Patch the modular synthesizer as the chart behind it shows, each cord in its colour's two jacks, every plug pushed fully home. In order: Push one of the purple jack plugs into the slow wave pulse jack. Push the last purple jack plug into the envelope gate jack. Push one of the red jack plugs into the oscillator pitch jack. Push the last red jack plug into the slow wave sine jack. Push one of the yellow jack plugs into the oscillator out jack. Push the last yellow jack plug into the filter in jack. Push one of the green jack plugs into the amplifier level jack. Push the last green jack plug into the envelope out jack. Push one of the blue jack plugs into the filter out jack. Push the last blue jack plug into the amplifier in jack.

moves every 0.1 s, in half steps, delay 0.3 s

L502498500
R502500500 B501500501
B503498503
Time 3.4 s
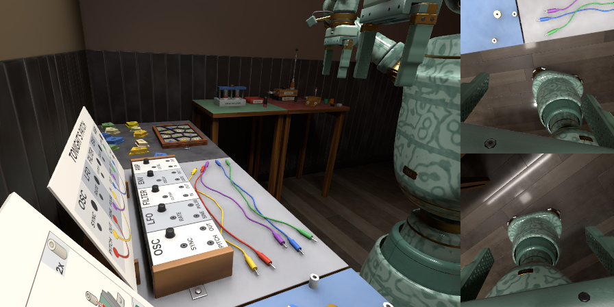C521 R577515452501600500498500600110e597467521 L558510352501600501497499600110e612477311

L500500500 B505497506
B508495509
B511494512
B514492515
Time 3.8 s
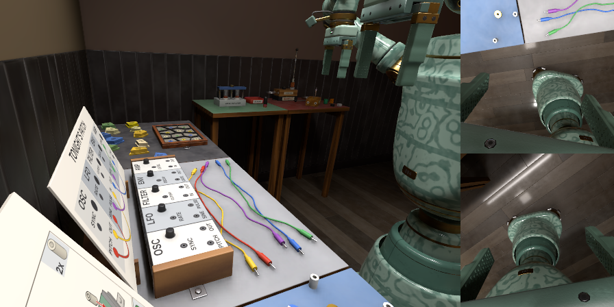C521 R576515451500600500498500600110e596467520 L558510352501600501497499600110e612477311

B516491518
B518490520
B519489522
R500498500 B521488524
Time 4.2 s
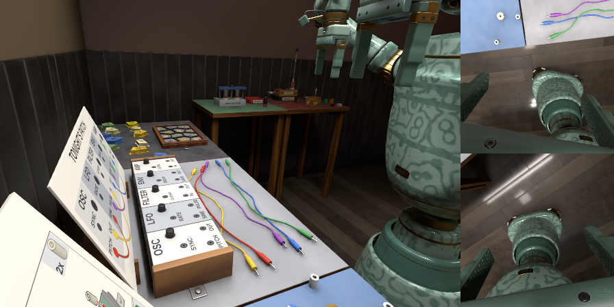C521 R570515450501600500494500600110e588467520 L556510350501600501492499600110e612477311

B523488526
B524487527
B524486527
B525486528
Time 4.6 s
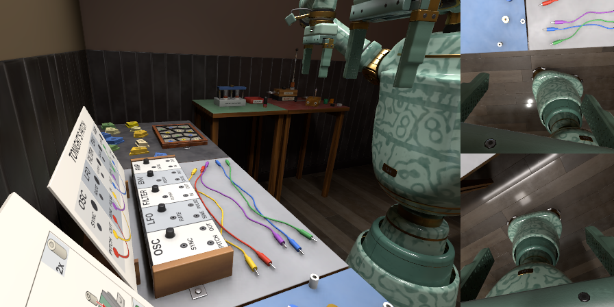C521 R560515447500600500486500599110e573467518 L552510346500600501485499599110e611477311

B526486528
B525486528
B525486528
B524487527
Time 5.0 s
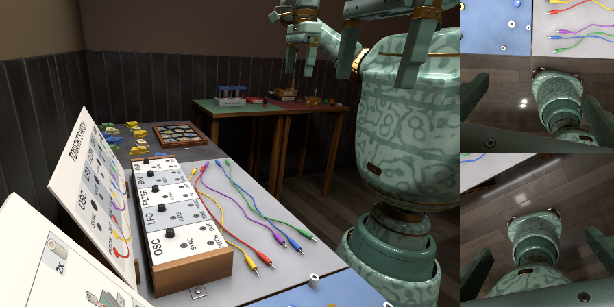C521 R547515443501600500478500598110e555467514 L548510341500600501477499597110e610477312

B523488525
B521488524
B519489522
B517490520
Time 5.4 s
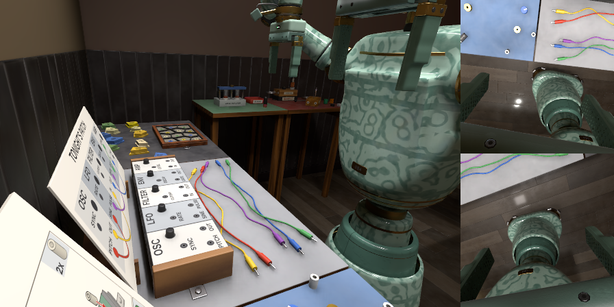C521 R535515437501600500470500595110e536467509 L545510336500600501469499595110e609477312

B515492517
B514493515
B511494512
B508495509
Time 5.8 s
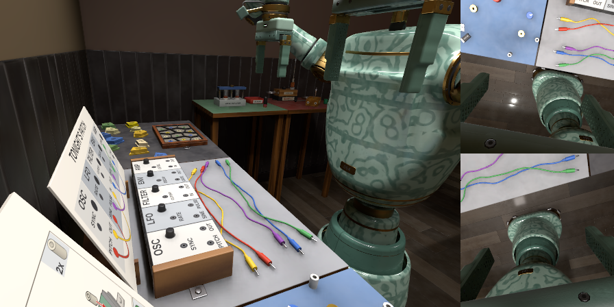C521 R526515432501600500464500593110e522467504 L543510332500600501463499593110e609477312

B505496506
B503498503
hold
hold
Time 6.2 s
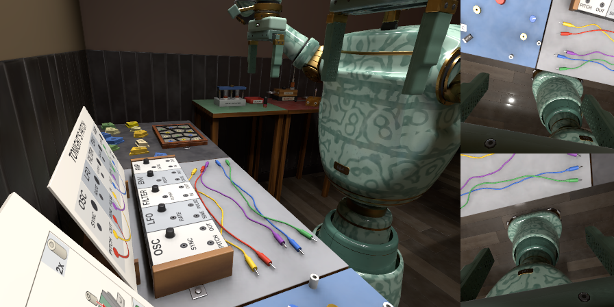C521 R521515429501600500460500592110e514467500 L542510330500600501459499591110e608477312

hold
hold
hold
hold
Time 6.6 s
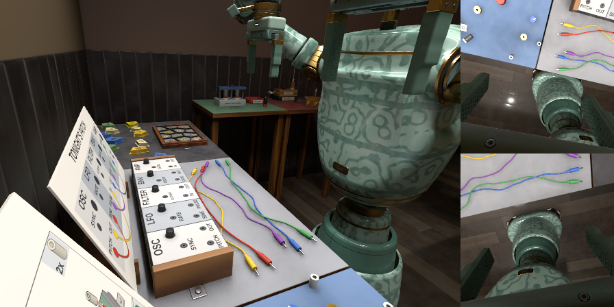C521 R521515429501600500460500592110e513467500 L542510330500600501459499591110e608477312

hold
R504502499498502498500
R508506497495506493500
R513512494491512483500e490520512
R523518490486518476500e487528520
R530520487483526468500e482542525
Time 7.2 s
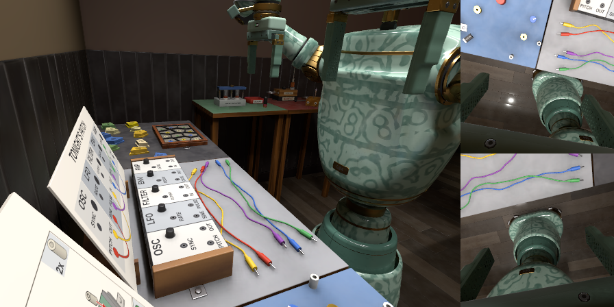C521 R522516429502600499461502592110e513467500 L542510330500600501459499591110e608477312

R536520484481534458500e481550533
R541514479480542449500e481560535
R543506477480550438500e482572543
R541496475483560428500e488578554
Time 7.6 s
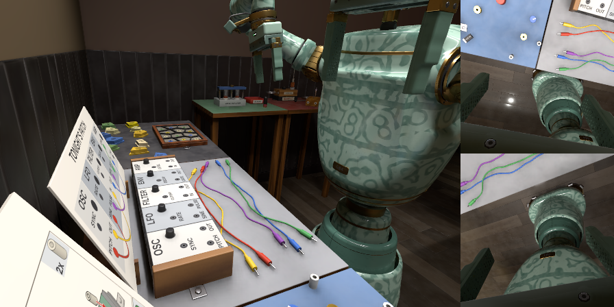C521 R527520426521597486480518596110e510474504 L542510330500600501459499591110e608477312

R533482477487566419500e497576559
R521468479494572408500
R501460480500574399500
R477460485505574392500
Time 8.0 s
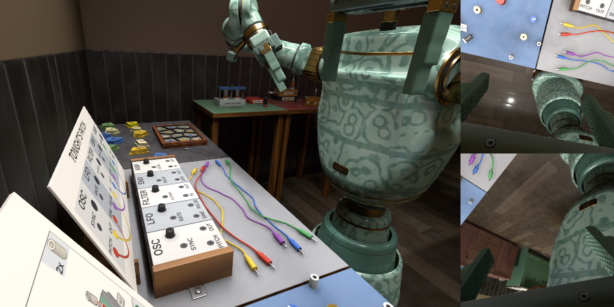C521 R536520421553574458532528590110e506488513 L542510330500600501459499591110e608478312

R454462493508576385500
R432470503512574381500e541562570
R415486511513570378500e544554564
R402504521513566378500e551542565
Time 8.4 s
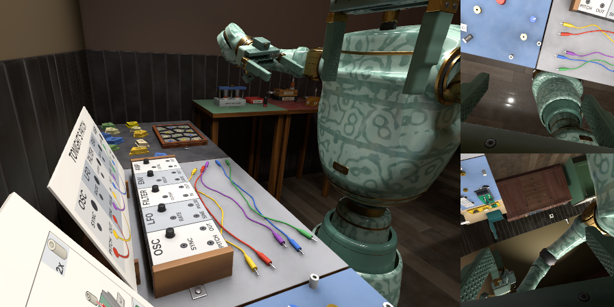C521 R534512417559529425581479555110e509504527 L542510330500600501459499591110e608478312

R398524534514562382500e552526559
R402540544511560389500e551512553
R411552550509556399500e548506545
R422560555508552408500
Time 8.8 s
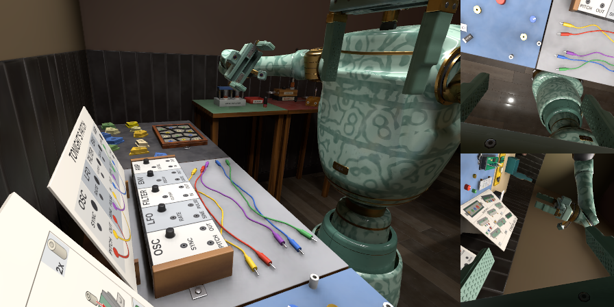C521 R514511420522498403544411512110e519515542 L542510330500600501459499591110e608477312

R438562554506546422500
R454560554504540435500
R465554548504534447500
R478542538504526459500
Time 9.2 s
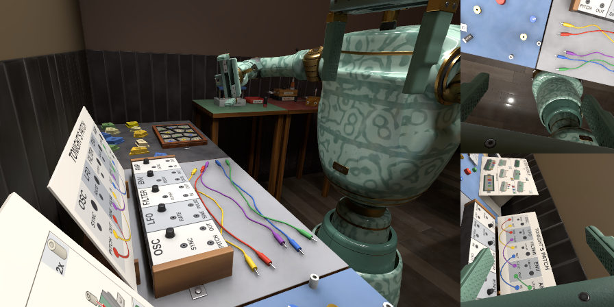C521 R496523431480504402473404502110e530516552 L542510330500600501459499591110e608477312

R486528526502520473500
R494516515502510486500
R499506504
hold
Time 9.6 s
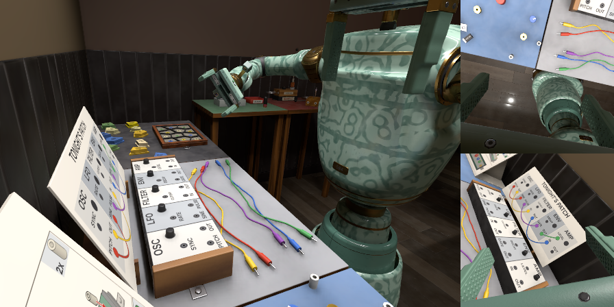C521 R489534441462517409440421510110e536515557 L542510330500600501459499591110e608478312

hold
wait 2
R502498502500502500500
hold
R502498500
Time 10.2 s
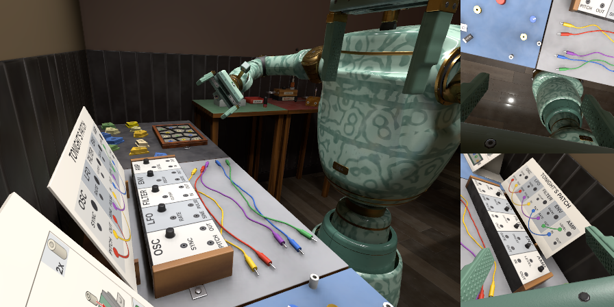C521 R488535442460519410437423511110e537514558 L542510330500600501459499591110e608477312

hold
hold
R502500500500500500460 L500502502500500500460
R500510502506502497460 L499516508500506498460
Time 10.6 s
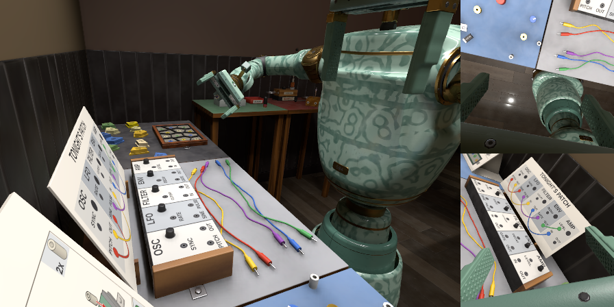C521 R488535442459520411437423512110e537514558 L542510330500600501459499591110e608477312

R499520504511504494460 L496532515497512496460
R497522505519510491467 L494538515497518492470
R497522505526512488500 L494534515496524490500
R501520504530512485500 L496532515496528488500
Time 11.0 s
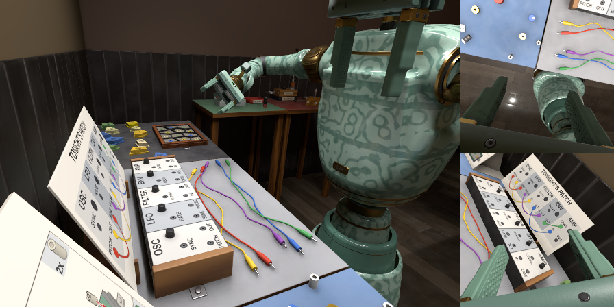C521 R488537443458523412436424510068e537514558 L541513331501600500462500592067e607478312

R503520506530512485500 L496530515494528489500
R501520506530514485500e470496478 L496530513494526489500
R499518504530514485500 L494530513496528488500
R499516504530514485500 L494530513496528488500
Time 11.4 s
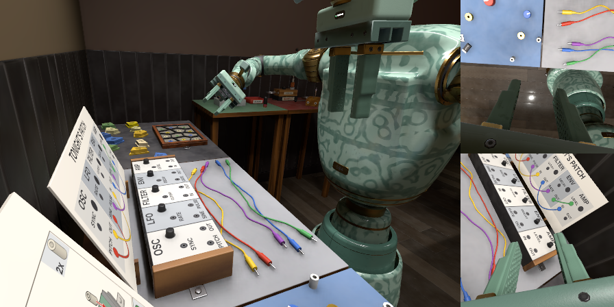C521 R488542444454543422430429502040e534514556 L540521334509600496480505598040e602481313

R501518504530514485500 L494532515496528488500e475504510
R499518504530514485500 L496532515496528488500e478500512
R499518506530514485500 L496530515495526491500e473510510
R499520504530514485500 L492532515495526491500e474510512
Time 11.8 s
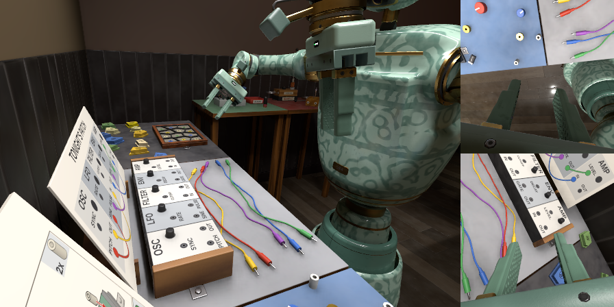C521 R487546445453564439422438494040e527513550 L539528337516598490502510600040e596483314

R499518504530514487500 L492532515496528488500
R501520506530512485500 L494534515496528488500
R499518504530512485500 L494532515496526490500
R499518504530514487500 L494534515496526488500
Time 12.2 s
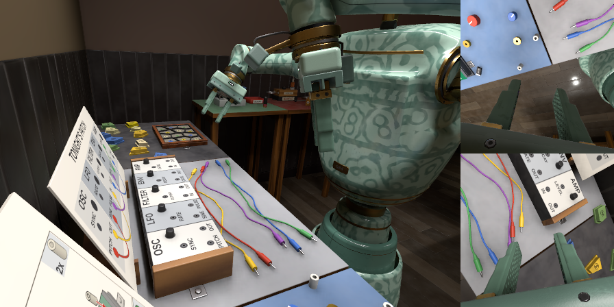C521 R487550445457581461414449490040e517512540 L537535341522596483524512596040e590484317

R499520504530514487500 L494534515494528489500
R498520502528514485500 L492534515495528491500e473506518
R500520502528514485500 L493536517496528490500e473502520
R501520504530512485500 L493534517496526488500e473514518
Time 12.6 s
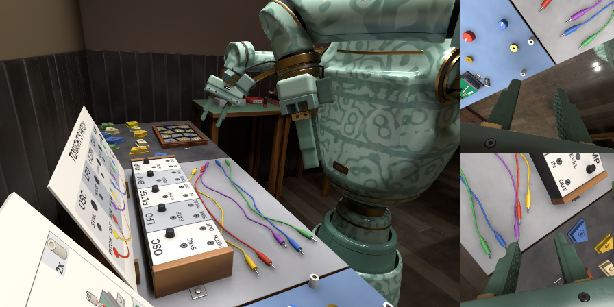C521 R487555446463592485408461489040e510509528 L536543344526593474545512589040e584488320

R499522504530512485500 L494536515496526488500
R498522502530514485500 L494536515495528491500
R500522502530514487500 L492536515495528491500
R500522502528514487500 L492538515496528488500
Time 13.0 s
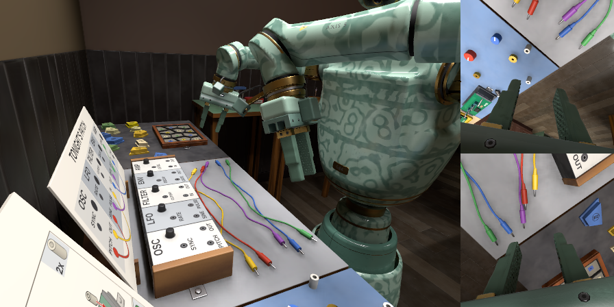C521 R486559447474596509404475491040e505505516 L534551348527590466563510577040e578491324

R498524502528514485500 L494538515496528488500e475518522
R498526502528512485500 L494538515496526488500
R498526502528512487500 L492540515496526490500
R498534502528512487500 L491552520496526490500
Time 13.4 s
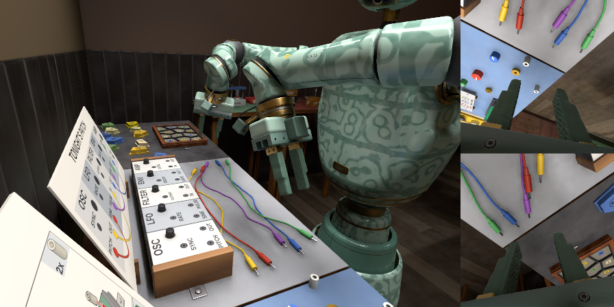C521 R486565448487594533401487497040e502502502 L532560351526586457579506561040e572497328

R498544500524512488500 L491562522495524491500
R498542502515508492500 L493558519497516494500
R498532502506502497500 L494542513
R500516502 L499522508
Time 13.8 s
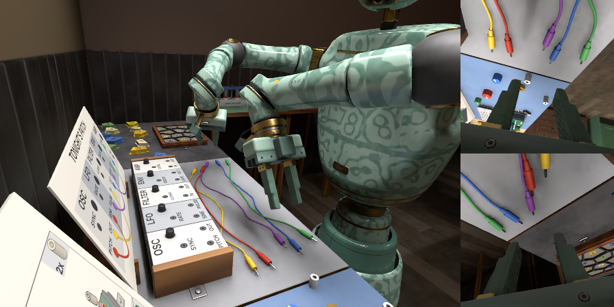C521 R485572448501585553400498505040e501503487 L530571355524583449590501543040e567504333

R502504500
hold
hold
hold
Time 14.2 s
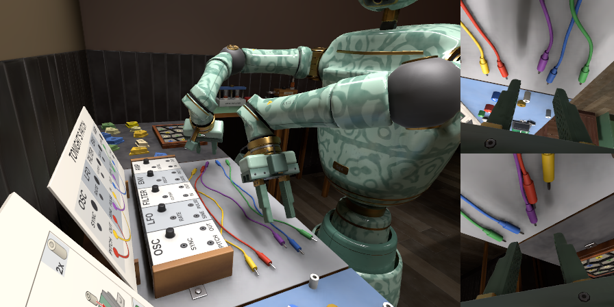C521 R485578448504582557400500508040e502508482 L529579357523582447592500539040e564511336

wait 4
R504520501500500500478 L502518500500500500479
R507542503 L502538498e502540502
R504548501 L500546498498502500500
R504538499 L500538498
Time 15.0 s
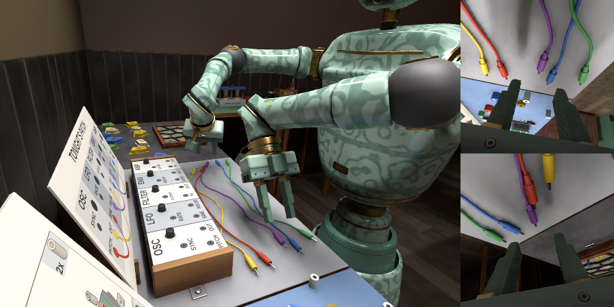C521 R485579448504582557400500507040e502508482 L529579357522582447592500539040e564512336

R512522500 L502522500500500500500
R520508501 L502506502
R516506498 L500504502
R506506497 L500508502
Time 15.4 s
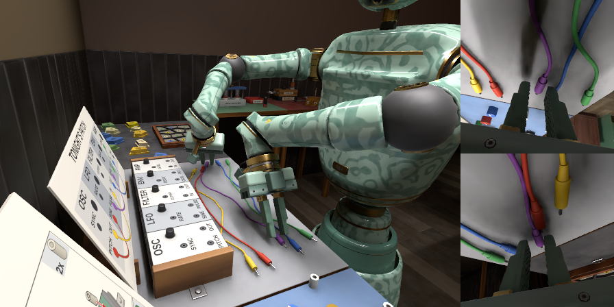C521 R486588448504582557400500507018e502514481 L529588356523581447592500539019e565520337

R500504498
hold
L500500500
R500502498500500500482 L500500500500500500481
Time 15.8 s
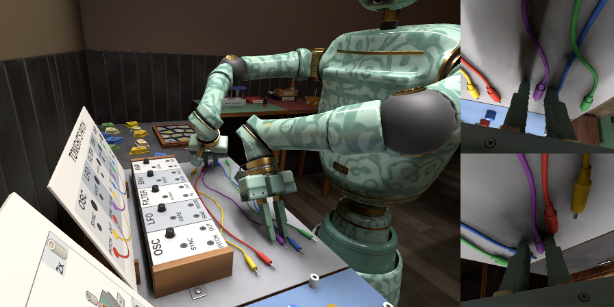C521 R489589448504582557400500507018e502515481 L530590357523582447592500539019e565521337

hold
hold
hold
R500498500 L500496498
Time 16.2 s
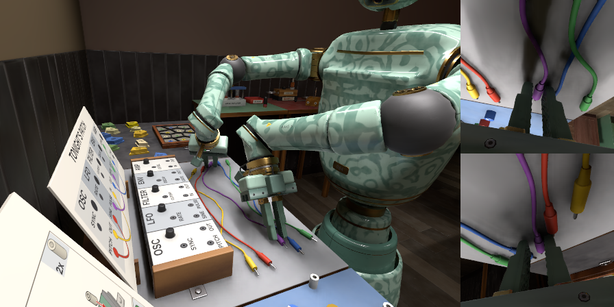C521 R489589448505582558400500508009e502515480 L530590357523582447592500539010e565521337

R498476500498500502500 L500474498502500502500
R498450498494502503500e495470519 L497448496505498505500
R497438494483504505500 L495438493510492513500
R493440491473506508500 L493440491518486522500
R489450492471508509500 L490452489520484525500
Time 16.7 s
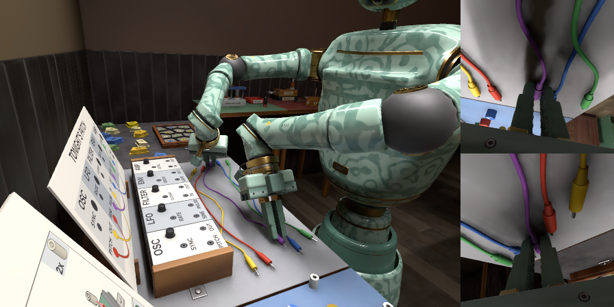C521 R488587448504582557400500507009e502514481 L529587356522582447592500539009e565519336

R488462490469508509500 L490462487520484525500
R488468488469508509500 L488468488520484525500e542508461
R486470488469508509500 L484470486522484527500
R484472486469508511500 L484474486522486527500
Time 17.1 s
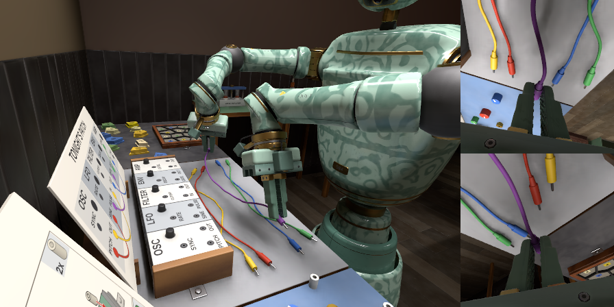C521 R486575446501591542401496512009e501507491 L527575354513590459588509547009e571512328

R482476487469508511500 L482476487520486525500
R479478485469508509500 L479478485520484525500
R479480485469506509500 L477480485520484527500
R481484481469506511500 L475482486520484527500
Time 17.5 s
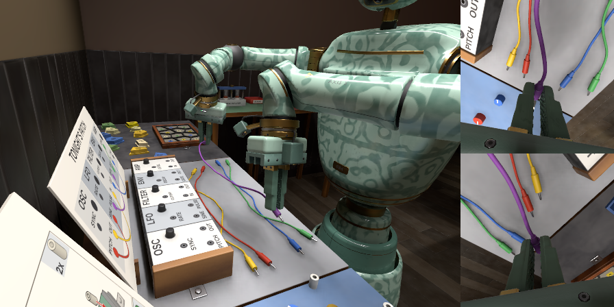C521 R483568443496598519402492520009e502506502 L524568352499597475579516560009e581514320

R480486479467508511500 L474486490522486527500
R482488473467508509500 L469488497522486525500
R484488464467508509500 L464490506522484527500
R487490454469508511500 L460492514520484527500
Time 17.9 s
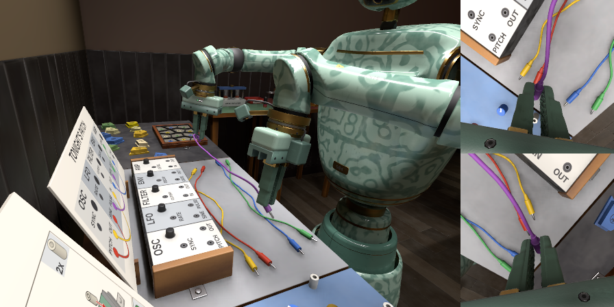C521 R478564439488599496404490527009e503509511 L519564348481598490567521572009e589517315

R491494445469508511500 L457494525520486527500
R496496438467506511500 L455496533522484527500
R498500434467506509500 L452498540522484527500
R499502431469508509500 L450502542520484527500
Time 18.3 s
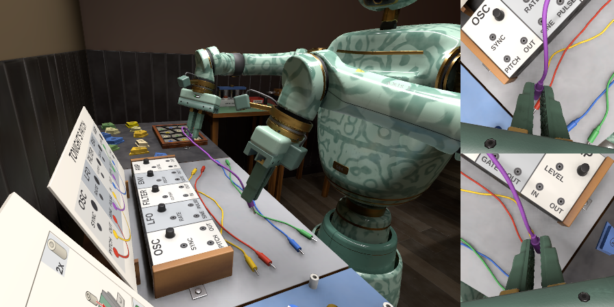C521 R474562431480594473407490536009e505513515 L511562349463593502553520582009e593522313

R501502431469508511500 L450504542520484527500
R502506433467508511500 L452506542522486527500
R500508437467508511500 L456506541522486527500
R496510446467508511500 L461510534520484527500
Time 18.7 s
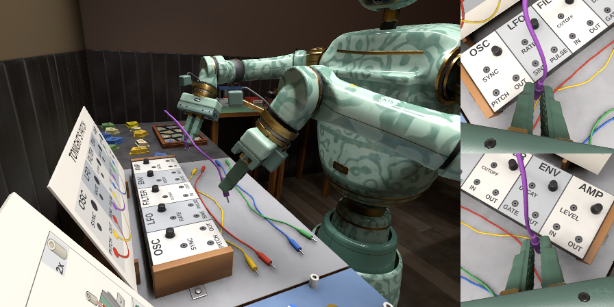C521 R473562417471584453410493543009e505519513 L500562357444582510539515591009e592529316

R495514454469508509500 L464514526520484527500
R493522467477506508500 L470520517515488520500
R490526477485502506500 L477524508510492513500
R492516489 L486518504
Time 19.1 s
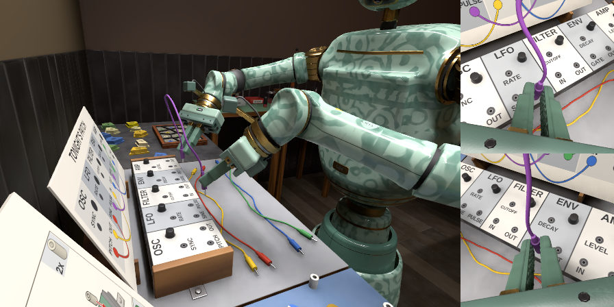C521 R472563403461567437413497550009e506529509 L489563365428567515526506596009e590539321

R500504498498500500500 L496506501
hold
hold
R500500500
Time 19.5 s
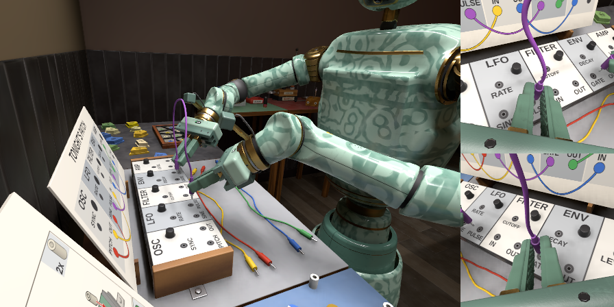C521 R470568398457557430415499552009e508536507 L484568367420558516519500598009e591546325

hold
L502498500500500502500
R502506500 L500504500
R502514498498502498500 L498514500
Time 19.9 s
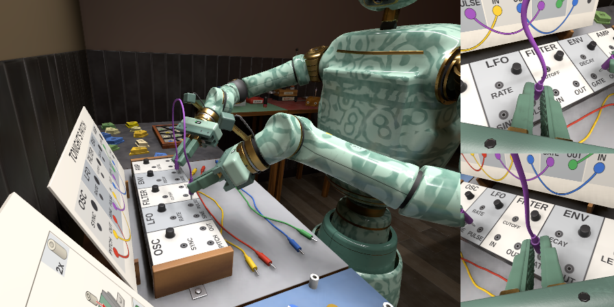C521 R470568398457557430415500552009e508536507 L484568367420558515519500598009e591546325

R501520496 L498520502498500500500
R502520498498500498500 L500520502
R500522502500500498500 L502522500
R501530504504500497500 L502528500499500496500
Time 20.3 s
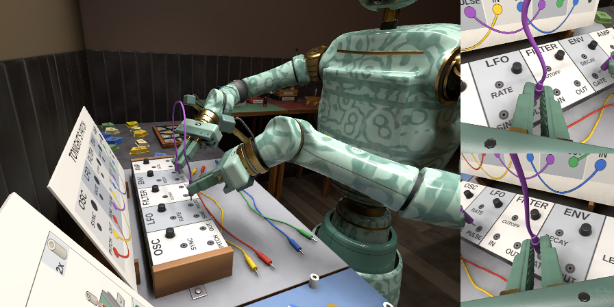C521 R471569397457557430415501553009e508538506 L484570367420557516519500598009e591547325

R498536502507500495500 L500536498499500492500
R496542503511500492500 L499542496500500488500
R497546505513500492500 L499546496500500486500
R497544505 L499542496
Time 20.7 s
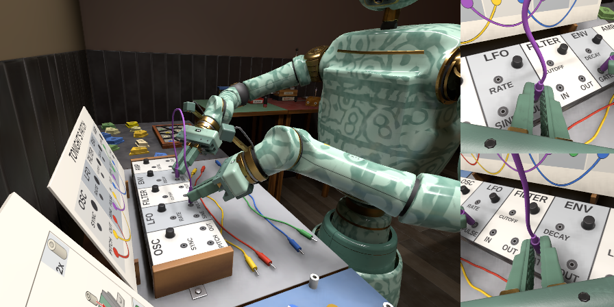C521 R471573397458557430415502553009e509540506 L484574367419557515519502598009e591549326

R497546505 L499544494498500486500
hold
R497534505509500493500 L499532496496500490500
R498516502506500497500 L500514498497498496500
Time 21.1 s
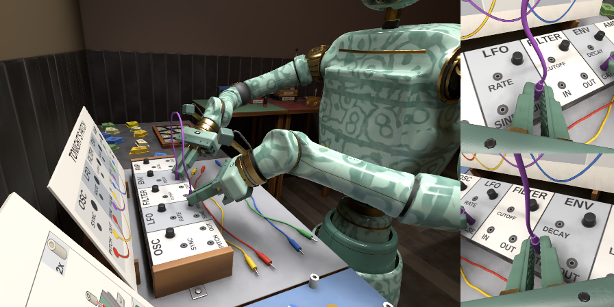C521 R471575397458558430415502552009e509540505 L484575367420558515519501598009e591549327

R498508500504502497500 L500506498499500496500
R498506500 L500504500499500496500
R498506500502500500500
hold
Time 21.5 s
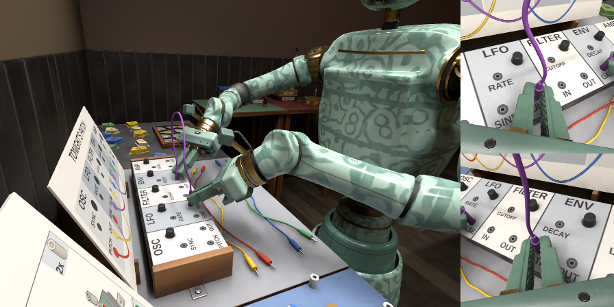C521 R471575397458557430415502552009e509540506 L484575367420557515519501598009e592550326

hold
R500506502502500500512 L500504500500500498512
hold
hold
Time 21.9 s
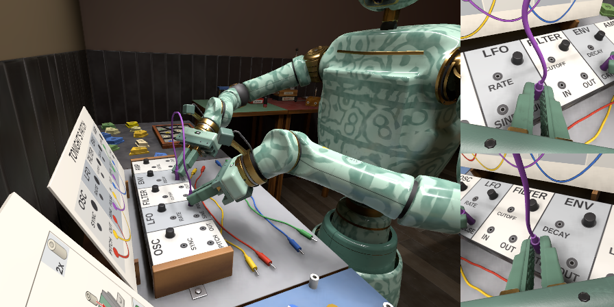C521 R471575397458558430415502552009e509540506 L484575367420558515519501598009e591549326

L500500500
hold
hold
hold
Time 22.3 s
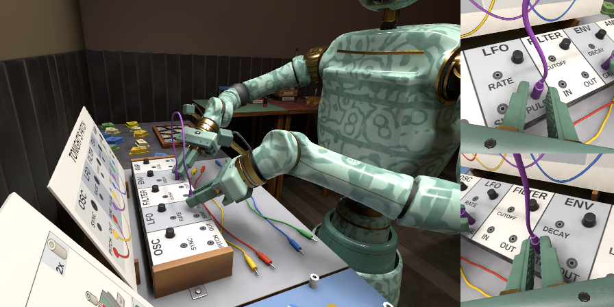C521 R471575397458558430415501552009e509540506 L484576367420558515519501598021e591549326

R505492509 L514492498
R516482524 L530482495
R525472541508498497500 L547474491495502495500
R532470550519496493500 L559472487489508483500
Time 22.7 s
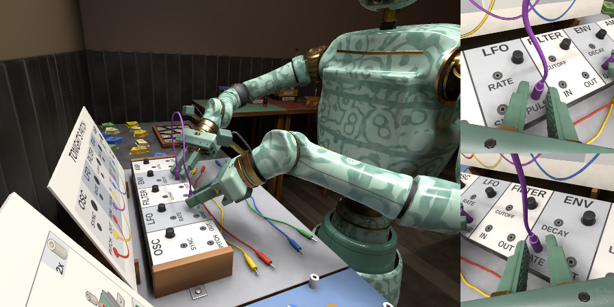C521 R471576397458558430415501552021e509540506 L484576367420559515519501598021e591549326

R529476546527494492500 L554476485484510476500
R522484539531492489500 L545486487482512473500
R517490534533492489500 L539490488481514471500
R517494532533492489500 L535492489481514471500
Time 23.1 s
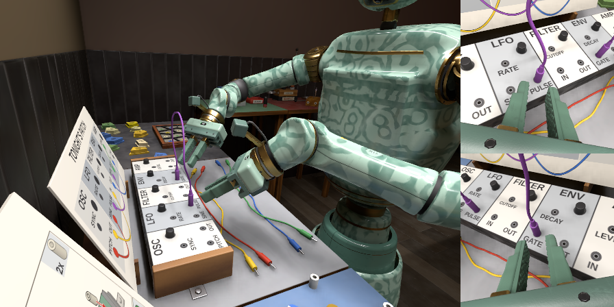C521 R475570405461564434414500551021e509535513 L493570365424563515522503598021e596545321

R517494532533492489500 L532494485481512471500
R515494532533490489500 L532496485483512468500
R513496530533492489500 L530496485483512470500
R511500529533492491519 L530498483481512471519
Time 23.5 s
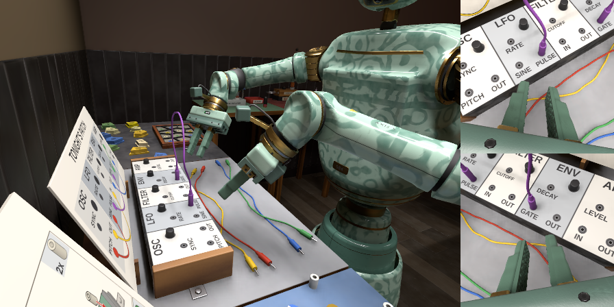C521 R480568413469580449411495546021e506526513 L502568362440579511533511594021e594535317

R509500529533492491500 L527502482481512471500
R509500529533492489500 L525502482481512471500
R507504529533492489500 L525504482481512471500
R506506527533492491500 L524504482482512473500
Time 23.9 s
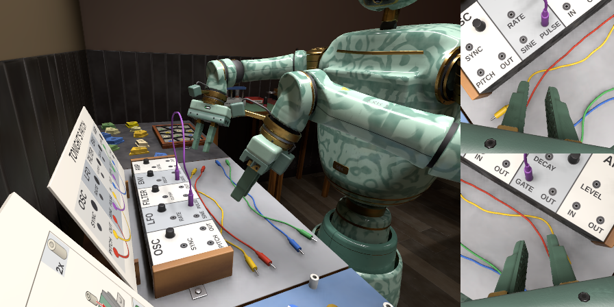C521 R482567420479593468408492538039e503518509 L509567358460592504544515589027e589527316

R504506526533492491500 L521506480482512473500
R504506526531492489500 L519508479481512471500
R502508524531492489500 L517508479481512471500
R500510524533492491500 L515508481482512473500
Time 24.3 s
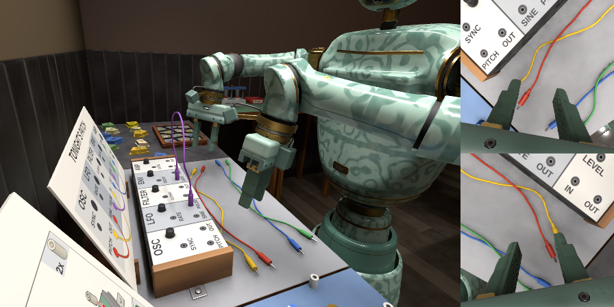C521 R484568426488599491405491530040e502513502 L514568354481598494556516582040e584521318

R499510522533492491500 L515510481482510473500
R499512520531492491500 L513512482482510473500
R499512518531492491500 L509512482482512473500
R499514516531492491500 L510514484481512471500
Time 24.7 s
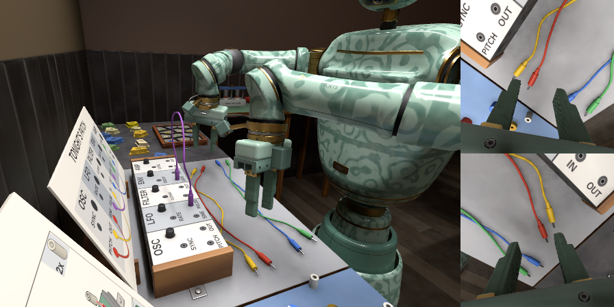C521 R484570432496599515403493522040e501509494 L518570349501598481567514573040e578516322

R498514514533492491500 L508514485482512473500
R496516513533492491500 L506516485482512473500
R496518511525494492500 L504520487484510476500
R498524510517496495500 L504522489489508483500
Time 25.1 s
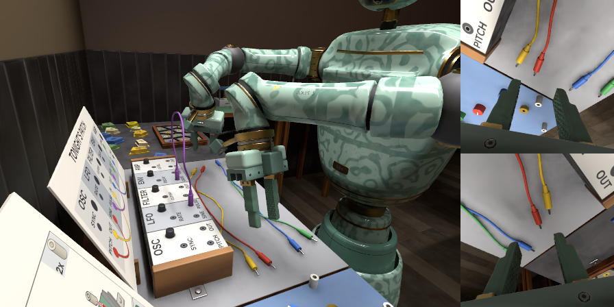C521 R484573436502593538401496514040e501507483 L520573345520592466575508566040e571514328

R499520506510498496500 L503518495495504491500
R502508502504498499500
L502500500
hold
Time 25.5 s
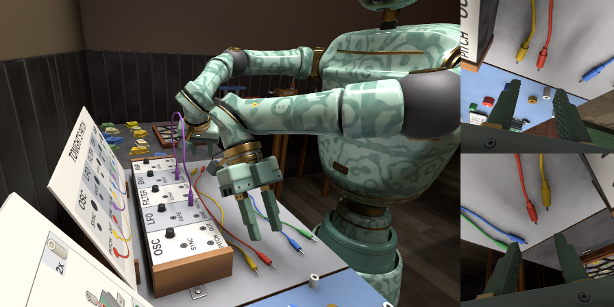C521 R483577439505583555400500509040e503510473 L521578342533583454581501559040e566515335

R500498500500500500478 L500500500500500500481
R502514500 L500514502500498500500
R504536499 L500534502500496500500
R504546499500502500500 L500544502500496500500
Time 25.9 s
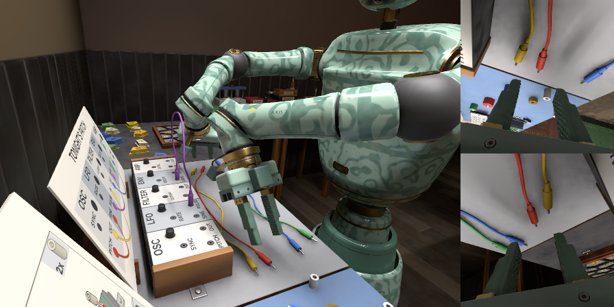C521 R483578439505582557400500508040e504511472 L521579342534582454581500559040e565516336

R504542499 L500544500
R504530499 L500532502
R502518500 L500516502
L500506500
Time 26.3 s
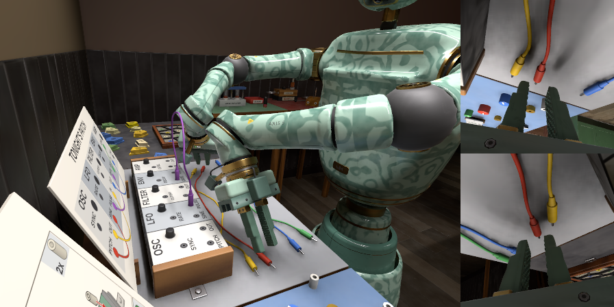C521 R483585439506582557400500509018e504515471 L521585342535582454580500561021e565520338

R500502502
L502502500
R500502502500500500482 L502502500500500500479
hold
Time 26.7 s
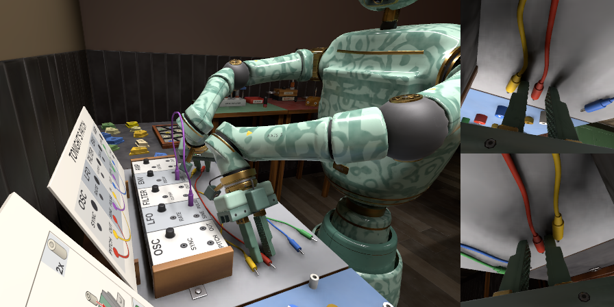C521 R483589438506582557400500509018e505519470 L521590342535582454580500561021e565524339

hold
hold
R502498500 L502496498
R501476496498500500500 L503474493500498502500
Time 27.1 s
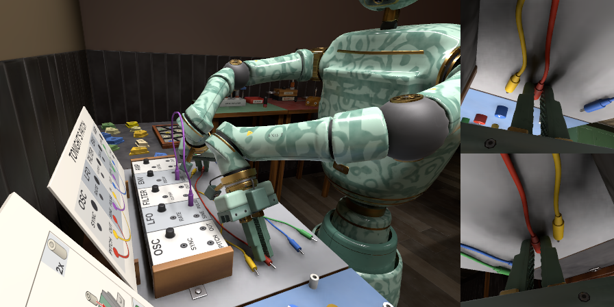C521 R483589439505582557400500509009e505519470 L521590343535582454580500561009e565524339

R503450491494502503500 L504450489503496506500
R507438481483506507500 L509438480508494515500e533466450
R510442472475508510500 L514444472514490524500
R507452469472510513500 L513454468518488527500
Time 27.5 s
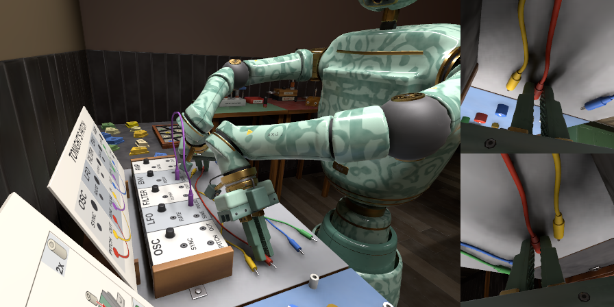C521 R483588438505582557400500509009e505517470 L521588342535582455579500561009e565522337

R507462469470512513500 L509462468518488527500
R505468467470512513500 L510468470518488527500
R503470465470510513500 L509472468518490527500
R504472463468510513500 L507474465518490527500
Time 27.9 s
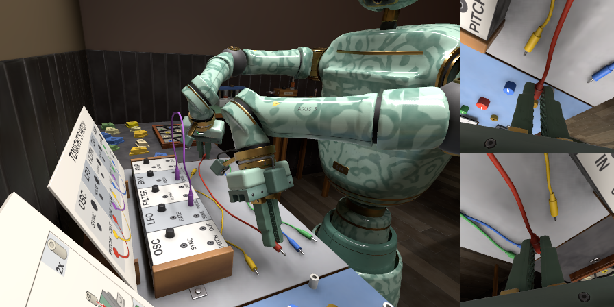C521 R485575432501591542401494515009e502508477 L523576336523591465574507567009e575516325

R504476461468510513500 L504476463516488528500
R500480460469510511500 L503478467516488528500
R499482458469510511500 L499480470518488527500
R501482453470510513500 L496484472518488527500
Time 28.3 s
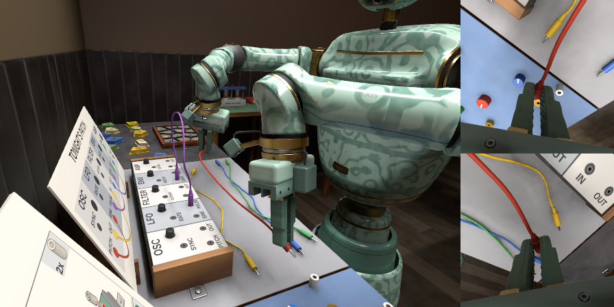C521 R486569424494598520404489526009e501506484 L525569329505598480566512574009e589516314

R500484449470510515500 L492486477516488528500
R500488445470510513500 L487488484517488530500
R501492439470510513500 L483490493519490529500
R505492430468510513500 L476492504518490527500
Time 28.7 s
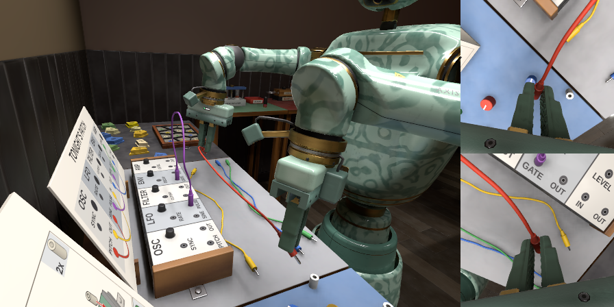C521 R485565415485599497407487536009e501507488 L524565322485599493556514582009e602518309

R508494424468510513500 L470494515516488528500
R509496418470510513500 L462496528517488530500
R512500411470510513500 L459498537519488529500
R512502409468510515500 L456502543519488529500
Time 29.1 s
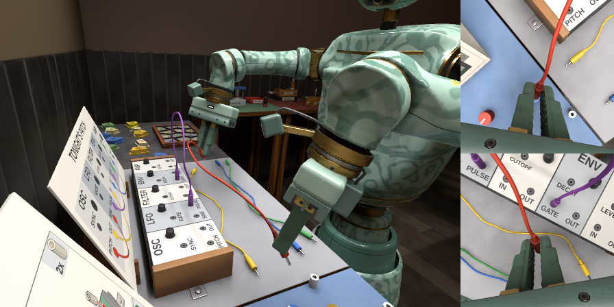C521 R485563401474594476412488546009e501510486 L520563320465594503545514588009e610521307

R512502411468510515500 L455502546517488530500
R511504417468510513500 L456504545517490530500
R506508424468510513500 L458508545519490529500
R502512433470510515500 L459512537519488529500
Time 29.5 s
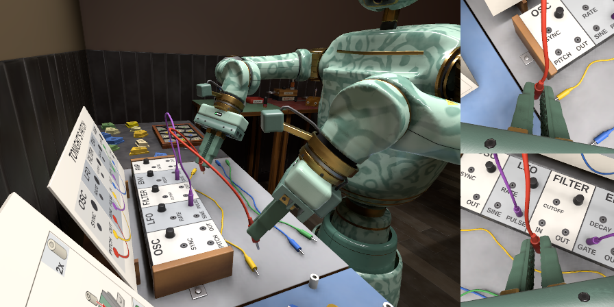C521 R487562384464585460417490554009e503516476 L512563326447584510535511593009e612527307

R498514446472510515500 L462514528516488526500
R494520462477508510500 L470520517511492520500
R490524477485504506500 L477524508508496513500
R493516491 L488516504
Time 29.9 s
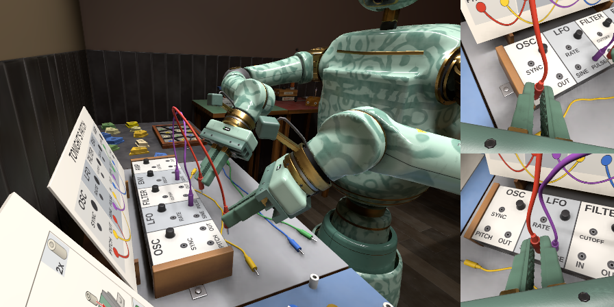C521 R489564364451567444423497563009e507525467 L501565336427566515524504597009e611535310

L498504502500498502500
hold
hold
L500500500
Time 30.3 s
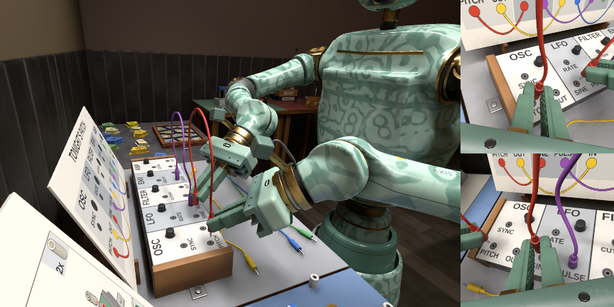C521 R487568358446557439425500566009e510531464 L496569338420557516520500598009e610540313

hold
R500500502
L500498500
R500500500
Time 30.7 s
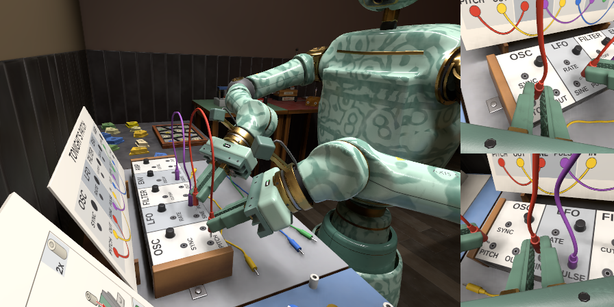C521 R487568358446557439425500566009e510531464 L496569338419557515519500598009e611541313

hold
L500500502
hold
R502502502 L502504500
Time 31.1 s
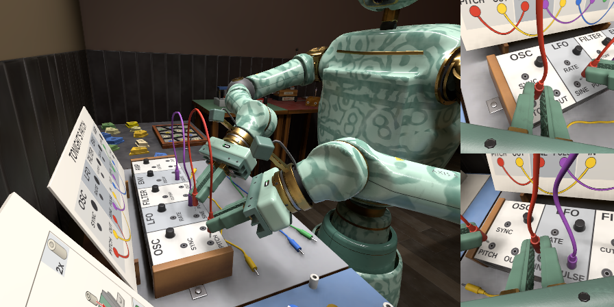C521 R487569358446557439425500566009e510531464 L496569338419557515519500598009e610541313

R504510501498502502500 L502510500502500498500
R504516501 L502514500
R502518500 L500516502502500498500
R500522500502500500500 L500522502
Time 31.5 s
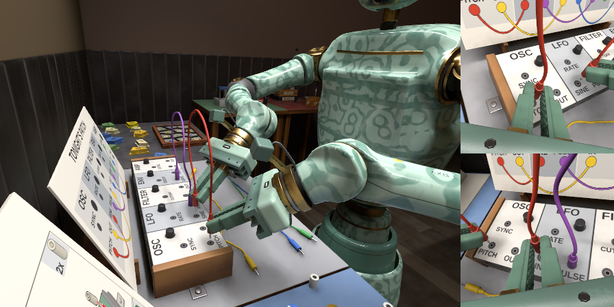C521 R487569359446557439425500566009e510531464 L496570338420557516519500598009e610541313

R498528502504500497500 L502528500499500496500
R496536503505500495500e501502496 L502536500499500492500
R494542503509500495500 L500544498500500488500
R495546505511500492500 L500550498500502486500
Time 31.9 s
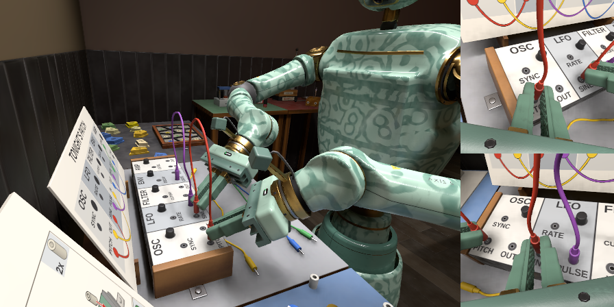C521 R487573359445557439426499567009e511534463 L496573338420558516519499598009e610542314

R493542505 L502552498
R493544505 L502546498498500486500
hold
R494532503509502493500 L502534498500500490500
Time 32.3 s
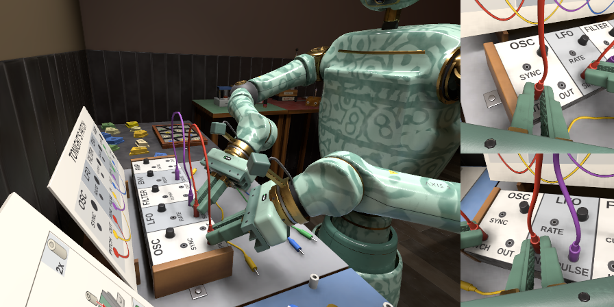C521 R487575359445557439425499566009e512534463 L496575338421559517520499598009e609543314

R496514503505502495500 L500514500499500494500
R498506500504502497500 L500506500499500496500
R498504502
hold
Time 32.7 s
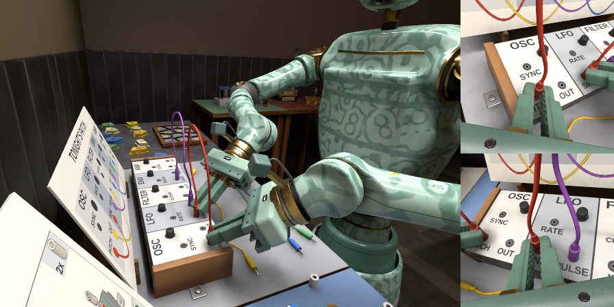C521 R487575359445556438425500566009e512535463 L496575338420558516519499598009e610543314

hold
R498504502502500498512 L500506502499500496512
hold
hold
hold
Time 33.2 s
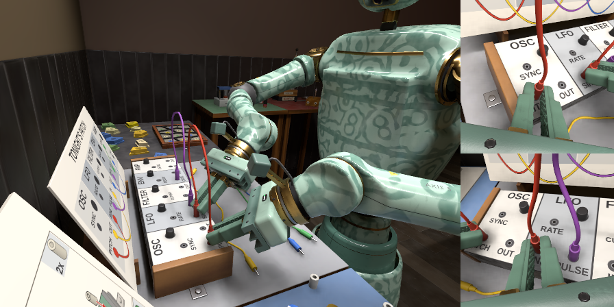C521 R487575359445557439425499567009e511535463 L496575338420558516519499598009e610543314

R505496503 L506496499
R513488518 L520486499
R520478535504500499500 L536478498498502498500
R525472557511496494500e478474540 L546472499493506491500
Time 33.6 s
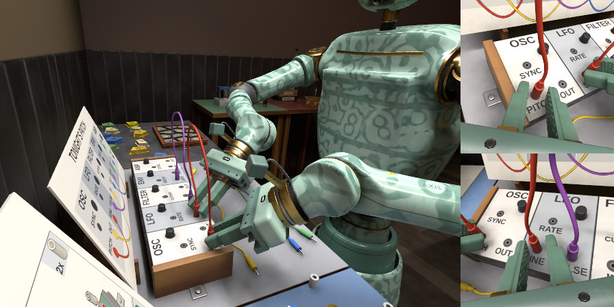C521 R487576359445558439425500567021e511535464 L496576338421560516519499598021e610543314

R525472569520494489500 L549472502487510482500
R516482566528492487500 L541480506482514475500
R509490557530490487500 L531488505480516473500
R504492554532490485500 L525492504479516471500
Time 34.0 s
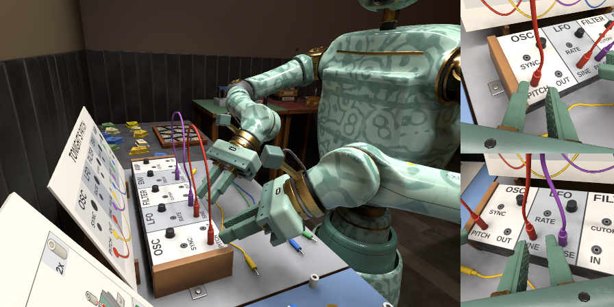C521 R491571366447561441425499566021e508532470 L503572338423562516521501598021e615539311

R503492556532490485500 L521492505479516471500
R501494559532490485500 L519494505480516473500
R499496559532492485500 L519496507480516473500
R495498559532492485500 L517496505480514473500
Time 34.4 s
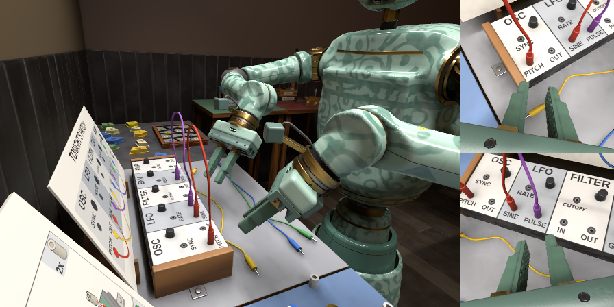C521 R493568380458577453420493559021e504523477 L511568339439578514533509594021e612531309

R493500560532490485519 L515498504478514473519
R491502560532490485500 L513502504480514473500
R489502558532490485500 L511502504480514473500
R487504557530492485500 L509504503480516473500
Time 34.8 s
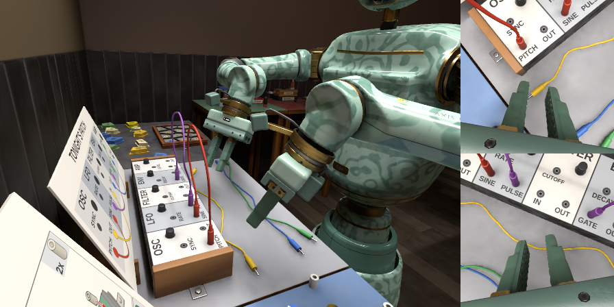C521 R493567392470591470415489551021e502516481 L515567340458590507546515587021e604526310

R487504557532492485500 L506506501480516473500
R484506555532490485500 L504506501480514473500
R484506553530490485500 L502508502480514473500
R484510551530492487500 L502508502480514473500
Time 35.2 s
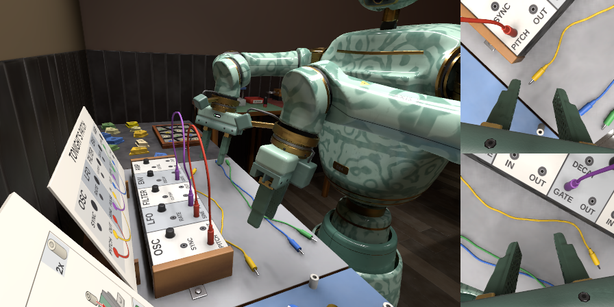C521 R490568405482598490410488542040e502511483 L517568340478597495560518578040e594522313

R481510549532492487500 L500510500478514473500
R483510545530490485500 L498510498478514475500
R482512543530490485500 L498512498480516473500
R482514539530490487500 L498512500480516473500
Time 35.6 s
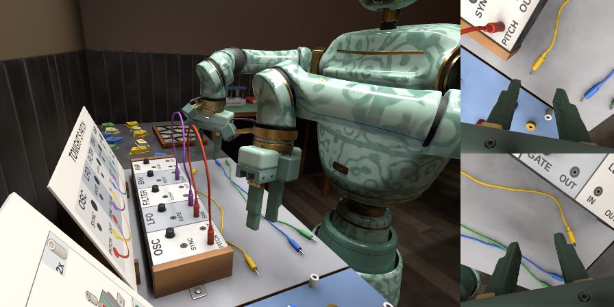C521 R487570417493599513406490533040e502508481 L518570341497598482572515568040e583518318

R483514533530492487500 L498512498480514475500
R485514531530492487500 L496516499480514475500
R484516529528490487500 L496518499480514475500
R485522523523492490500 L496522499485512480500
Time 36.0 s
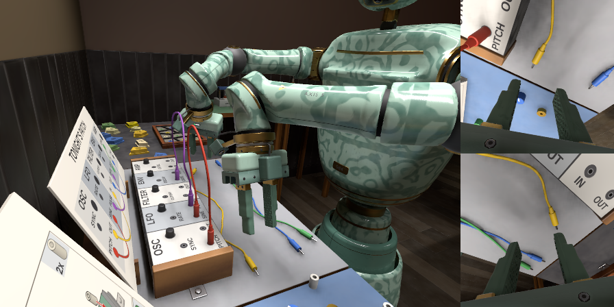C521 R483572426502595532403494525040e503508475 L517572340512594467581510558040e573516326

R490522516515496496500 L498522498490508487500
R497512509508498499500 L500514498
hold
R502500502
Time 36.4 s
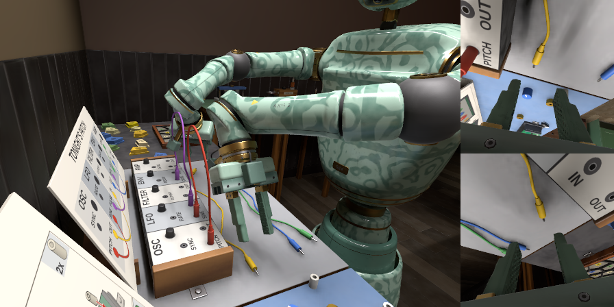C521 R479577433509584554401500517040e506512466 L516577340526583451588501547040e565517336

hold
hold
hold
L502498502
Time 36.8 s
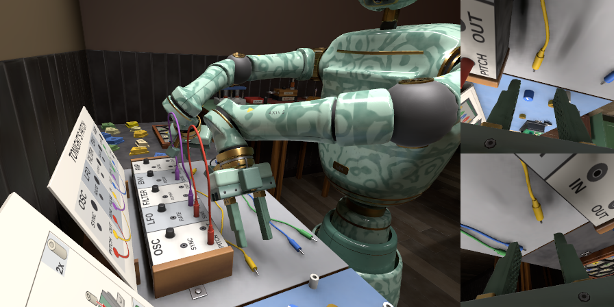C521 R479578434509582557401500516040e506513464 L516579339527582449589500546040e564518337

hold
hold
R500500500500500500483 L502500500500500500483
R493512497 L498510498500504500500
R489524496 L494524499500506500500
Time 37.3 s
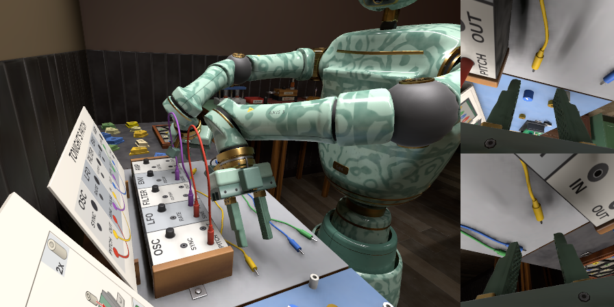C521 R479578434509582557401500516040e506514464 L516579340527582449589500546040e565518337

R491532495498498500500 L496532499500506500500
R495534497 L498534500500506500500
R498530498500498500500 L500530500500504500500
R500526500 L500526500
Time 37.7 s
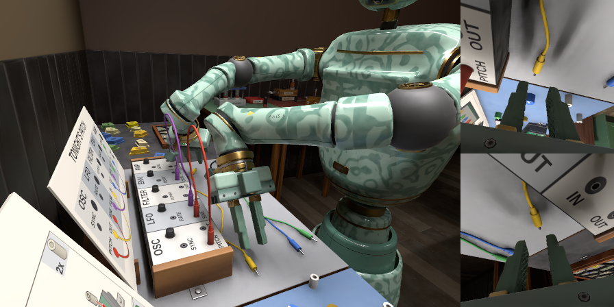C521 R477581434509582557401500516023e508516462 L515581339526582448590500544023e565520338

R500518500 L500518500
R502510500 L500510502
hold
R502502500
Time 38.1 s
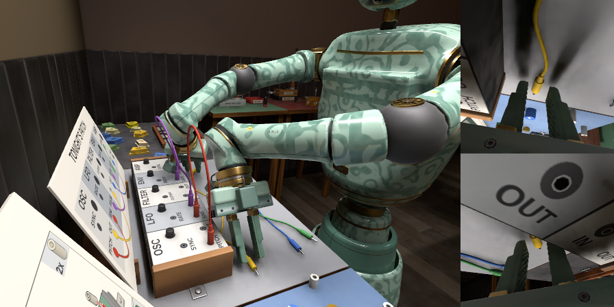C521 R476588433509582557401500515023e509522460 L515589339524582448591499542023e565526339

R502502500500500500477 L500500500500500500477
hold
hold
hold
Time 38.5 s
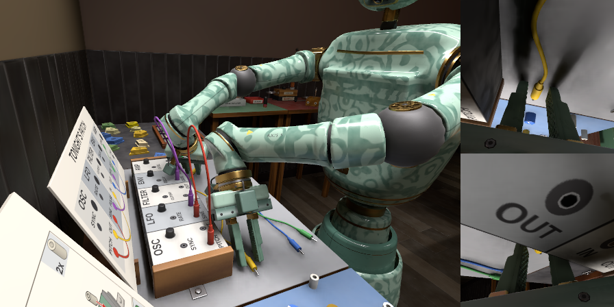C521 R476589433508582557401500514023e510522459 L515590339524582448591500542023e565527339

R500498500 L502496500
R502478500498500500500 L502476498500500502500
R504452497494502501500 L503452495503498506500
R505440495485504504500 L509440493510492515500
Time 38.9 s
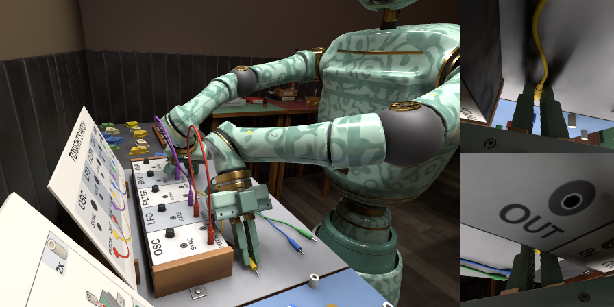C521 R476589433508582557401500514008e510522459 L515590339524582448591499542009e565527340

R509442491477506508500 L513442490516486522500
R508452489473506510500 L512452488518482525500
R506464489471506511500 L510464488518482525500e543490453
R504470487471506509500 L508470487516484524500e544502459
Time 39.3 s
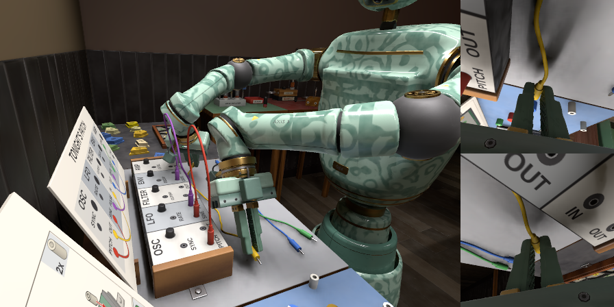C521 R477581432507585552401499516008e506516465 L515581338521585451590503544009e567521334

R504472485471506509500 L508472487516484526500e546500460
R504474485471508509500 L508476485518484525500
R504476485471506511500 L506478485518484525500
R501478484471506511500 L504478485518482525500
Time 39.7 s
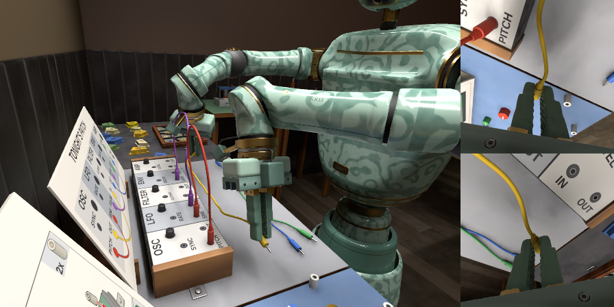C521 R478573429502595532402495521008e502509478 L517573335509593465582514556009e577517323

R499480482471506509500 L502480486518484525500
R499482480471506509500 L500484486516484526500
R501484478471506511500 L498484486516484526500
R500488474471506511500 L493486493518484525500
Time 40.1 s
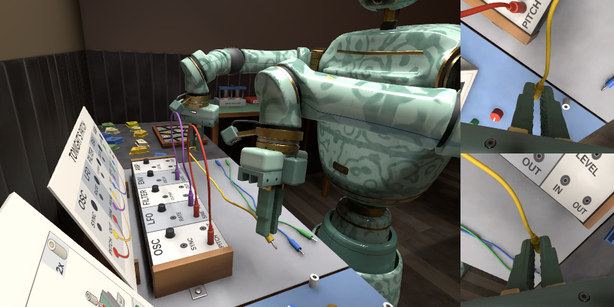C521 R478567426495599510404493527008e501508489 L518567332493597478570521569009e588518315

R499488468473506510500 L490488498518484525500
R502490461471506509500 L485490504516484528500
R503492455471506509500 L480492511516484528500
R504496449471506511500 L475494518518482525500
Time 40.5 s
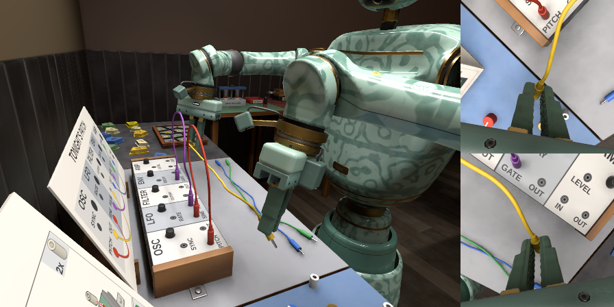C521 R478564420487599489406492533008e501511497 L517564329476596489556523580009e598520311

R507496440471506511500 L472496527518484525500
R510498436471506511500 L469498533516484528500
R510500434471506511500 L465500538516484528500
R510502432469506511500 L462502540518484527500
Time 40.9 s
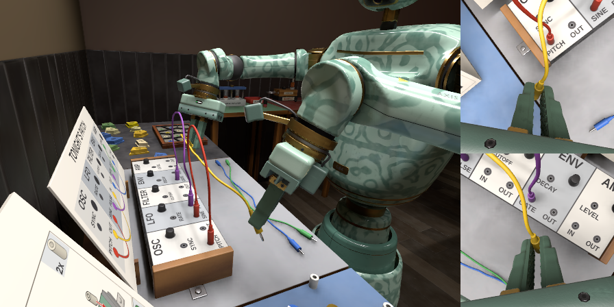C521 R478562410479593469408493539008e502515498 L513562331458590497540522589009e603523309

R508504434469506511500 L461504538518482527500
R507506438471506511500 L463506534516482528500
R503506443471506511500 L465506532516484526500
R500510449471506511500 L466508528518484527500
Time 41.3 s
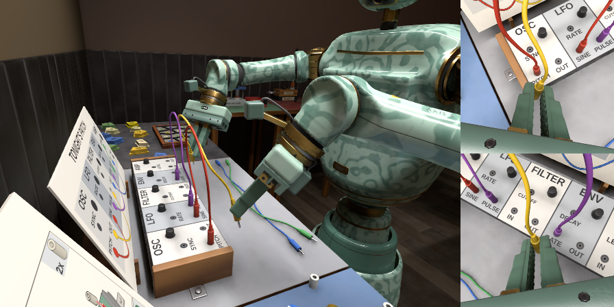C521 R480562395470582451411495545008e502522494 L505563339440580502524516596009e603529311

R497514458471506511500 L469512521516484526500
R491520471479506509500 L475520510511488520500
R491524479487504506500 L481524505508492513500
R494516489492502503500 L490516502
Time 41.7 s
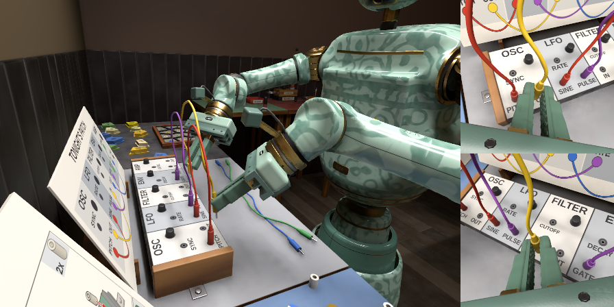C521 R481564384463569438413498549008e505532489 L497564345427568502510508599009e602538314

R500506498 L498504500500500502500
hold
hold
hold
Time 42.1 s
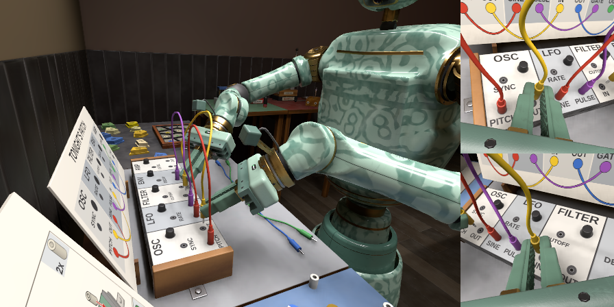C521 R479568377457557430415500553008e508539488 L492569348418558502502500600009e602544317

hold
hold
hold
L500500502
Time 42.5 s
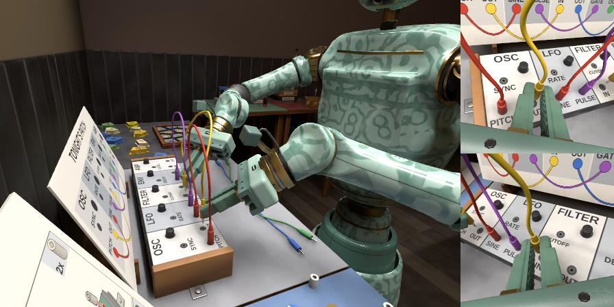C521 R479569378457557430415500553008e508539488 L492569348418557502502500600009e602544317

R500506502 L500506502502500500500
R500512502 L502512502504500501500
R502518502 L502516502
R502520502 L500520500
R500524502502500500500e500502500 L500524500500500498500
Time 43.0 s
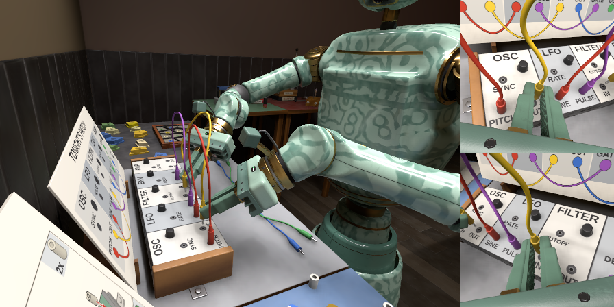C521 R479569378457557430415500553008e508539488 L492569348418558502502500600009e602544318

R498528502504500497500 L502530500501500494500
R496536503507500495500 L502540498500500490500
R495544505509500493500 L502544498500500488500
R495544505 L502548498
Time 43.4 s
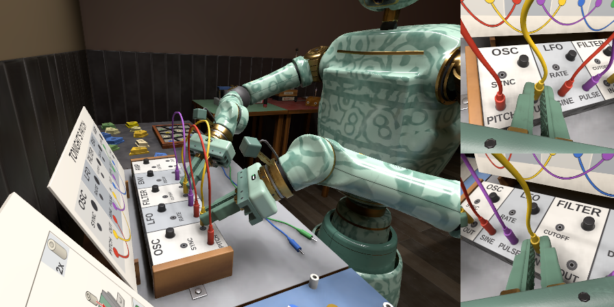C521 R479574378457557430415500553008e508541488 L492573348418557503502498600009e603546318

R495542505511502494500 L500550498500500486500
hold
R494540503 L502540498
R496524503506500497500 L502524498501500492500
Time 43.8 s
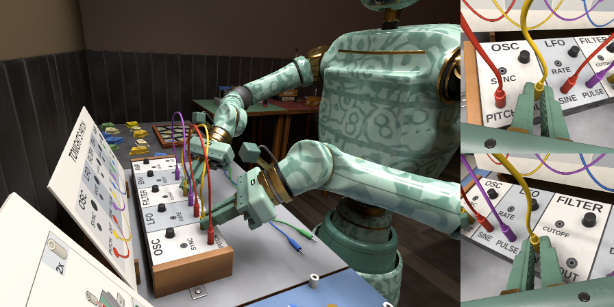C521 R479575378458557430415501552008e509541488 L492575348418557503502498600009e603547319

R498506502502500500500 L500508500501500496500
R498502500 L500504500
hold
hold
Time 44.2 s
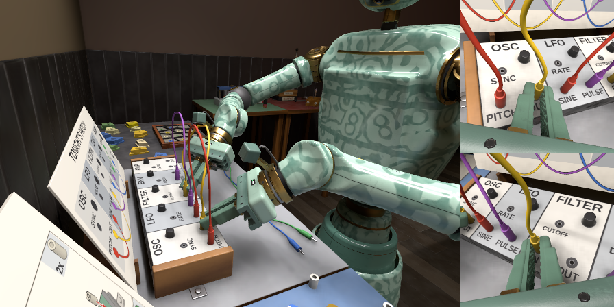C521 R479575378457557430415501552008e509542488 L492575348418557503502498600009e603547319

R498502502500500500513 L500504500500500498512
hold
R500500500
hold
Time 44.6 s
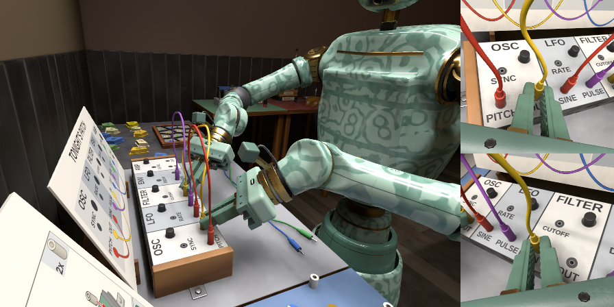C521 R479575378458558430415500552011e508541488 L492575348418558503502498600012e603547319

R507494509 L512494502
R514482526 L529484502
R521474545508498499500 L543474503497502494500
R528472562518494497500 L556470507493508483500e518460473
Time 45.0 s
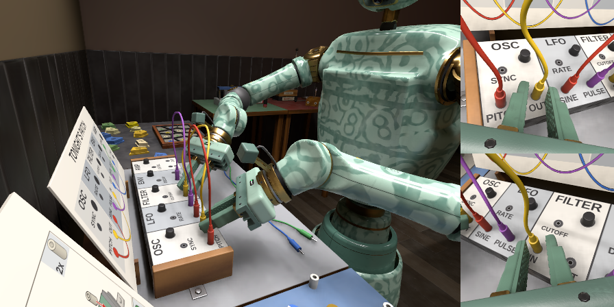C521 R479575378458558430415500552021e509541488 L492575348419558503502498600021e603547319

R527476567528490496500 L554476508488512476500e506450473
R521484559532488495500 L544484509485514472500
R516488552533488493500 L538488508485514468500
R516490552535488492500 L538490508485514468500
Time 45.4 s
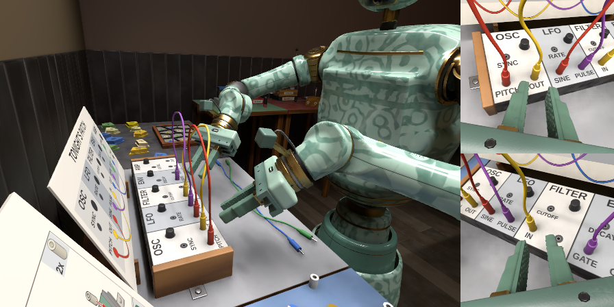C521 R484570389461565435413497550021e507537496 L502570349424565503506502600021e607542314

R519492554536486494500 L536494511485514468500
R519494554536486494500 L536496511485516468500
R515496556535488492500 L536496511485516468500
R515498558535488492500 L538498512485514468500
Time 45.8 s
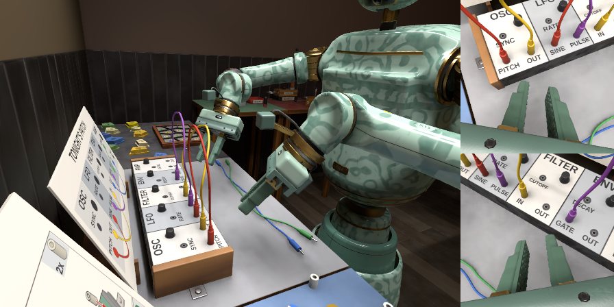C521 R488567401469581450409490540021e504526501 L511568350441581502518510598021e605534311

R515500558534486495519 L538500512485514468519
R515502558534486495500 L536502513485516468500
R515504558535488492500 L536504513485514468500
R515504558535488492500 L536504513483514468500
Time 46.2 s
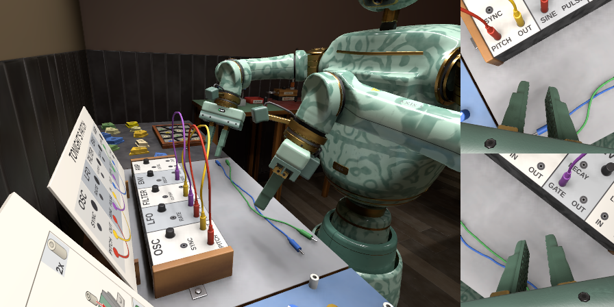C521 R491567414477592469405486527023e502518502 L519567353461592498532515594021e599527312

R515506558536488494500 L536504511483514468500
R515506558536488494500 L536506513485514468500
R515508554536488494500 L536508513485514468500
R514510552536486494500 L534510511485514470500
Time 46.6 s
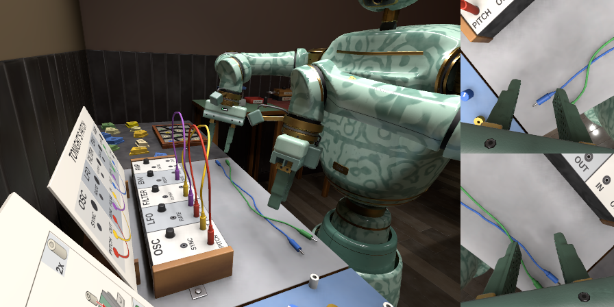C521 R494568426484598491402485514040e502512503 L527568355483598490546517587040e591521314

R514510550536486494500 L532512509485514470500
R514510548534488495500 L530512510485514470500
R511512547534488495500 L530512510485514468500
R510514541533488493500 L528512510485514468500
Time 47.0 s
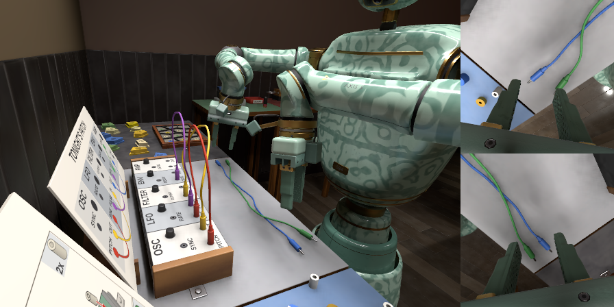C521 R498570438488598516401487500040e501507501 L535570358505598479559514580040e583515318

R510514537533488493500 L524514508485514470500
R510514535534488495500 L521516507485514470500
R509518529530490495500 L519518507488512474500
R508524523522492497500 L517522507491508481500
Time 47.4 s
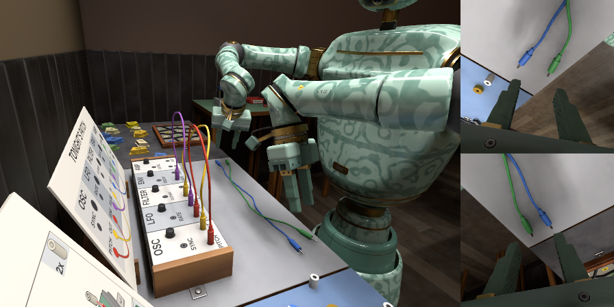C521 R500573448490591539401494488040e501504497 L541573360525591466570507571040e575511324

R506520515512496498500 L513520504494506489500
R503510508
hold
hold
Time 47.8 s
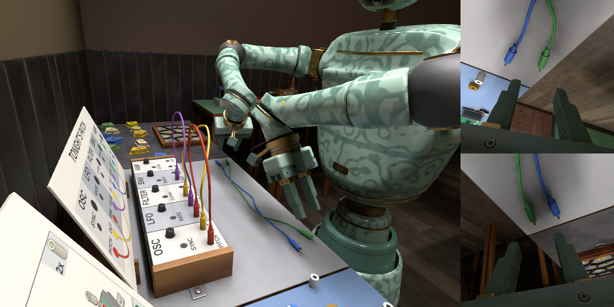C521 R502577454489583555402500481040e501504490 L544577361536583457576500565040e568510331

hold
hold
R502520498502496502482 L500524502500500502483
R503542495502494502500 L498546502
R503548495 L498550500
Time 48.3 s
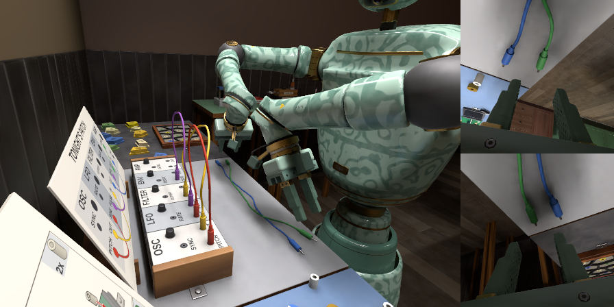C521 R502578455489582556402500481040e501504490 L545578361537582456577500564040e567511332

R502540500 L500540500
R502526502 L502526502
R502514500 L500512502
L500504502
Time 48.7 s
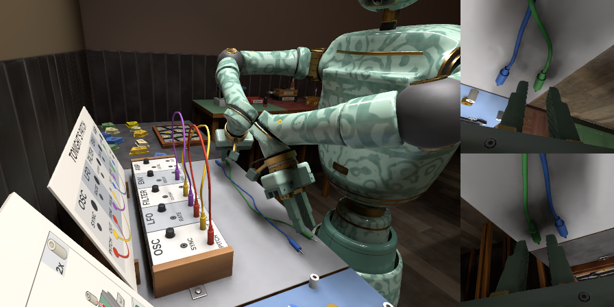C521 R502587454487581557402500478022e501510488 L545587361537582456577500564023e567517333

R500502500
R500502500500500500478 L500504500500500500477
hold
hold
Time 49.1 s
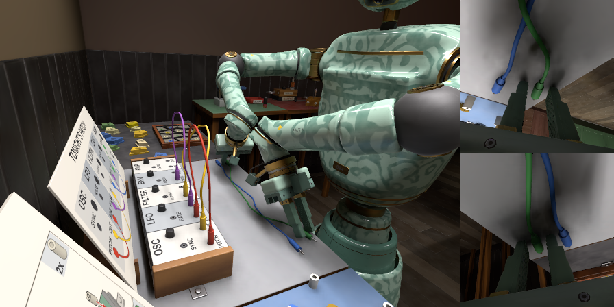C521 R503589454487581557402500478022e501513487 L545589361537582456577500564023e567520333

L498504498
R498498500498500500500 L498500498
R492478501 L494480499503498504500
R485452504494502501500 L488454502503498506500
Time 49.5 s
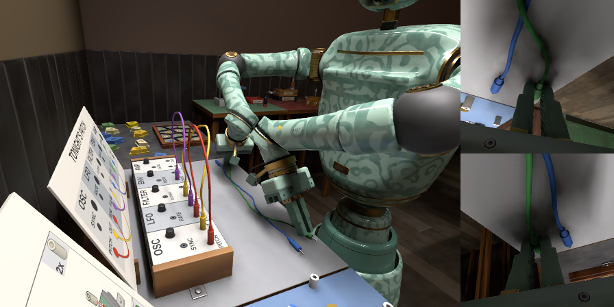C521 R503589454487581557402500478009e501513487 L545589362537582456577500564009e567520334

R475438506484506502500 L479440509506494515500
R463440510474510504500e502478575 L470440513512488524500e515472479
R455452511468512505500e507494582 L465452511515486528500
R453464509468512505500 L463464510515486530500
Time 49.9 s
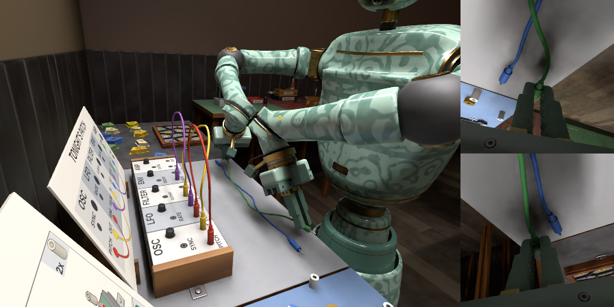C521 R500583454487584553402498479009e501509490 L543583362535584458576502565009e567516333

R451468508468512505500 L461468510513486530500
R448472506466512505500 L459470512513486530500
R446474506466512505500 L455474513515488530500
R444476507467512507500 L453476511515488530500
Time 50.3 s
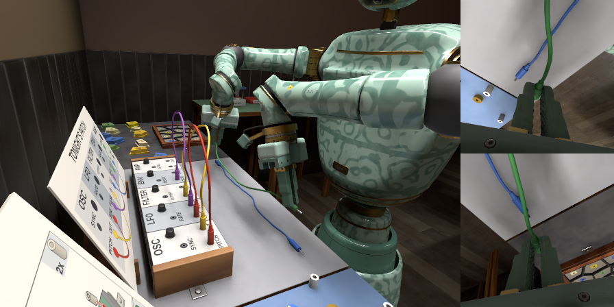C521 R490573456488594533401491489009e502506506 L534573365519594470567510574009e571511328

R444478505467512507500 L451478510515486530500
R444480503466512505500 L449480510515486530500
R443484497466514505500 L447484512515486532500
R446486490466514505500 L446486517515486532500e504532499
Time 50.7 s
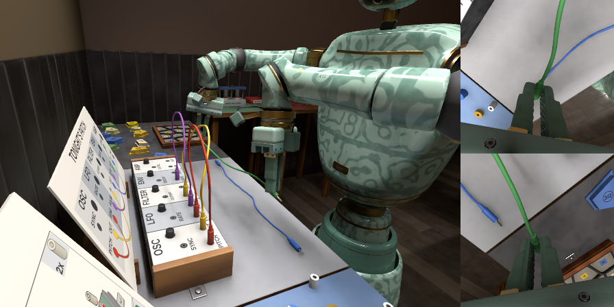C521 R477567457486598510401486502009e506508520 L524567367499598482556516581009e574513325

R453488483466512505500 L445488521515488530500
R456488475467512507500 L440490528513488530500
R462490461467512507500 L435492540513486532500
R472494450468512505500 L433494551515486532500
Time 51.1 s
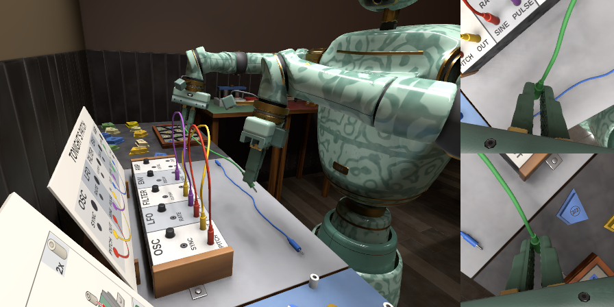C521 R465564456482597486403484516009e509511527 L512564370478597492542517589009e575517324

R480498436466512505500 L430496559515486532500
R486500425466512505500 L427498566515486532500
R492502420466512505500 L428500570515488532500
R497504415466512505500 L432504571515488532500
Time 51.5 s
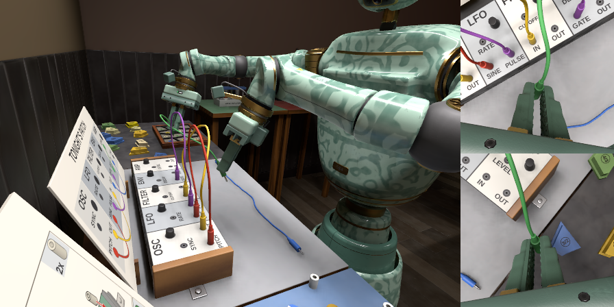C521 R457562447475590465405485529009e509515527 L497563379456590498528516595009e572524329

R499506419466512505500 L436506569515486532500
R500508423466512505500 L441506564513486532500
R499510429464514506500e501534480 L446510555513488532500
R497514442466512505500 L452514542515488530500
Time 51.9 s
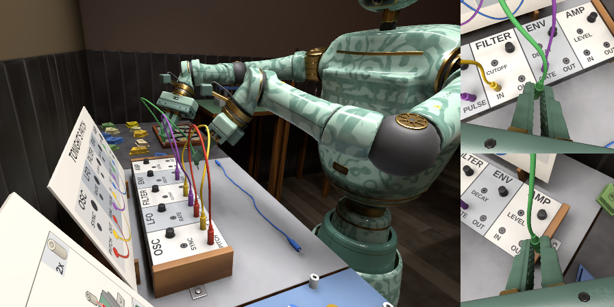C521 R454563430467578446409490541009e508521523 L481563394437577502515510598009e565531340

R495520458474508504500 L463520524512490522500
R493526471484506502500 L476524512506494515500
R498518484 L489516506
R503506493498500500500
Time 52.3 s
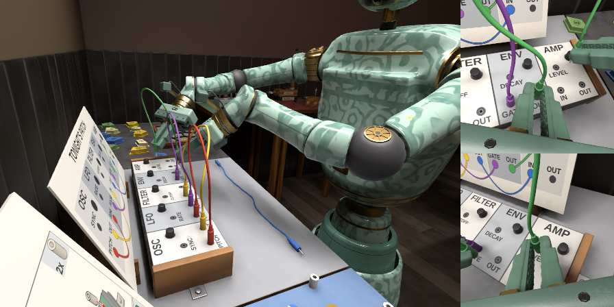C521 R452566417459561433414498551009e508528518 L469566404421561502504502600009e563538351

L502500502
hold
L500500500
hold
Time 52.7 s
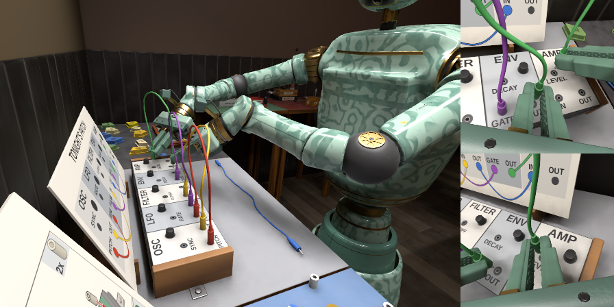C521 R451569414457558430415499552009e509533516 L467569405418557501502500600009e563542354

hold
R502498500
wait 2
R502506502498500500500 L502506502
R501512504498500498500 L502514502
R501516504 L502518500502500502500
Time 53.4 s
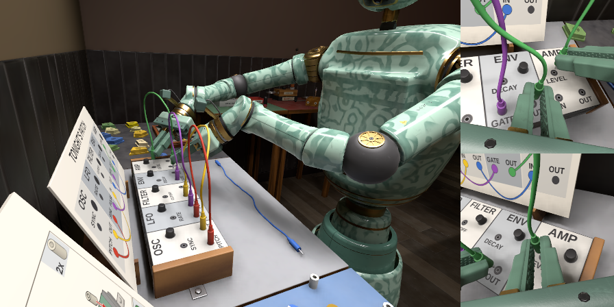C521 R451569414457558431415499552009e509533516 L466569405418558501502500600009e563542354

R500518500 L502520500
R500524500502500500500 L502526498500500498500
R500530500504500497500 L500532498499500494500
R500540502507500495500 L497538496498498490500
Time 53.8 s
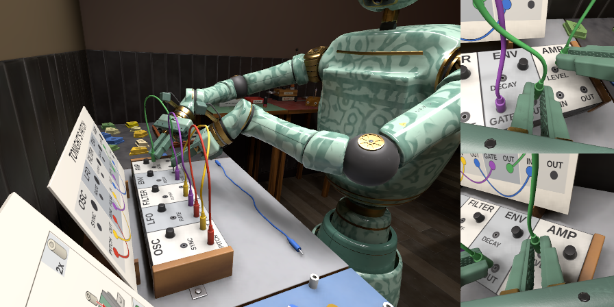C521 R451571414458557430415501552009e509534516 L467572405418557502502500600009e563543354

R500544502509500493500 L497544492498498488500
R498548502511500490500 L497548492
R498546502 L497546492500500488500
hold
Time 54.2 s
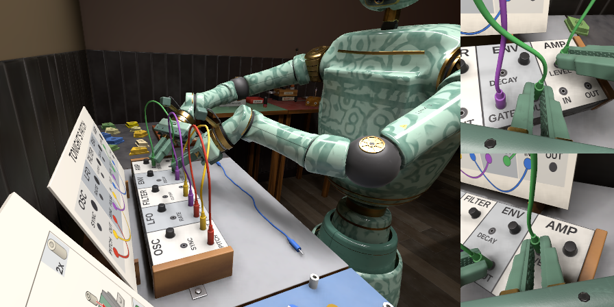C521 R451574414457557430415500552009e509535515 L467574405418557501502500600009e564544356

R498540502 L497540492
R500524502507500495500 L499524494499498492500e496496499
R500508500504500499500 L500508498499498496500
R502504500502500500500 L500504498
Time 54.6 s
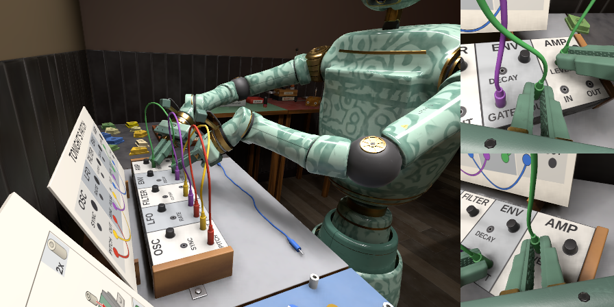C521 R451575414458558430415501552009e509535514 L467576405418557502502499600009e564545356

hold
L500504498500500498500
hold
hold
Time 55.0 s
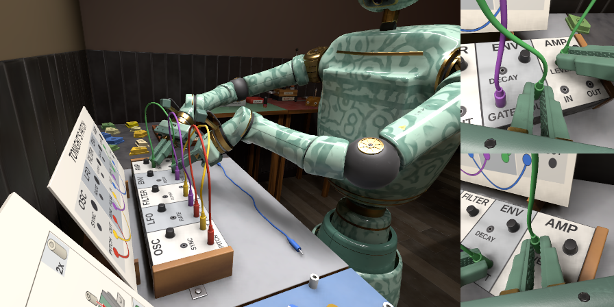C521 R451575414458558430415500552009e509536515 L467576405418557502502499600009e564544355

R502504500502500498512 L500504498500500498512
hold
hold
hold
R503496504 L504496499
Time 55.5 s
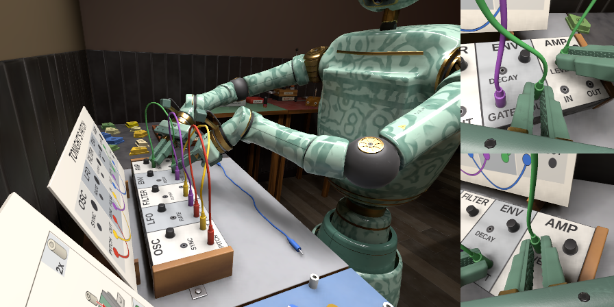C521 R452575414458558431415501552021e510536515 L467576405418558502502499600012e564544355

R510488515 L520488497
R520478527502498500500 L539480492498500498500
R532474537510494500500 L558474483495506491500
R537474543520490499500 L569474473489512481500
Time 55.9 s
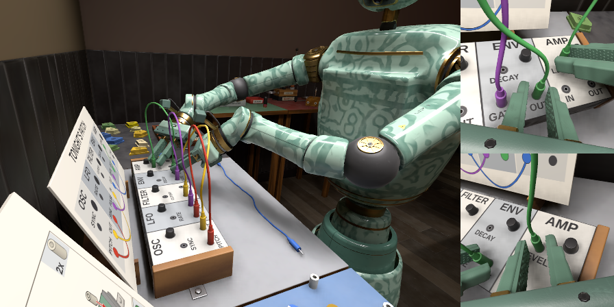C521 R452575414458559431415501552021e510535515 L467576405419558502502499600021e564544355

R534480537528486498500 L564480468484514476500e510466450
R529486528532484497500 L552488470482516475500
R526490526532484497500 L548490468482518473500
R528492524532486497500 L548492468481518471500
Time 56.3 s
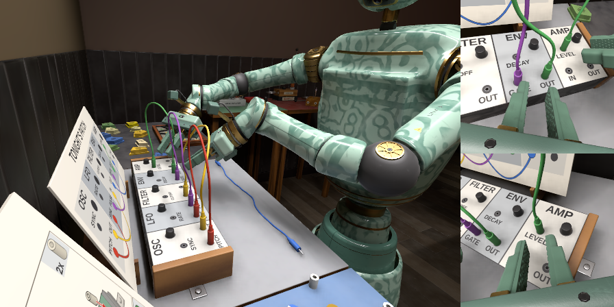C521 R458570422461564434413497549021e511530523 L478571401423564502506504600021e568543346

R528494524532486499500 L549494466481518471500
R528496524532484499500 L549496464484518472500
R530498524534484497500 L550498460482516473500
R530498522532486497519 L550498460482516473519
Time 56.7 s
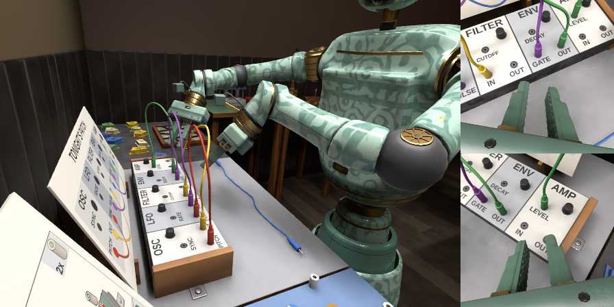C521 R464567428469579447408488537021e509523524 L489568394438578502521515597021e569535338

R530500524532486497500 L550500460481518471500
R530502524532486497500 L550502460481518471500
R530504522532486497500 L550502460482516473500
R532504523532484497500 L550504458482516473500
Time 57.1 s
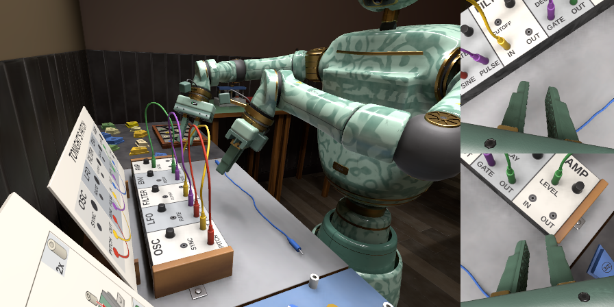C521 R470567433475590464404482523024e507518521 L500567386454589498537521590021e571528332

R532504523532484497500 L548506458481518471500
R530506524532486499500 L548506458481518471500
R528508522532486499500 L546506458482516473500
R527508520532486497500 L544508459482516473500
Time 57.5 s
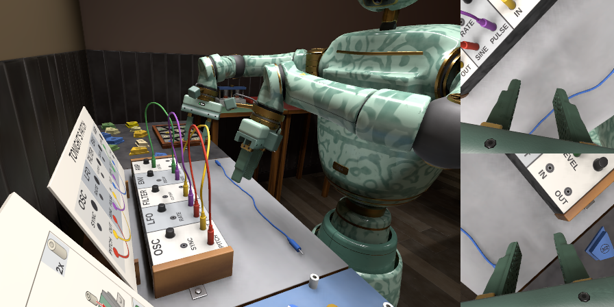C521 R477568438480597484402481507040e505514517 L511568377472596490553524581040e573521328

R529510520532486497500 L542510461481518471500
R527510520532486497500 L541510463484516472500
R525510520532486497500 L539510466482516473500
R525510518532486499500 L535510468482516473500
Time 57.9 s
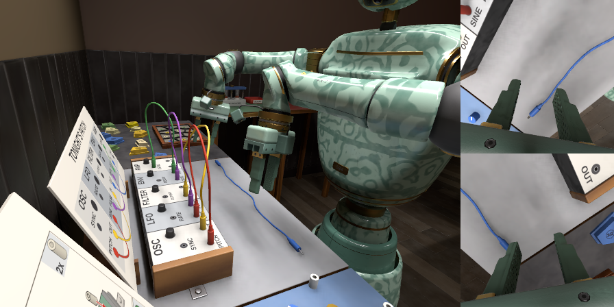C521 R483569443482598506402482491040e503510511 L521570368491597479569522570040e574516326

R523512517532486499500 L532512471482516473500
R521514515532486497500 L528512473482518475500
R519514515532486497500 L527514476482518475500
R518516513530486499500 L525516476482516475500
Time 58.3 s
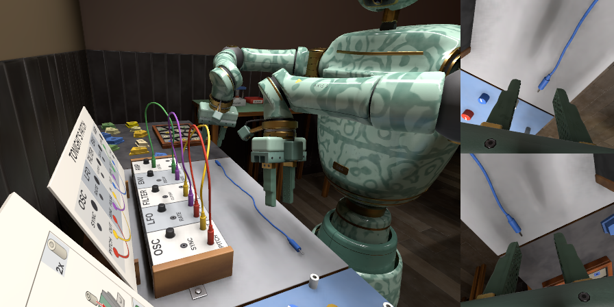C521 R489572448481594528404488476040e502507503 L530572360507594466581514557040e573512326

R516520512522488499500 L521520480487512480500e490512512
R511522508516492498500 L516522487492508487500
R507514505 L509514493495504493500
L504504497
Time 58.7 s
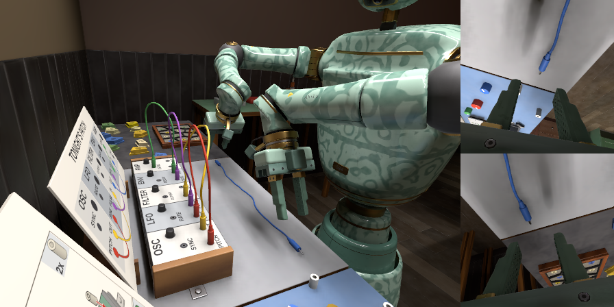C521 R493575451479586547407497464040e501505493 L535576354520585452590504544040e571510328

hold
R502500500
R502504500500500500483 L500502502500500502483
R502522498 L498520502
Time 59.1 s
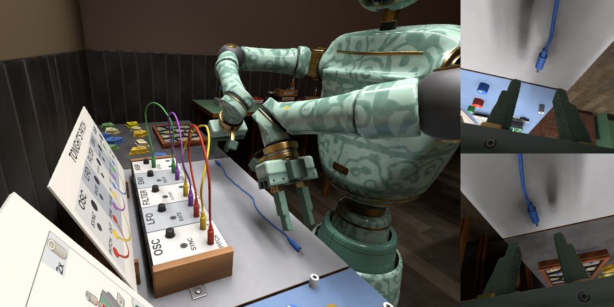C521 R494578452478582553408500461040e501506490 L538579352524582447591500541040e570513329

R500540498500500502500 L497540505502500500500
R500546498 L497546505
R500542500 L498540502
R502526500 L500526500
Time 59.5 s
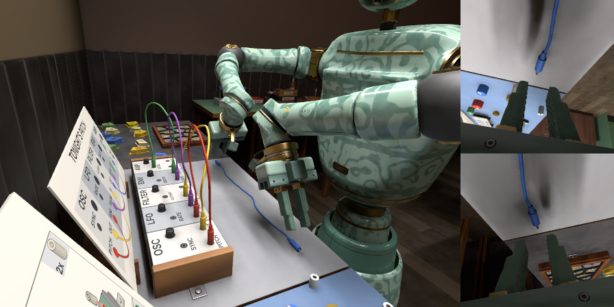C521 R495580452478582552408500461023e501508490 L537581352523582447591501541023e570515329

R502512500 L502512500
R500504500
L500502500
L500502500
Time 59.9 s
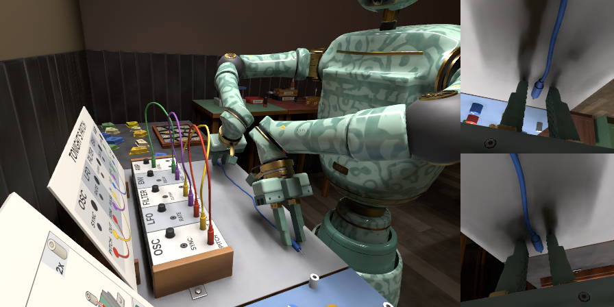C521 R494589452477582553408500461023e501514488 L537589353524582448591500541023e570522331

hold
R500504500500500500477 L500502500500500500477
hold
hold
hold
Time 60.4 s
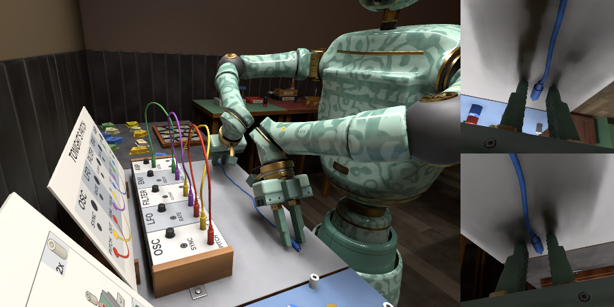C521 R494589452477582553408500461023e501514488 L537590353523582448591500541023e570522331

R498500500 L500498500
R496478503498502500500 L496476501500500502500
R492452503494502501500 L492452501503498506500e502468490
R487440506484506500500 L488442504508490515500e511468482
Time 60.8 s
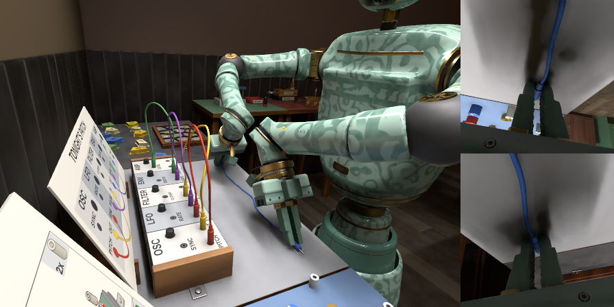C521 R495589452477582553408500461008e501514488 L537590353524582448591500541009e570522331

R479444509474512502500 L483444507514486522500
R475454510470514503500 L479452507518484524500
R477464508470514501500 L477464508518482525500
R477470506470514501500 L477470506516482526500
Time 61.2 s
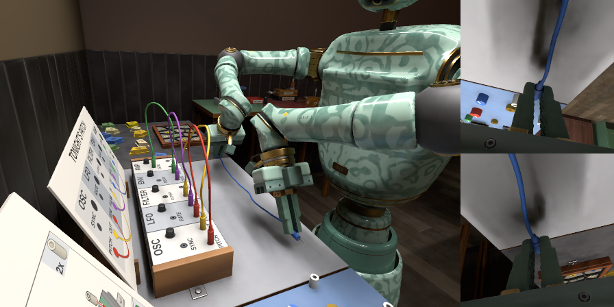C521 R492581452478585548407497463008e501509493 L535581353520585451590504544008e571517328

R472474504470514503500 L475472506516484526500
R472476502468514503500 L471476509518484525500
R472476500468514503500 L467478511518484527500
R471478496470514503500 L465478511518484527500
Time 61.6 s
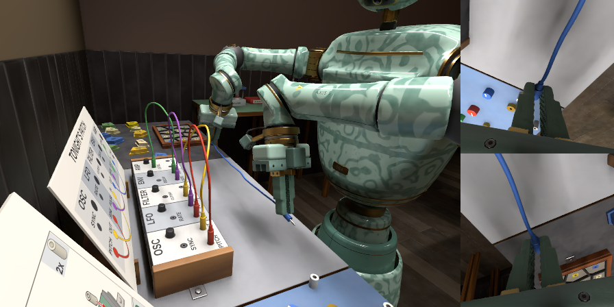C521 R487572454481594529404489475008e503506508 L530573355508593465582514556008e576513323

R471480494470514503500 L463480512518484525500
R470484492468514501500 L462484514516484526500
R470484490468514501500 L460484514516482528500e508526499
R470486487468514503500 L460486516518482527500
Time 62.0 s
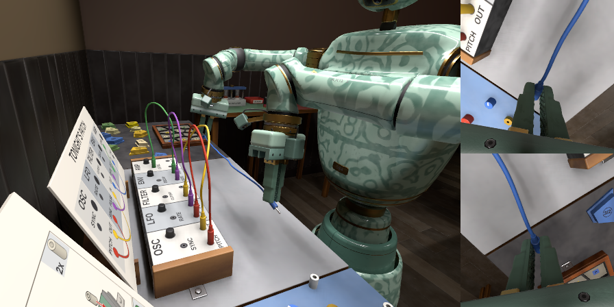C521 R480567454481598508402482490008e506508519 L522567357492597478570521568008e580515320

R473488482468514503500 L460490516518484527500
R474490478470514503500 L457492521516484528500
R477492471470514503500 L454492527516484528500
R482494462468514503500 L451494534518484525500
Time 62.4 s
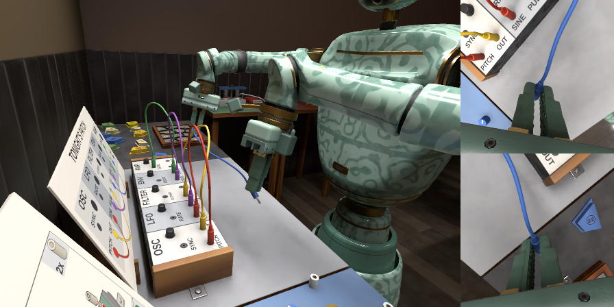C521 R473564451480597487402480505008e509510526 L513564360475596489555523580008e581520320

R487496455468514503500 L447496539518484525500
R492498449468514503500 L446496545516484528500
R493500442468514503500 L447500549516484528500
R495502440468514503500 L447500549518484527500
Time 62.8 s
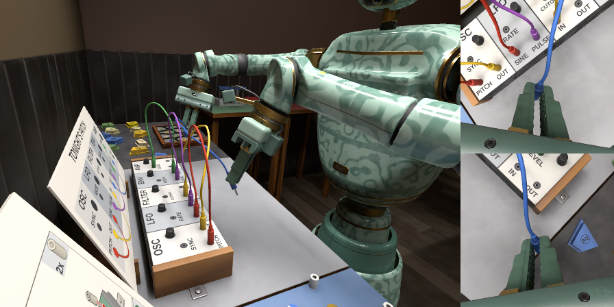C521 R468562445476591467404482520008e510514529 L503563366457590497540522589008e581525322

R497504440468514503500 L449502548518484527500
R497506444468514503500 L454506544516484528500
R498506448468514503500 L458508539516482528500
R497510452468514503500 L461510532518482527500
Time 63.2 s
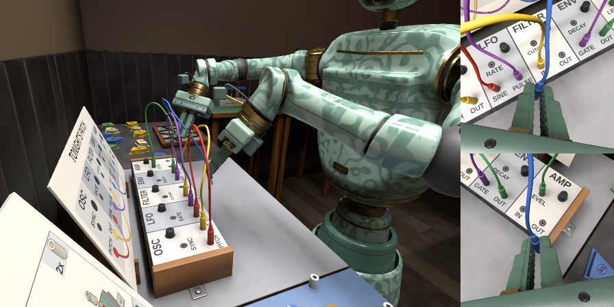C521 R466563433469580449407486535008e510519527 L490563376440580502524516596008e576532328

R494514459470512501500 L462512526518484525500
R493520469478508501500 L470518515511490520500
R491522479486506502500 L479524505506494513500
R495514491492504501500 L490516502503496506500
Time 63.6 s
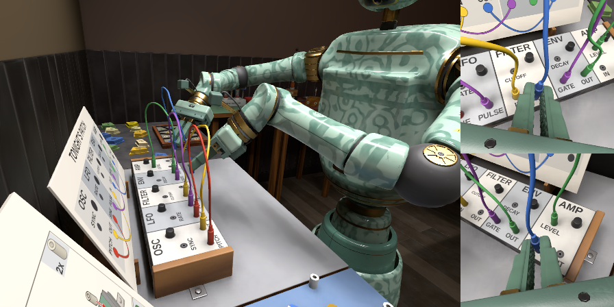C521 R464564421461566436412494547008e510526524 L480564384425566503508506600008e574541336

hold
R502500502
hold
L500500500
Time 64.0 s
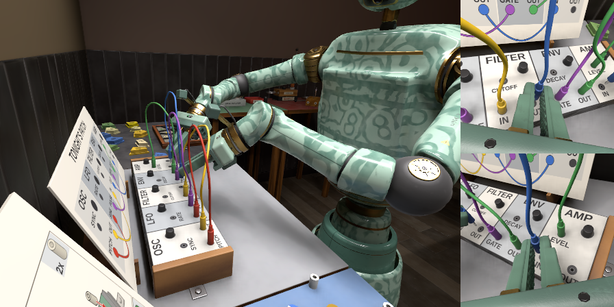C521 R462569416457557430414500552008e511533522 L475569386418557502502500600008e575547340

R500500500
R500506502 L500506502500500502500
R502512502500500498500 L502514502
R502516502 L502518500
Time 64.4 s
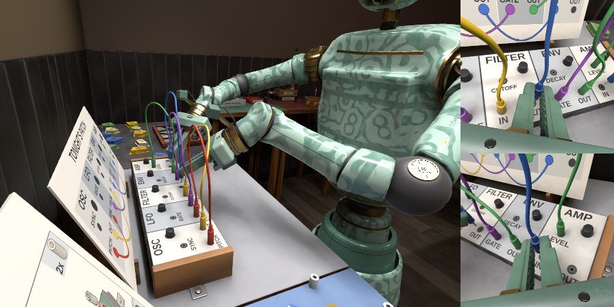C521 R463569416457557430415500552008e511533522 L475569386418558501502500600008e575547340

R500518500 L500520498
R500524500502500500500 L500524498502500498500
R500532502506500497500 L500530498501500496500
R500540502507500493500 L500538498499500492500
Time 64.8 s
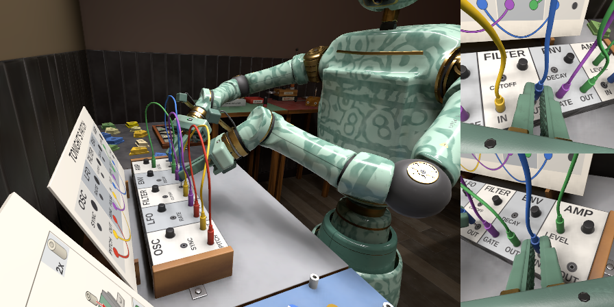C521 R463571416458557430415501552008e512534522 L475571386418557502502500600008e575548340

R501546504509500491500 L499544496498500488500
R499546504511500490500 L499546494500500486500
R499544504 L499544494
hold
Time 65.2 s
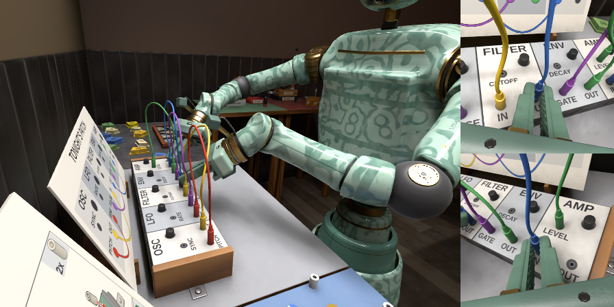C521 R462574416458558430415500552008e512535521 L475574386418557502502500600008e576550341

R499540504 L499540496
R500524502507500495500 L500522498499498492500e498496498
R500508502504500499500 L500506500499500496500
R500504502 L500504500500500498500
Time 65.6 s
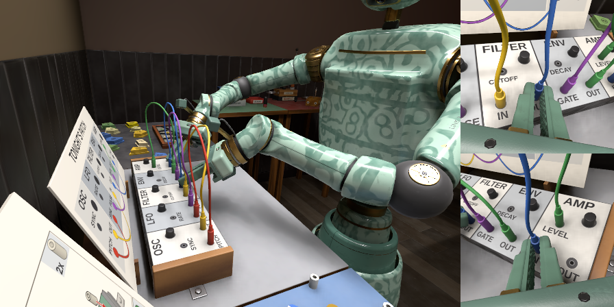C521 R462575416458558430415501552008e512535521 L475575386418557502502500600008e576550341

hold
hold
R502504500502500498513 L500504500500500498513
hold
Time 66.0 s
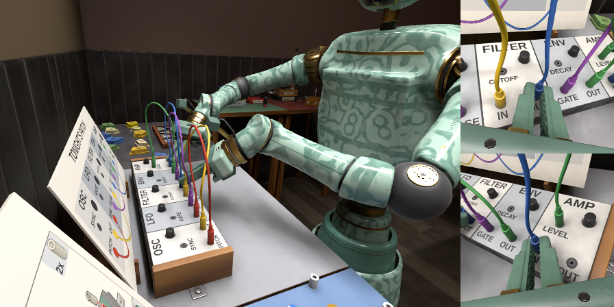C521 R462575416458558430414501552008e512535521 L475575386418557502502500600008e576549340

R500502500502500500500
hold
R503496504 L506496499
R511486519 L522486499
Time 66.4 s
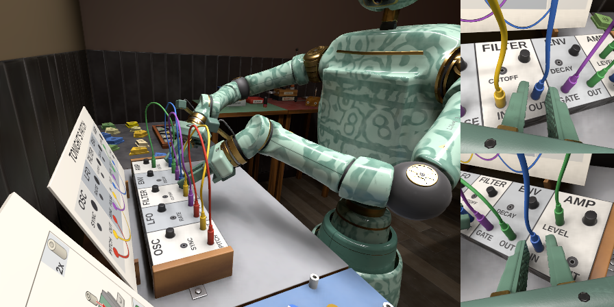C521 R462576416459559430415501552021e512535521 L475576386418558502502500600021e576549340

R522476535 L542478499
R535468557 L567468500
R546464574 L587464499
R549468581 L595468499e545504463
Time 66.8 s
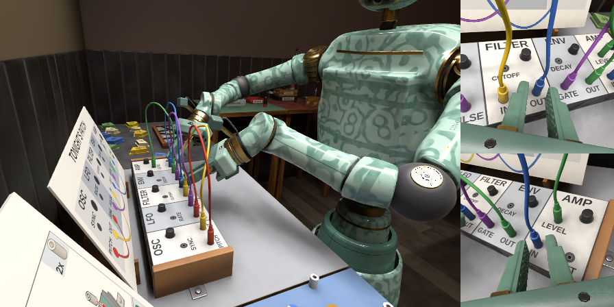C521 R464574419458559431415501552021e512534523 L478574386418558502502500600021e577549339

R549476577 L591476498e541504465
R538482563 L573484499e535504476
R527490544 L552490498
R514496522 L526494498
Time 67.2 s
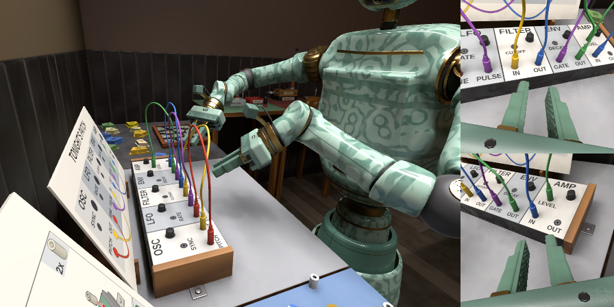C521 R474566435458559431415500552021e520528539 L497566386418558502502500600021e586551332

R505500505 L508500501
R500500500
hold
L502498500
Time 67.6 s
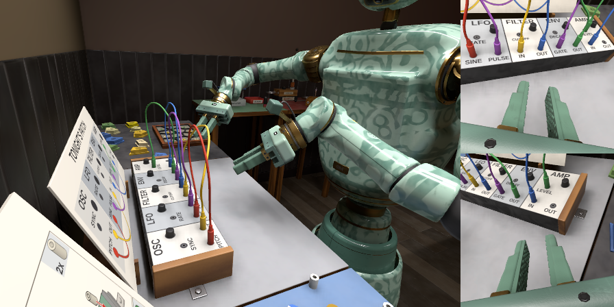C521 R479564443458559431415501552021e526522548 L506564385418558502502500600021e592551328

hold
hold
hold
hold
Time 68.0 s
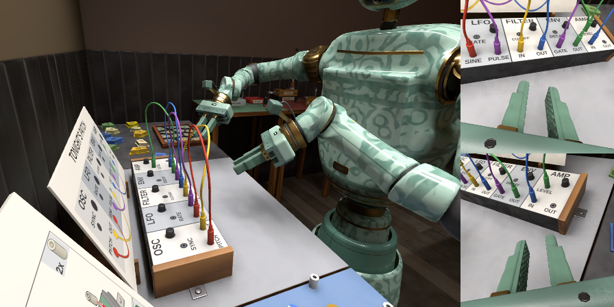C521 R479564443458559431414501552021e526522548 L506564385418558502502500600021e591551328

hold
hold
hold
hold
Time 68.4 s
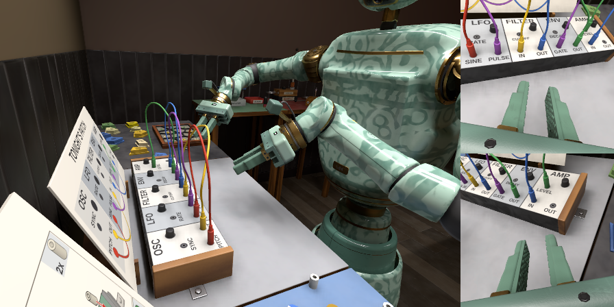C521 R479564443458559431415501552021e526522548 L506564385418558502502500600021e592551328

hold
hold
hold
hold
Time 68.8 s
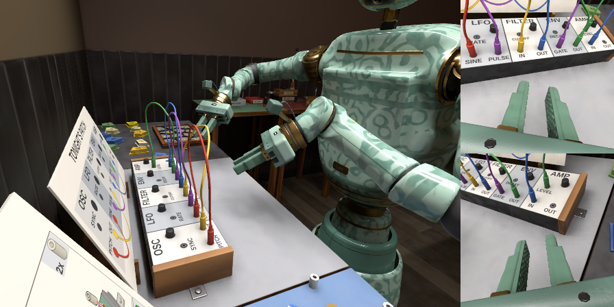C521 R479564443458559431415501552021e526522548 L506564385418558502502500600021e592551328

done
